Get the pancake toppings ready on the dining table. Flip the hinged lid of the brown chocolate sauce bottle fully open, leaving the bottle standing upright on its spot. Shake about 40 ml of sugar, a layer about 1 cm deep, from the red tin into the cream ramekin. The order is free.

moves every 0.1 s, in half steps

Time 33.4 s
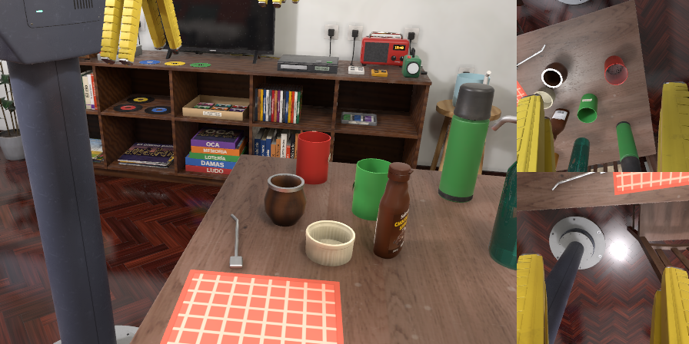C524 R455538436500600500466500406110e407484364 L511524520500600500534500594110e520483604

L500500500500500500497
R503504497500502500500 L501508502497498503500
R505510491499504498500 L502520506491494510496
R512522482498510494500 L503538514483488522500
R520532470498518490500 L505554517472480533500
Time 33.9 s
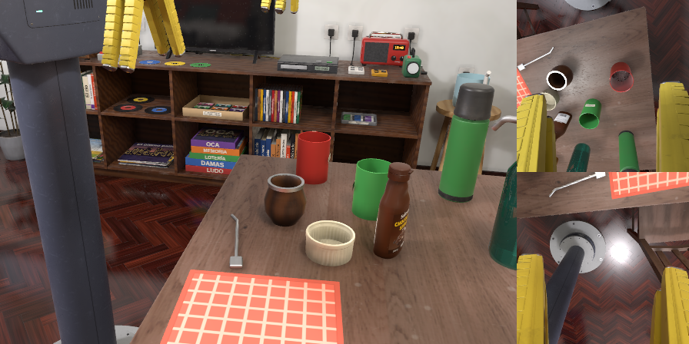C524 R456540434502600499463500407110e406485363 L511528522492600494529508595106e519489609

R526540463498524486500 L508564518464472539500
R527542461498526484500 L508564518462466539500
R529544460497528482500 L508560518462460539500
R528544458499530481500 L507558517464458539500
R528546458499530481500 L509556516468454537500
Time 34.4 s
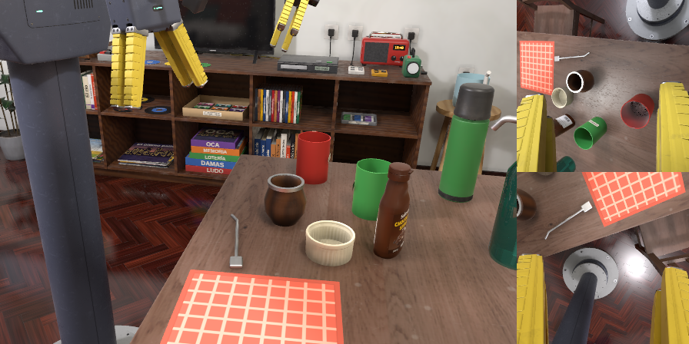C524 R464552423517599496440507420110e400495359 L513546526466582454486544589106e505506632

R528546458501528480500 L508554514470452536500
R529544460501526480500 L511552515471448536500
R527542461501524482500 L511552515475446534500
R521534467500516489500 L511552515479446533500
R515524479500508494500 L510554513481444534500
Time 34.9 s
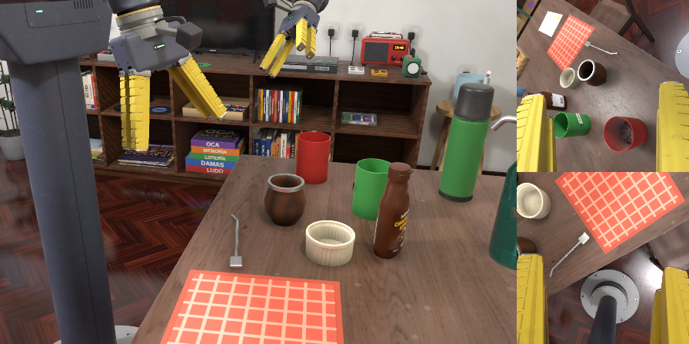C524 R470562414528596492427516433110e393505357 L515558530472561426441549564106e490508648

R508512488 L510556513485442532500
L511556515487442531500
L512558514491440530500
L512560514493440531500
L512562514497440529500
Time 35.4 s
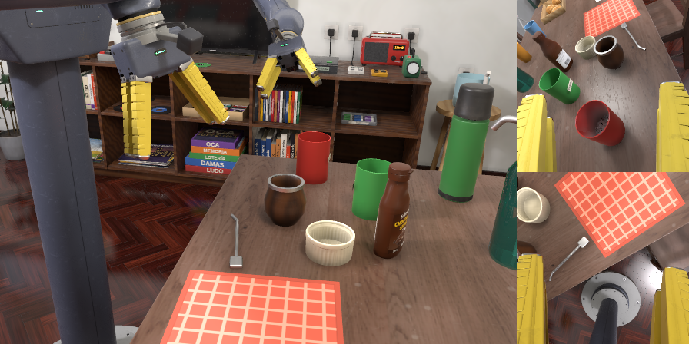C524 R471563412529595492427516434110e393506357 L519574534502548412405529513106e483506653

L514564514500440530500
L514560514502446525500
L511552511502458521500
L508544508502466516500
L508544508503468514500
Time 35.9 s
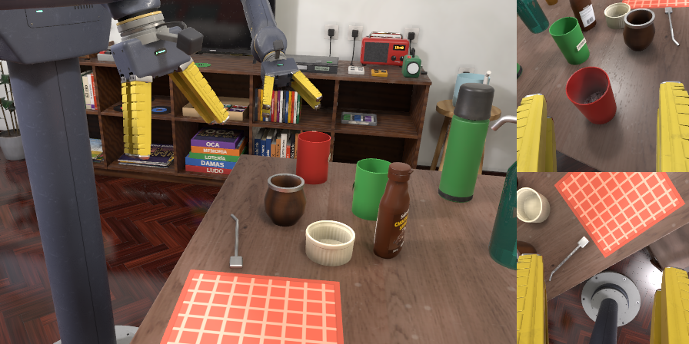C524 R471563412529595492427516434110e393506357 L522588536527552419404509474106e483509653

L514558507504462516500
L520574502504458520500e514556481
L520570496502468516500e513558479
L514550492
L510522492
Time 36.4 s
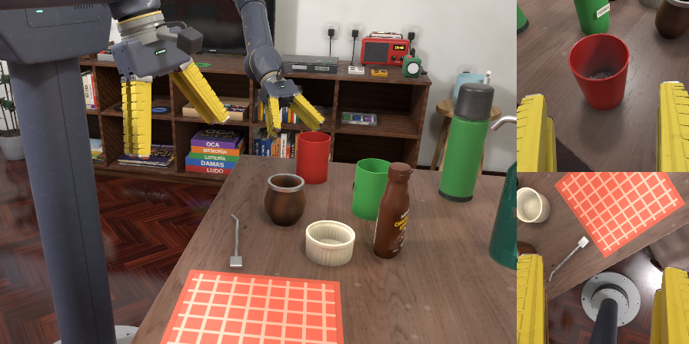C524 R471563412529595492427516434110e393506357 L526603536539557428412499452106e486520649

hold
L499502498
hold
hold
hold
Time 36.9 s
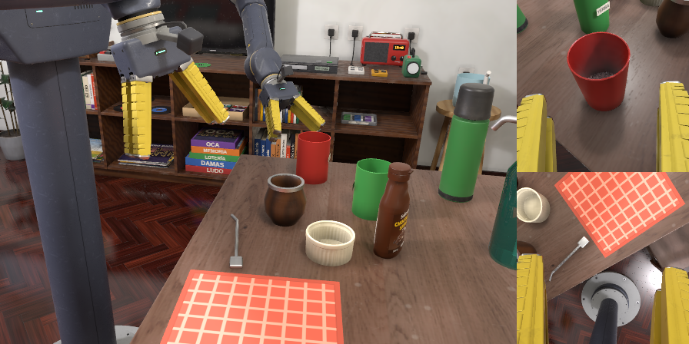C524 R471563412529595492427516434110e393506357 L526603535539557428412500452106e487522648

L512516482
L523534462
L530548447
L531550444
L530542447
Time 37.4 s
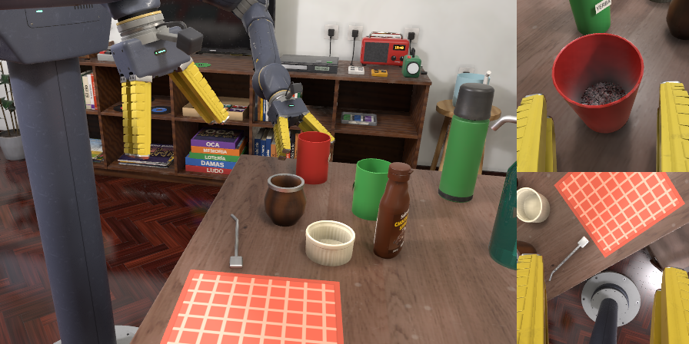C524 R471563412529595492427516434110e393506357 L533613524539557428412499452106e492532640

L527532454
L519520466
L514512475
hold
hold
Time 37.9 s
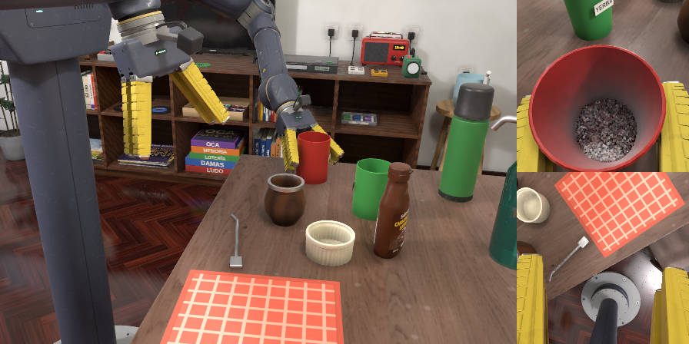C524 R471563412529595492427516434110e393506357 L537617518539557428412500452106e496539632

hold
L500500500500500500460
L502500499500500500460
L500500500500500500460
L500500500
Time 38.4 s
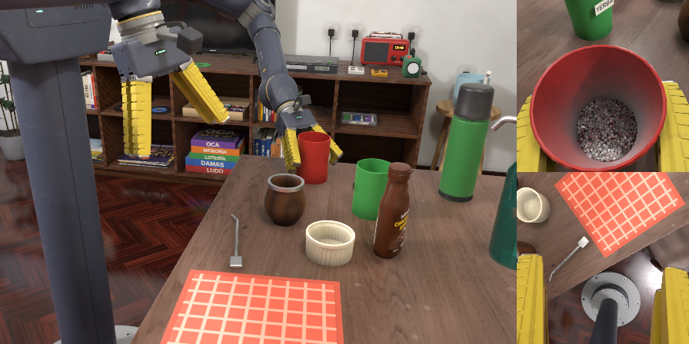C524 R471563412529595492427516434110e393506357 L537617518539557428412500452100e496539632

L500500500500500500460
L500500500500500500460
L500500500500500500490
L500500500500500500490
L500500500500500500490
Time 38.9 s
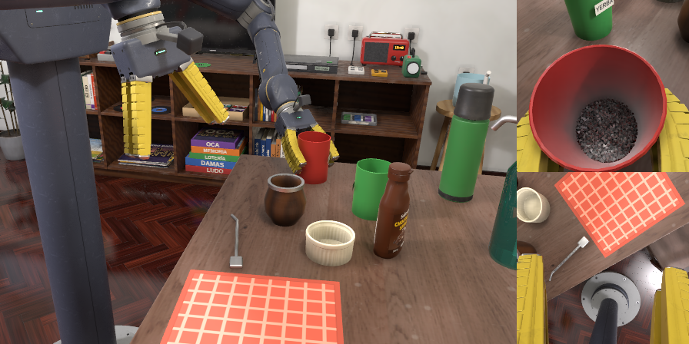C524 R471563412529595492427516434110e393506357 L537617518539557428412500452076e496539632

hold
hold
hold
hold
L500482500
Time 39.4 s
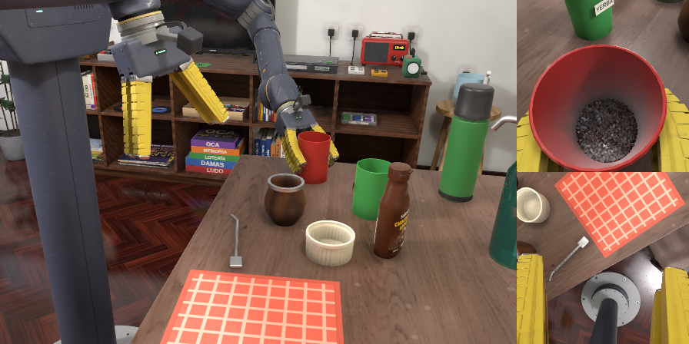C524 R471563412529595492427516434110e393506357 L537617518539557428412500452076e496539632

L500462500500498500500
L501428497500494500500
L500402489498486501500
L498390473494472502500
L498394453492460506500
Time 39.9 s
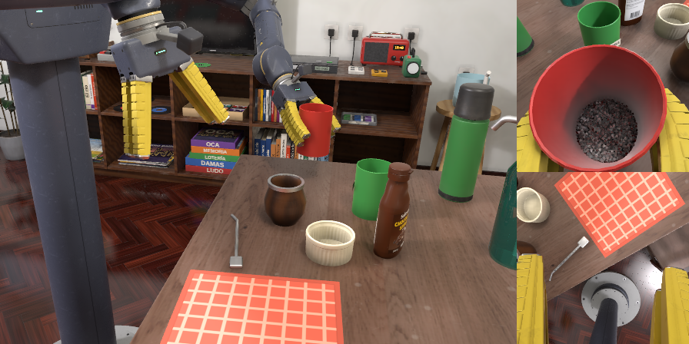C524 R471563412529595492427516434110e393506357 L536595514549556433420497440076e498530634

L497408430488452507500
L496422411485448511500
L493442399479446513500
L493454393476444516500
L492468386477442523500
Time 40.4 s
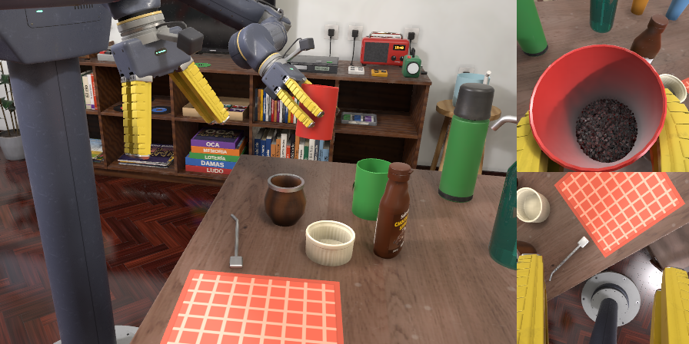C524 R471563412529595492427516434110e393506357 L535579491568555452457477413076e508547609

L491478383475440528500
L488488382474440530500
L487496384473442535500
L488504386473446539500
L489512388472450542500
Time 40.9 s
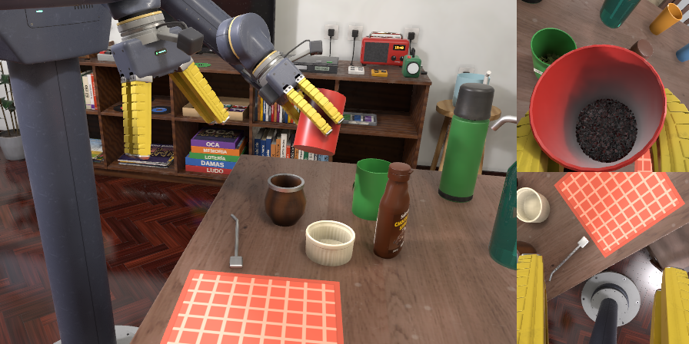C524 R471563412529595492427516434110e393506357 L533577461568568473514452413076e505569561

L487518389471452546500e454528350
L487524389470456549500e455512365
L487532391472460553500
L486544393471464555500
L485556396472470557500
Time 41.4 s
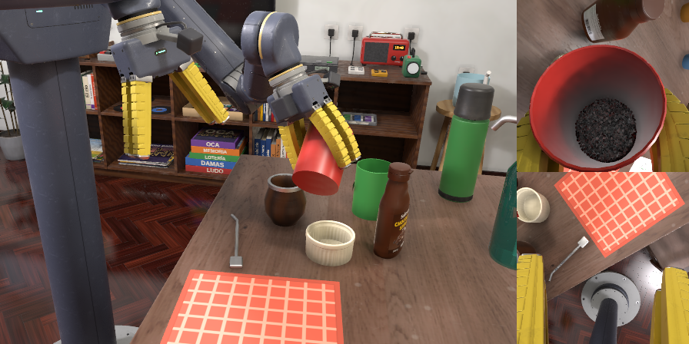C524 R471563412529595492427516434110e393506357 L530584436544586475561451437076e494572527

L486568398472474557500
L488580414472478553500
L490590435476484547500
L493580462481490532500
L496558480488494518500
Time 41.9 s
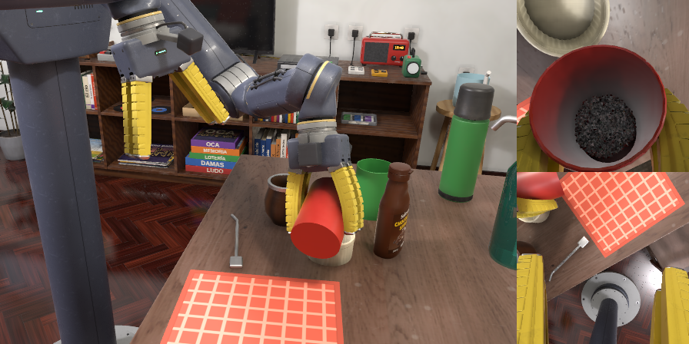C524 R471563412529595492427516434110e393506357 L528605416509592461587474458076e488571515

L497534493494498507500
hold
hold
hold
hold
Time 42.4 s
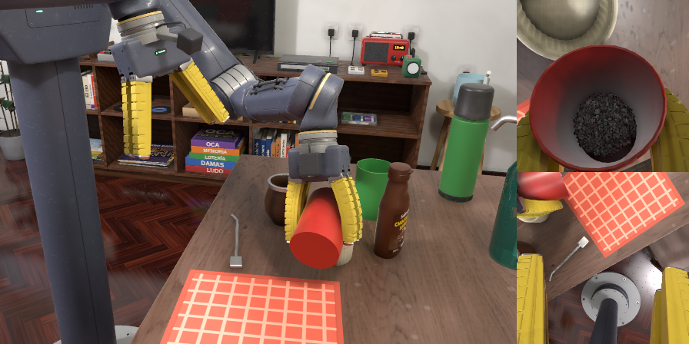C524 R471563412529595492427516434110e393506357 L527608416508591460588475459076e487572516

hold
hold
hold
hold
hold
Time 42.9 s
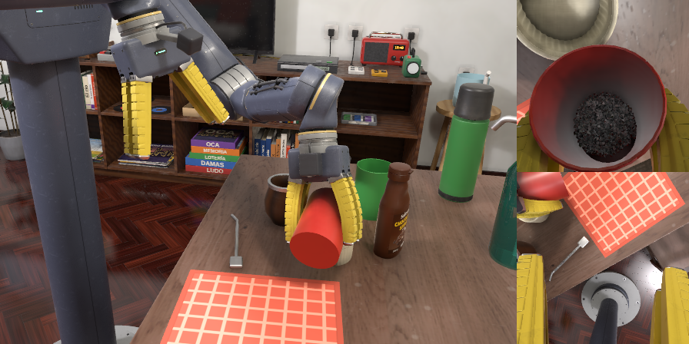C524 R471563412529595492427516434110e393506357 L527608416508591460588475459076e487572516

hold
hold
hold
hold
hold
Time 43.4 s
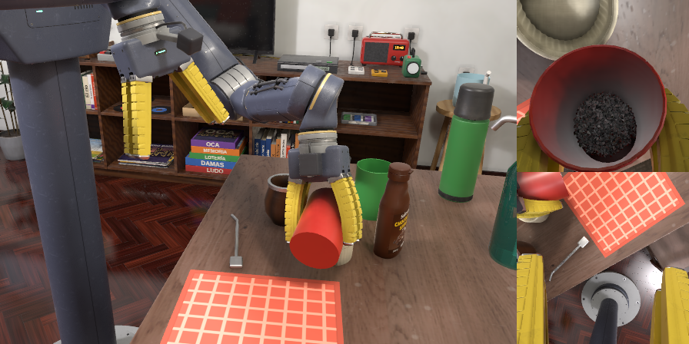C524 R471563412529595492427516434110e393506357 L527608416508591460588475459076e487572516

L500496500489500505500
L501494502480500508500
L500494504472500511500
L500494504469500513500
L502494506467500514500
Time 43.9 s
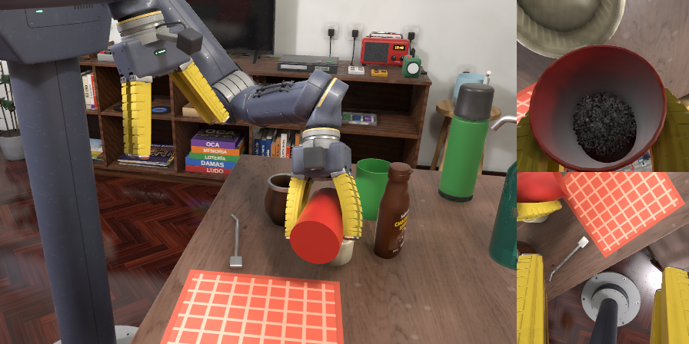C524 R471563412529595492427516434110e393506357 L527607416500582442590475464076e486577523

L505492507467500514500
L503490507468498511500
L500488506473498509500
L498488496482500508500
L498492490489500505500
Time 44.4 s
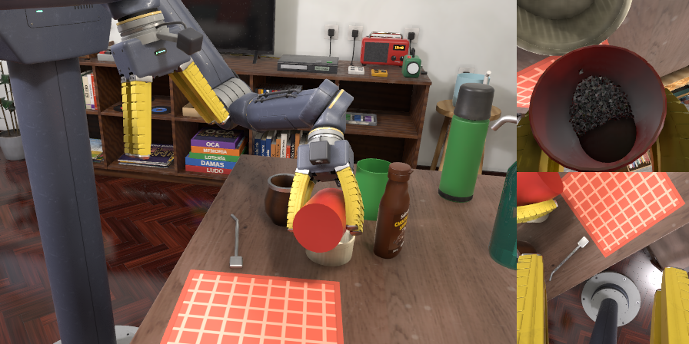C524 R471563412529595492427516434110e393506357 L528604417494566426592475470076e483583530

L502498506494500502500
L508504525
L505500511496500502500e494506507
L493492483493502503500
L494496492
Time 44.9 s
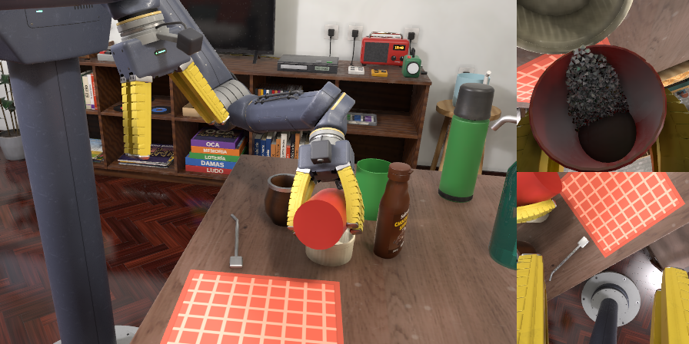C524 R471564412529595492427516434110e393506357 L527603417492563423593475471076e482584531

L508502518
L505500511496498502500
L494492485494500502500
L497496493
L508502518
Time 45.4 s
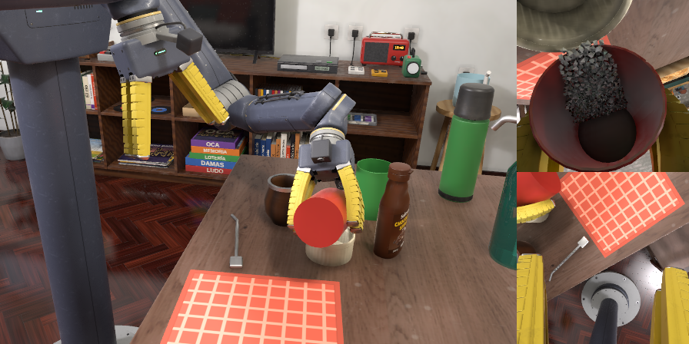C524 R471563412529595492427516434110e393506357 L528603418492561421593475472076e482585532

L504500509498500501500
L493492483496500502500
L497496493
L508504518
L504502509
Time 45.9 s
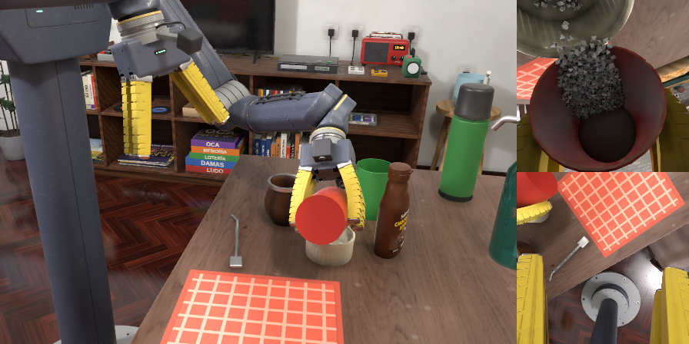C524 R471563412529595492427516434110e393506357 L529603420492560420593476472076e482585534

L492494482
L496498491
L508504518
L504502509e494506502
L492494482
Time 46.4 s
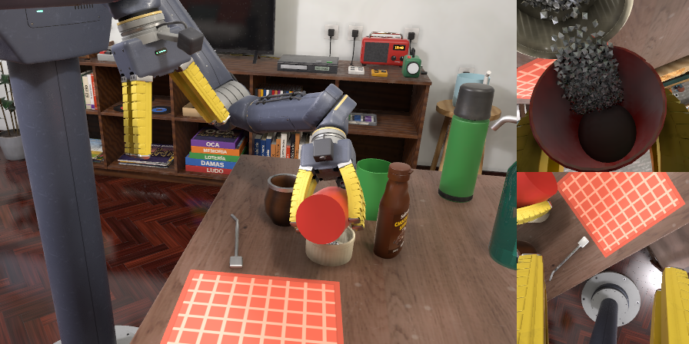C524 R471563412529595492427516434110e393506357 L528603419492559420593476472076e482586534

L496498491
L508506520
L507508517504500498500
L496502491509500496500
L493498483
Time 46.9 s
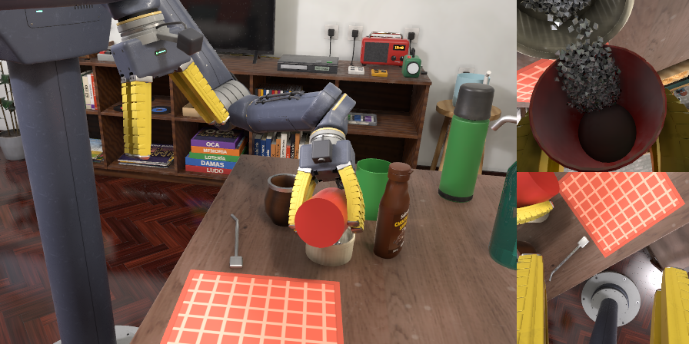C524 R471564412529595492427516434110e393506357 L528604418493563423593475471076e482585533

L498498494
hold
hold
hold
hold
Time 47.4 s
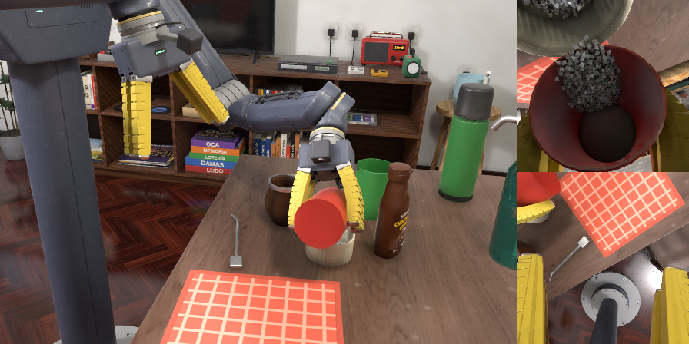C524 R471563412529595492427516434110e393506357 L528604418493563423593475471076e482584532

hold
hold
hold
hold
hold
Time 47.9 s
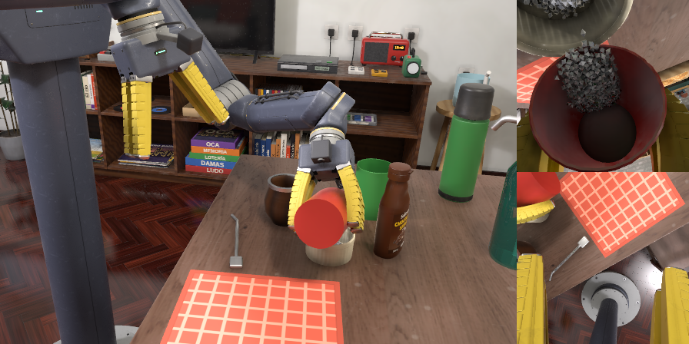C524 R471563412529595492427516434110e393506357 L528604418493563423593475471076e482585532

hold
hold
hold
hold
hold
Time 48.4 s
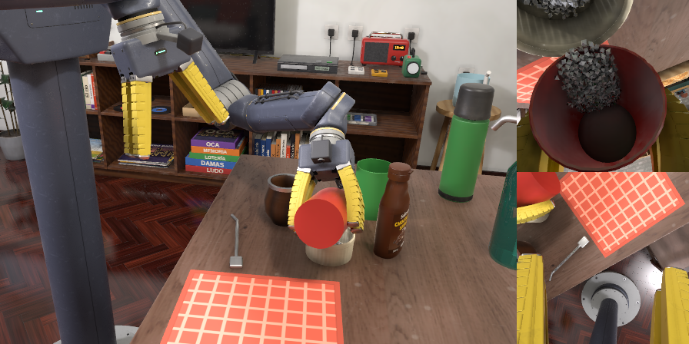C524 R471563412529595492427516434110e393506357 L528604418493563423593475471076e482585532

L497494493496500502500
L496490491491500504500
L502496506
L510506524
L503500507498500501500
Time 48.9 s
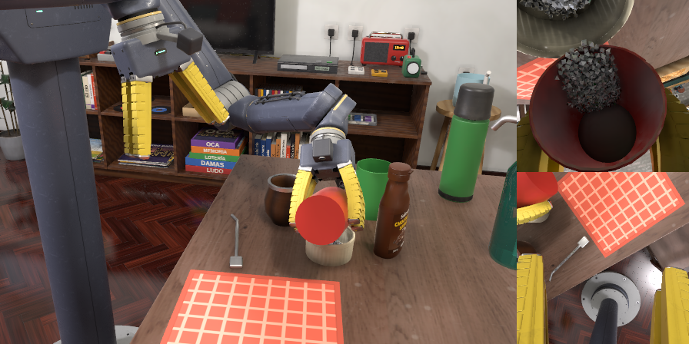C524 R471563412529595492427516434110e393506357 L529604420492560420593476472076e482585534

L493494483
L496496491
L508506518
L507508517506500498500
L497504493509500496500
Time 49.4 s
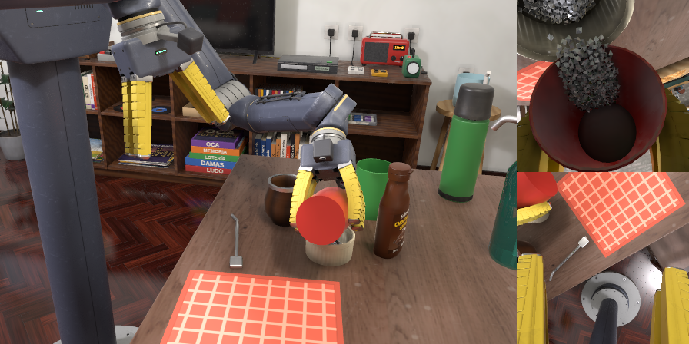C524 R471563412529595492427516434110e393506357 L529604420492561421593475472076e482585534

L493500483509500496500
hold
hold
L500498500
hold
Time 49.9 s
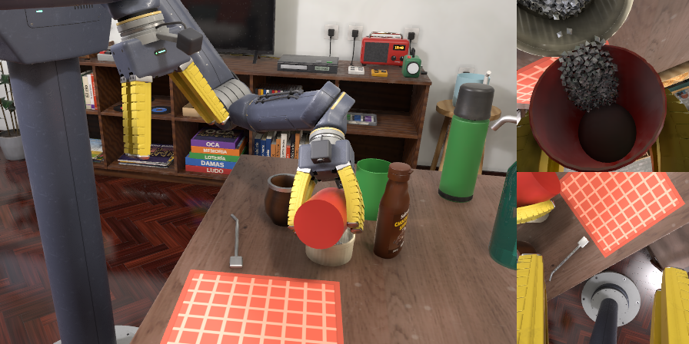C524 R471563412529595492427516434110e393506357 L528604418493564423592475471076e483584532

hold
L500500500
hold
hold
hold
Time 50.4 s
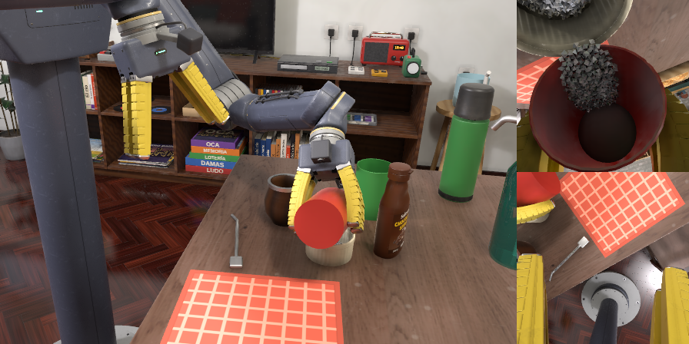C524 R471563412529595492427516434110e393506357 L528604418493564423592475471076e483584532

hold
hold
hold
hold
L497494493494500502500
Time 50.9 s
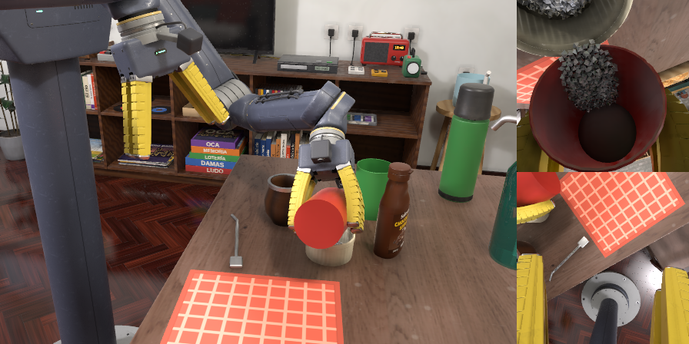C524 R471563412529595492427516434110e393506357 L528604418493563423592475471076e483584532

L496490491491500504500
L503498507493500503500
L510506524
L503502507498500501500
L492492482e492498482
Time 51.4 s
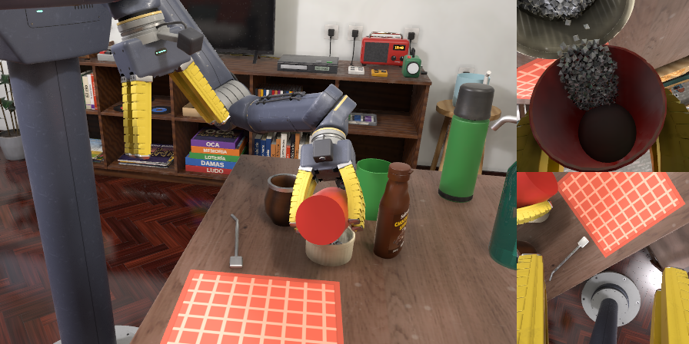C524 R471563412529595492427516434110e393506357 L528603419492559420593476472076e482585534

L497496493
L508506518
L507508517506500498500
L497504493509500496500
L493500483509500496500
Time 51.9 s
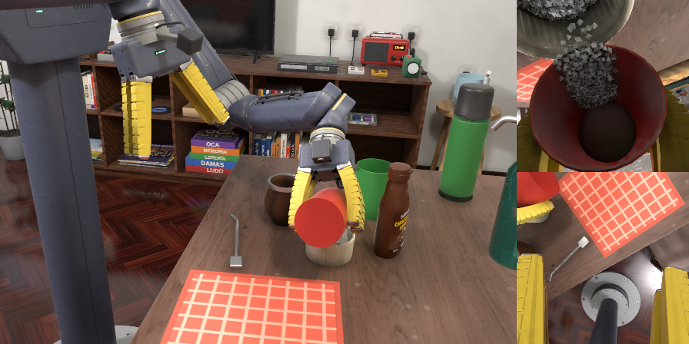C524 R471563412529595492427516434110e393506357 L528604419493562422593475471076e482585533

hold
hold
hold
hold
hold
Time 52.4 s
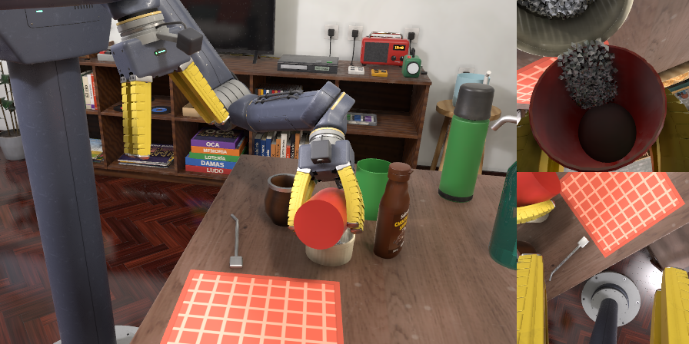C524 R471563412529595492427516434110e393506357 L528604418493564423592475471076e483584532

hold
hold
hold
L499504498509500496500
L498508494518500492500
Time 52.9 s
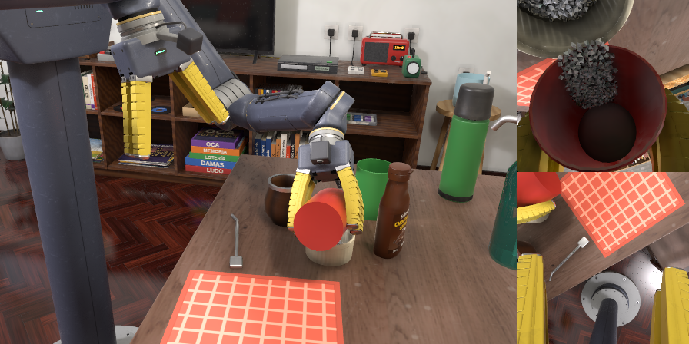C524 R471563412529595492427516434110e393506357 L528604418494565425592475471076e483584531

L496510491530500488500
L496512491540500486500
L499508492545500484500
L500500494544500482500
L501474502537502480500
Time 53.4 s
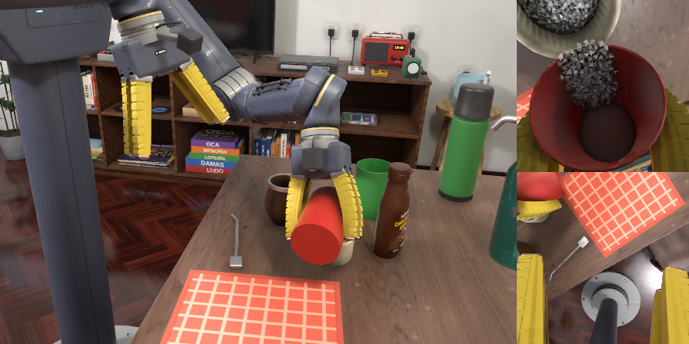C524 R471563412529595492427516434110e393506357 L527606416505588453588474461076e488575521

L502446514531504476500e513468469
L507422538526508463500
L509416563526514453500
L511420584525520446500
L511432595527524446500
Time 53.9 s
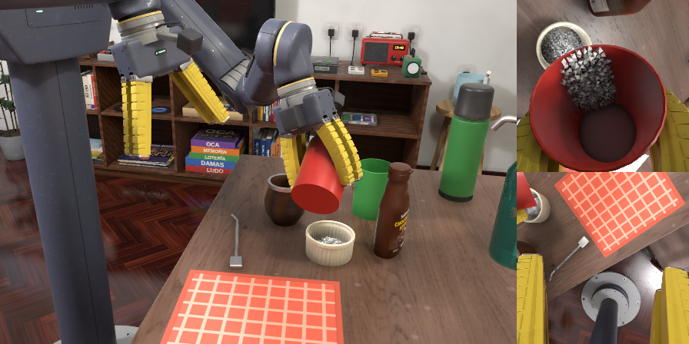C524 R471563412529595492427516434110e393506357 L529589428532590470572456447076e493571523

L511448601530530447500
L513460605530534447500
L513470605529536449500
L513476605528538452500
L511482606527542456500
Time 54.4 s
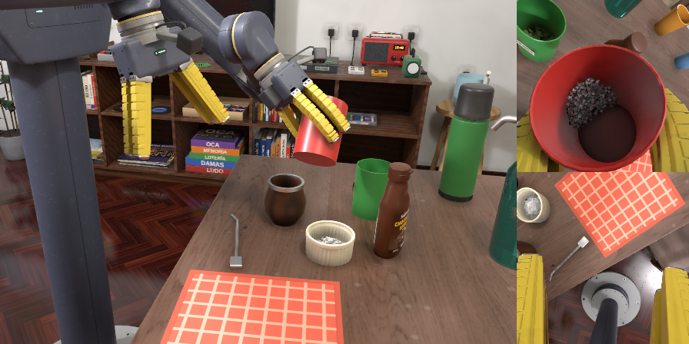C524 R471563412529595492427517434110e393506357 L532578454564572475528448419076e502571547

L511490606528546458500
L509496607528550463500
L510502608527552465500
L510508613526556470500
L510516613527558472500
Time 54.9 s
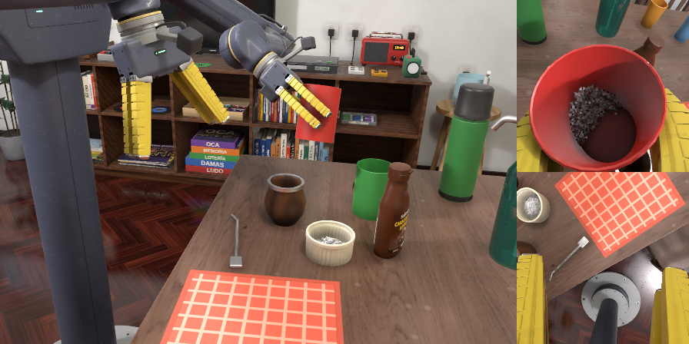C524 R471563412529595492427517434110e393506357 L535577485572555458469472409076e510557589

L508528614525558477500
L507538612523558482500
L505552606520558485500
L505564597519556488500
L502582579514552492500
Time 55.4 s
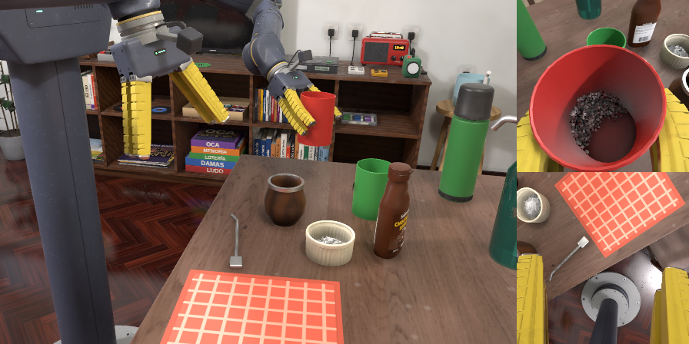C524 R471563412529595492427517434110e393506357 L537590511555555437426496433076e502534628

L502594562511546495500
L499598539507536497500
L498592520504524498500
L499576507502512499500
L499558503
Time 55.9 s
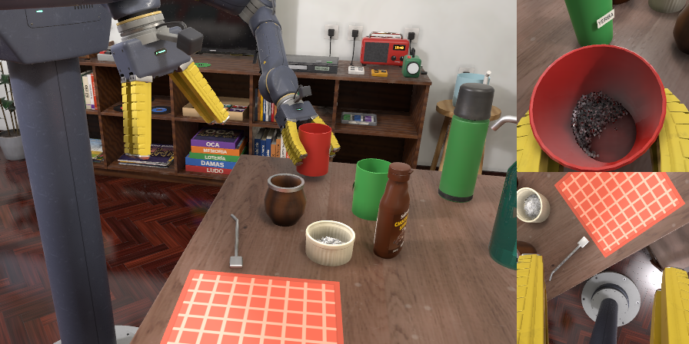C524 R471563412529595492427516434110e393506357 L537613518540557428412500452076e497535633

L499536503
L500522500
L500510500
hold
hold
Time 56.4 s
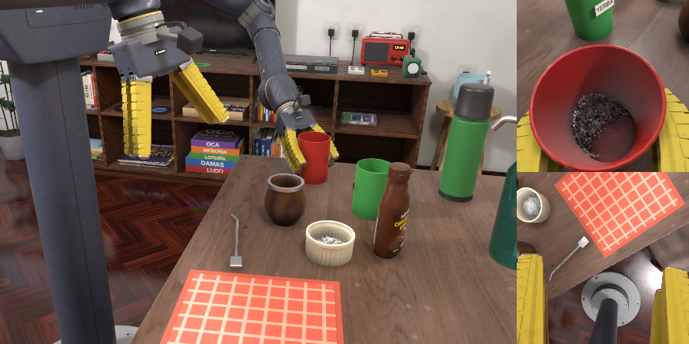C524 R471563412529595492427516434110e393506357 L537617518540557428413500451076e496539632

hold
hold
hold
L500500500500500500531
hold
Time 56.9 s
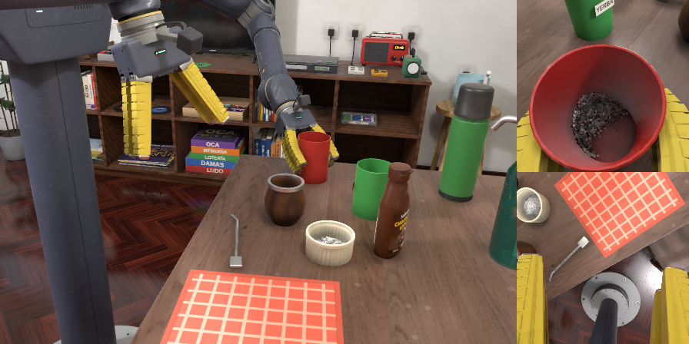C524 R471563412529595492427516434110e393506357 L537617518540557428413500451076e496539632

hold
hold
hold
hold
hold
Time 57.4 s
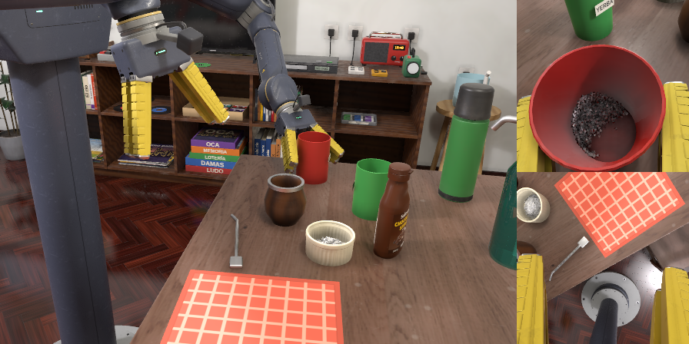C524 R471563412529595492427516434110e393506357 L537617518540557428413500452110e496539632

hold
R503500497502504499491 L499496503
R510500492506514500500 L497490508
R518498482512528497475 L492476516
R530498473517544495500e494530500 L486460525
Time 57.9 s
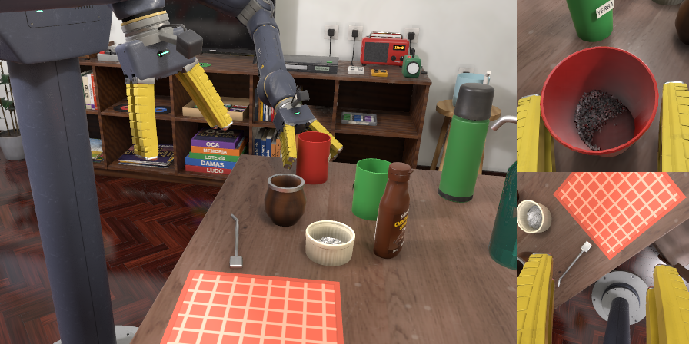C524 R474563410529595493419521446091e392507357 L535613520540557428413500451110e496536634

R538496465524556495500 L481446527
R541498464528562495500 L482440525
R542498465528564495500 L485436515
R542500470530564494500 L489432505
R543502474531562496500 L494432492
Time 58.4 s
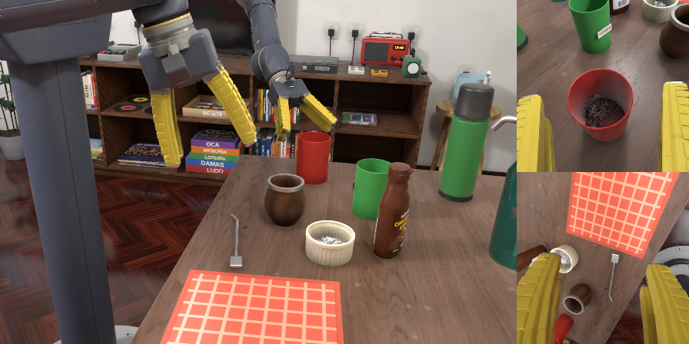C524 R485563401531595501405531504086e392516358 L532597524540557428413500451110e493524641

R544502475531562496500 L500436478
R545504479533562497500 L507440465501500502500
R545506484533562497500 L510448455503500503500
R544508486534560499500 L515454448505498507500
R544506493537560500500e519550520 L518460443510496513500
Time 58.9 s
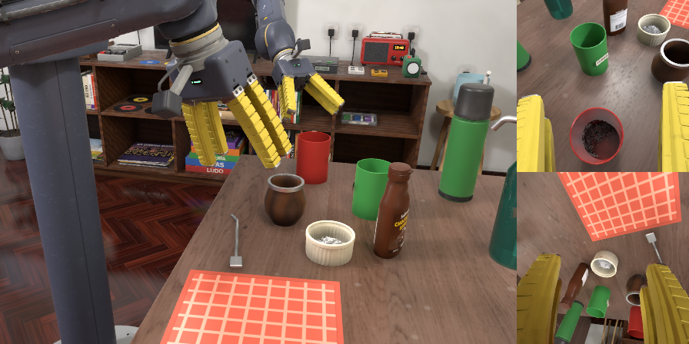C524 R497564396535593512424521562086e395526361 L534583514539560430413498450110e499519637

R545508494538558502500 L519466440513494516491
R545512499538558504500 L518470439516494517500
R544512501538558504500 L518476439517492519483
R542514507541556505500 L520478438519490520500
R542514507542556507500 L521480435519490520488
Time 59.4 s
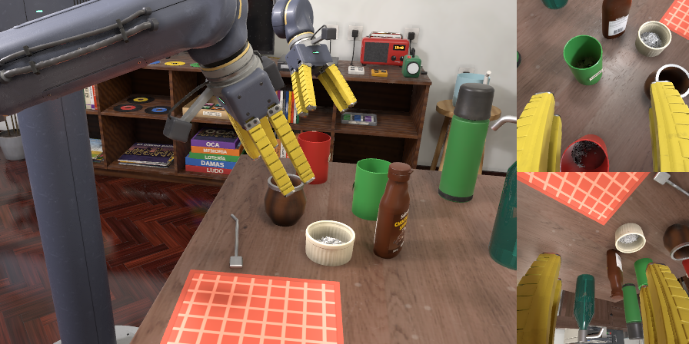C524 R507566396540588524462492592086e402538367 L538577499533574441417492445094e513516619

R542516509542556509500 L521482435519490520500
R540516514543554510500 L522486437521490519489
R539518516543552510500e523552540 L523486434522488521500
R539516516544552512500e524552542 L523488434522488521489
R536518520545552514500 L523488434523486519500
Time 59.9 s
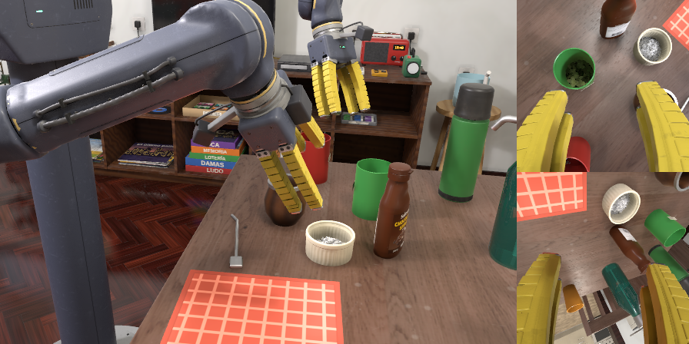C524 R517571400546581537510454588086e408550377 L544573483522588458425488435071e525509592

R534518520545550516500 L523490434522486517489
R535520522548548517500 L521492435522488517500
R536520524549548519500 L524494436522488517489
R534522525550546521500 L525494435523488514500
R531522524548546521500 L523498434523486514495
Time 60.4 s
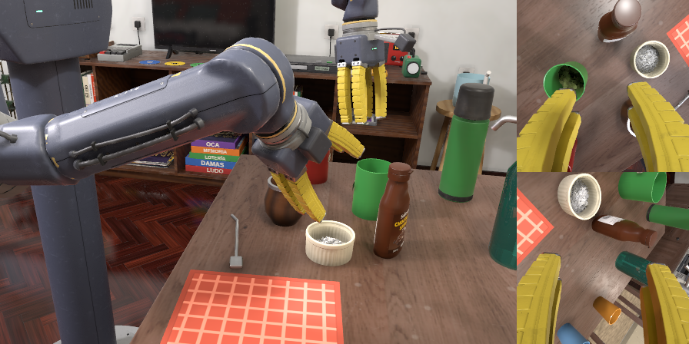C524 R527576406552569550555428542086e414560388 L551571464510598481435492424052e529501562

R532524526548544521500 L523500434521486513500
R530522526550544523500e521540556 L523502434520488511500e482488378
R531524528551542524500 L525504434519490509500e474494374
R531526528552540526500 L523506434516492507500e468506379
R531526528550540527500 L522514439510494504500e464518392
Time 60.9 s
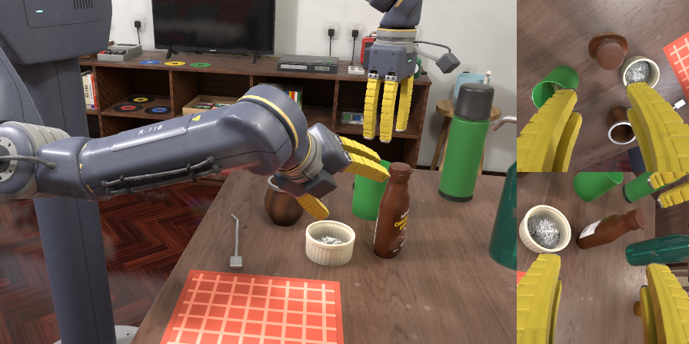C524 R535583413558556558576437484086e420569402 L557572447501600498443499418052e524500530

R530526531550538527500 L520518453505496502500
R532528530552538526500 L514518466
R532530530553536528500 L509512481501498497500
R531532533553534530500
R533534534550532531500
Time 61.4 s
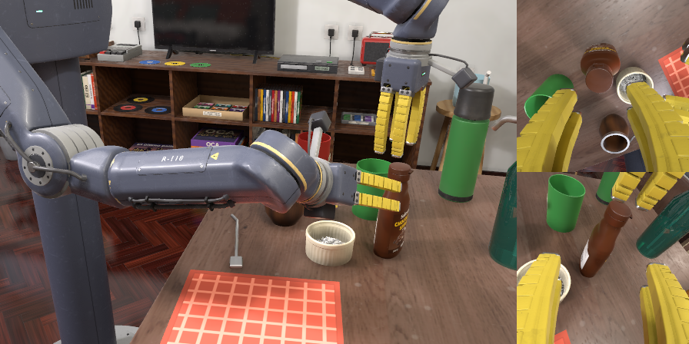C524 R543590421565544563575477438086e425574416 L559575441500600500445500417052e518504515

R537544537542528533500
R534542536530520525500
R528534527514512514500
R518522518
hold
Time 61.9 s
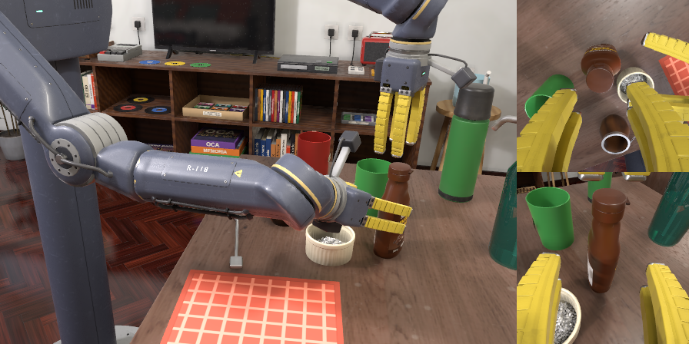C524 R550599428566542562568501427086e432573425 L559575441500600500445500417052e518504516

hold
hold
hold
R514508514 L500502500
R528516527 L501506502500502500500
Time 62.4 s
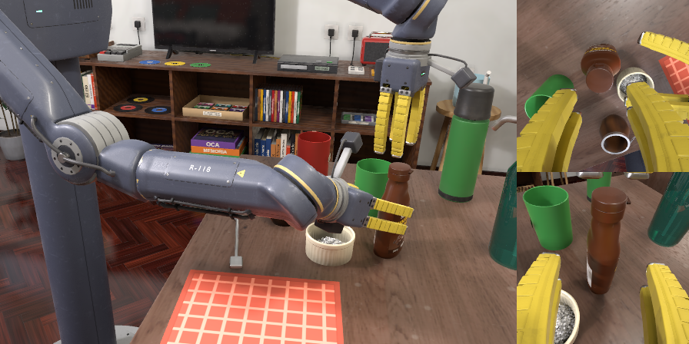C524 R552600430566542562568500427086e433572425 L559575441500600500445500417052e518504516

R540520540 L501510502
R542522539 L502510504500502500500
R541518537 L503510501500502500500
R534516531 L503510503500502500500
R525510524 L500510500500502500500
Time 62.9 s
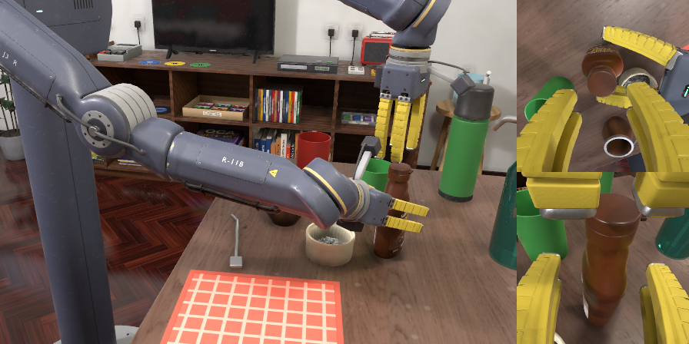C524 R562605439566542562569500427086e443562430 L560578441500600500443500418052e518506516

R517506515 L500506500
R510502509
hold
hold
R499498498500500500460
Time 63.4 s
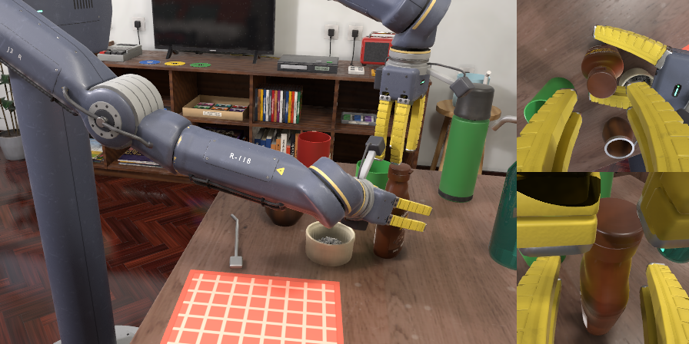C524 R564605441566542562568500427086e446559431 L560578441500600500443500418052e518506516

R499500498500500500460
R500500500500500500460
hold
R500500500500500500460
R500500500500500500460
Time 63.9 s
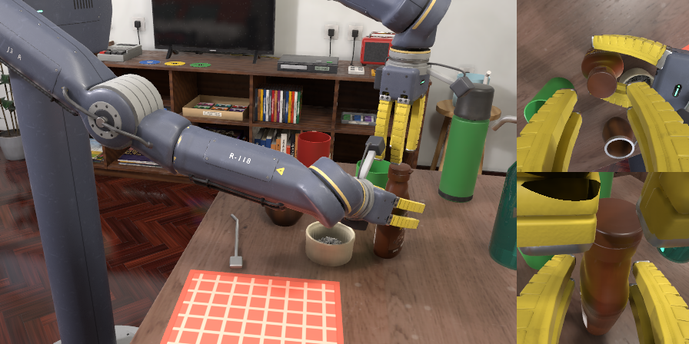C524 R564605441566542562568500427053e446559431 L560578441500600500443500418052e518506516

R500500500500500500460
R500500500500500500460
R500500500500500500490
R500500500500500500490
R500500500500500500490
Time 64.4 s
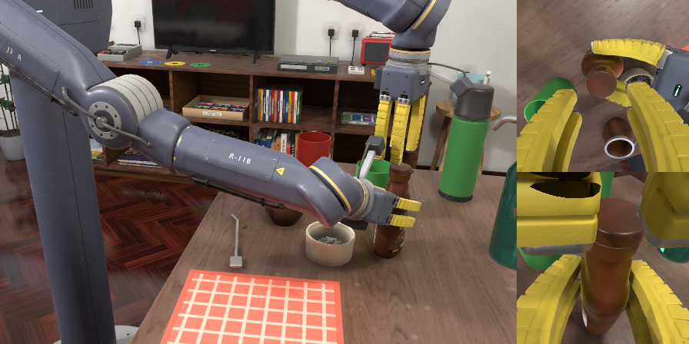C524 R564605441566542562568500427045e446559431 L560578441500600500443500418052e518506516

hold
hold
hold
hold
hold
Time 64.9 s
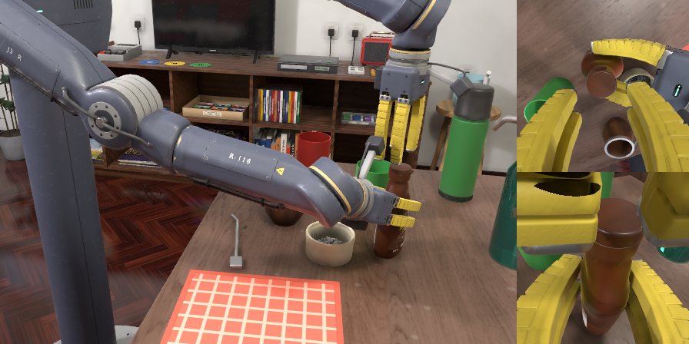C524 R564605441566542562568500427045e446559431 L560578441500600500443500418052e518506516

hold
hold
hold
L500512500500502500500
L501526502500504500500
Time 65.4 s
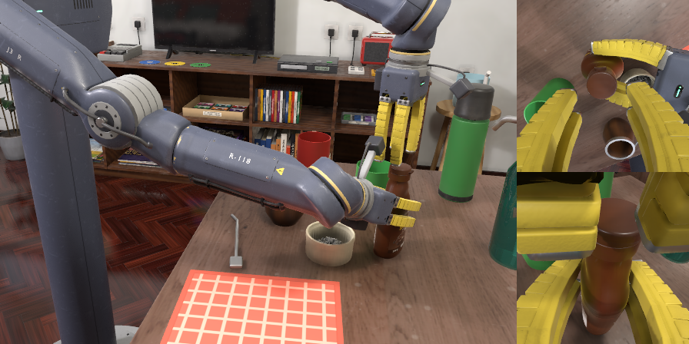C524 R564605441566542562568500427045e446559431 L560580441500600500442500418052e518507516

L500532500500504500500
L500530500500504500500
L500522500
L500514500
L500506500
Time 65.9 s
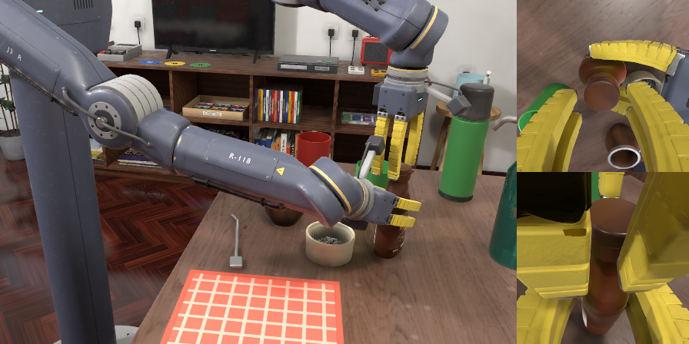C524 R564605441566542562568500427045e446559431 L560586441500600500440500420052e517511515

hold
hold
L500500500500500500470
hold
hold
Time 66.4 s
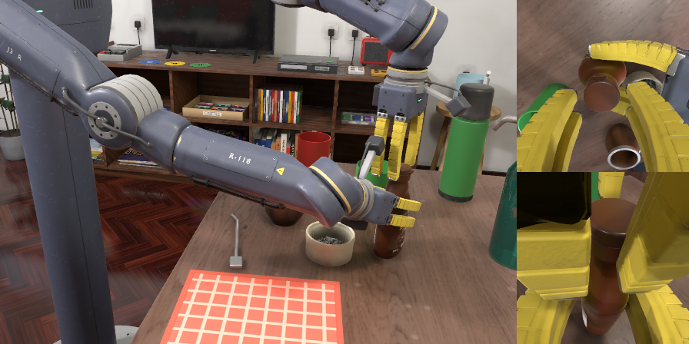C524 R564605441566542562568500427045e446559431 L560586442500600500440500420051e517511515

hold
hold
hold
L500502500
hold
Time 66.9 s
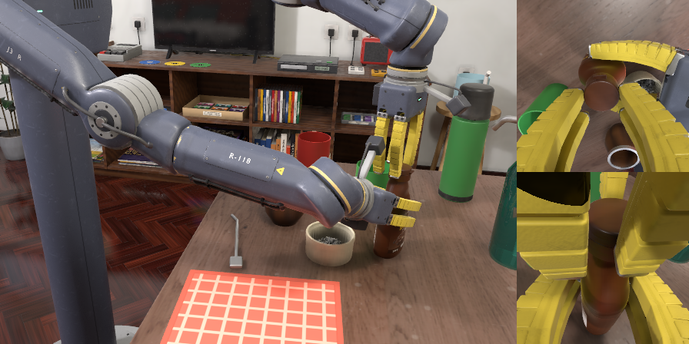C524 R564605441566542562568500427045e446559431 L560585441500600500440500420035e517511515

hold
R500502500 L498500501
R500504500 L497494503
L492488506
L489484509
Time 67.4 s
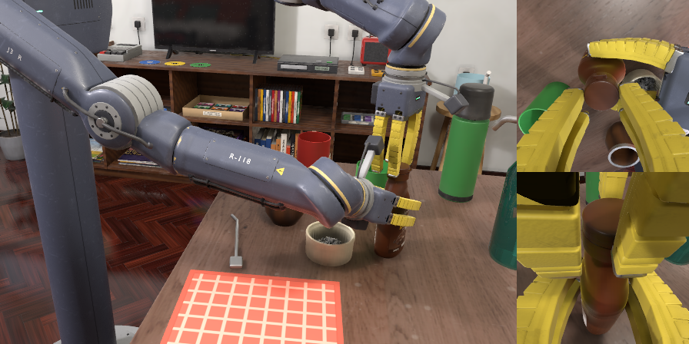C524 R564605441566542562569498428045e446559432 L559585442500600500440500420034e518510516

L485482511
R500506496502502504490 L484482513498498501507e513476527
R500506496502502504490 L482488514
R500506496502502504490 L481500517
L480510515
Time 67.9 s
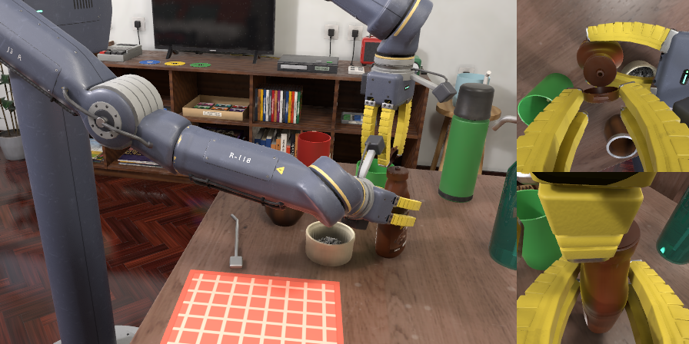C524 R564605441566542562569499427045e446559432 L555582445501600499440500420037e521506523

L482516514
L486520512
L489522509
L494520507
L497516503
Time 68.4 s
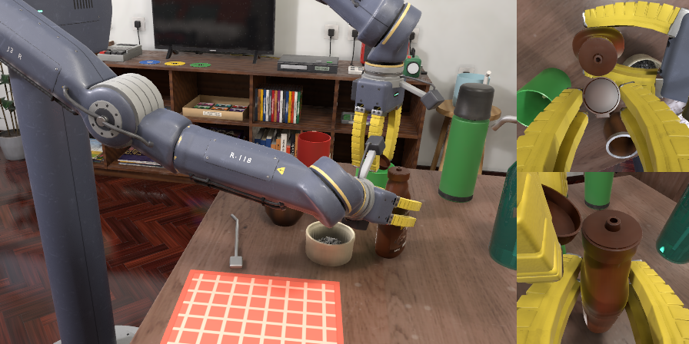C524 R564605441566542562569499427045e446558431 L552585447501600499440500420037e523507527

hold
hold
L498508501
hold
L498508501503500501515
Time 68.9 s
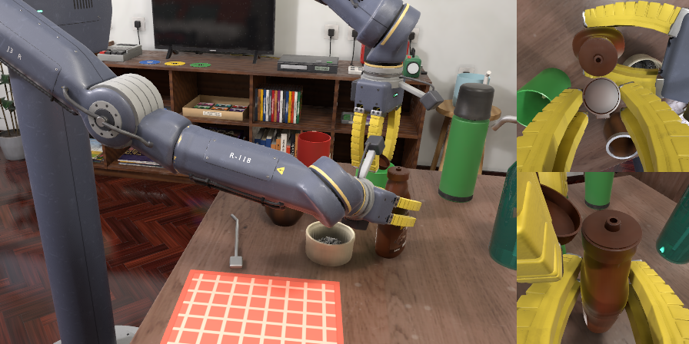C524 R564605441566542562569499427045e446559431 L552585448501600499440500420037e523508527

hold
hold
hold
hold
hold
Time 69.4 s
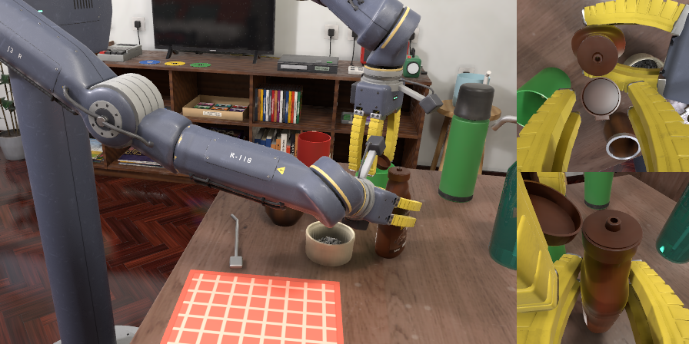C524 R564605441566542562569499427045e446558431 L552587448500600500440500420054e522508526

R498504501500500500540
hold
hold
R497504499
hold
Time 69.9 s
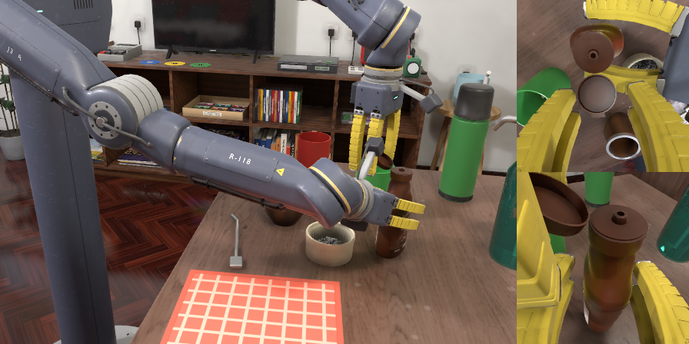C524 R564606441566543562569499427062e446559431 L552586448500600500440500420054e522508526

hold
hold
hold
R499498498 L500498500
R488494486 L500490500
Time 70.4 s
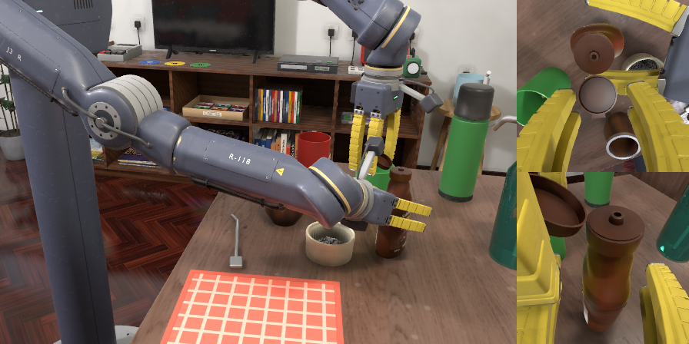C524 R564605441566542562569499427085e445559431 L552586448500600500440500420054e522508526

R471488471e467542494 L500476500
R452478457e451558486 L500456500
R442466448502500499500e443558476 L500440500
R436454440 L502426499
R438444443 L499418498
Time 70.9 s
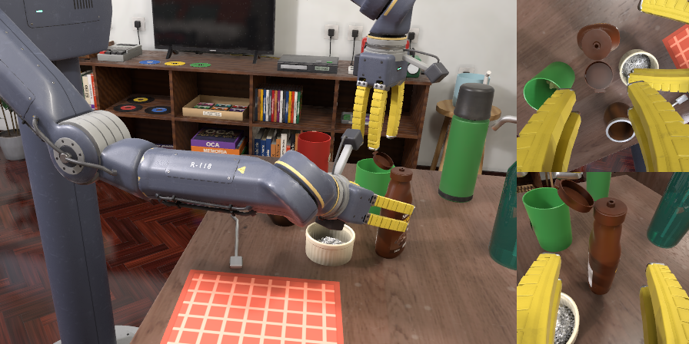C524 R550597428566543561568500427086e433572426 L552572448501600500440500420054e523501528

R452450457 L500414500
R469464472 L500418500e499446503
R486480486 L500436500e498456501
L500458500e497472499
L500480500
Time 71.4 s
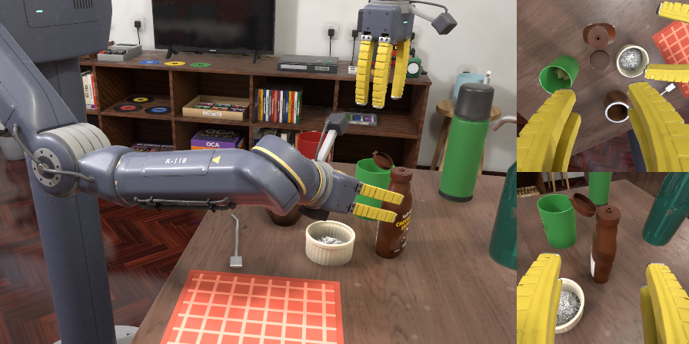C524 R544590423566542562568500427086e427576421 L552556448500600500440500420054e523489529

hold
hold
R500500500
hold
hold
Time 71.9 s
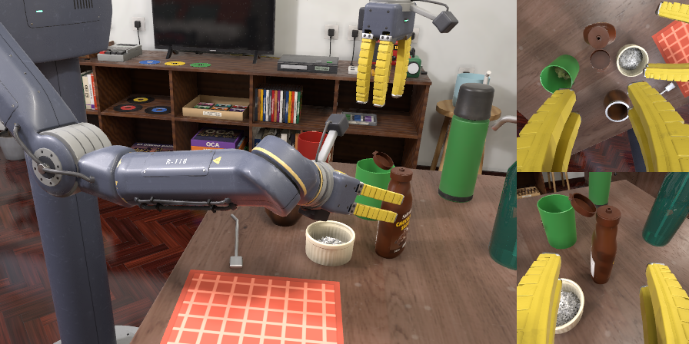C524 R544590423566542562568500427086e427575421 L552555448500600500440500420054e523489528

hold
hold
hold
hold
hold
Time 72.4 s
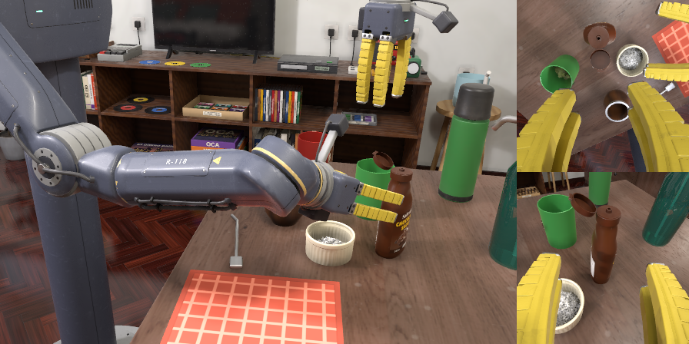C524 R544590422566542562568500427086e427575421 L552555448500600500440500420054e523489528

hold
hold
hold
hold
hold
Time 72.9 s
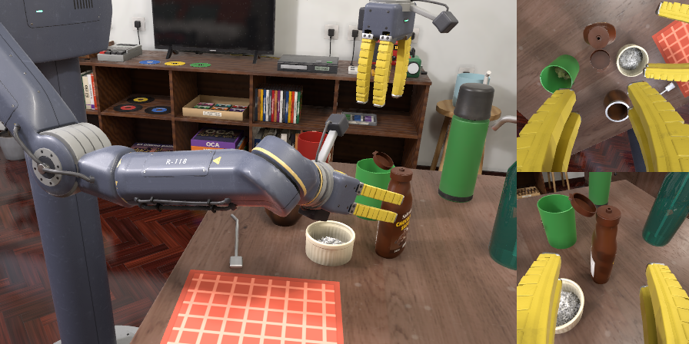C524 R544590422566542562568500427086e427575421 L552555448500600500440500420054e523489528

done
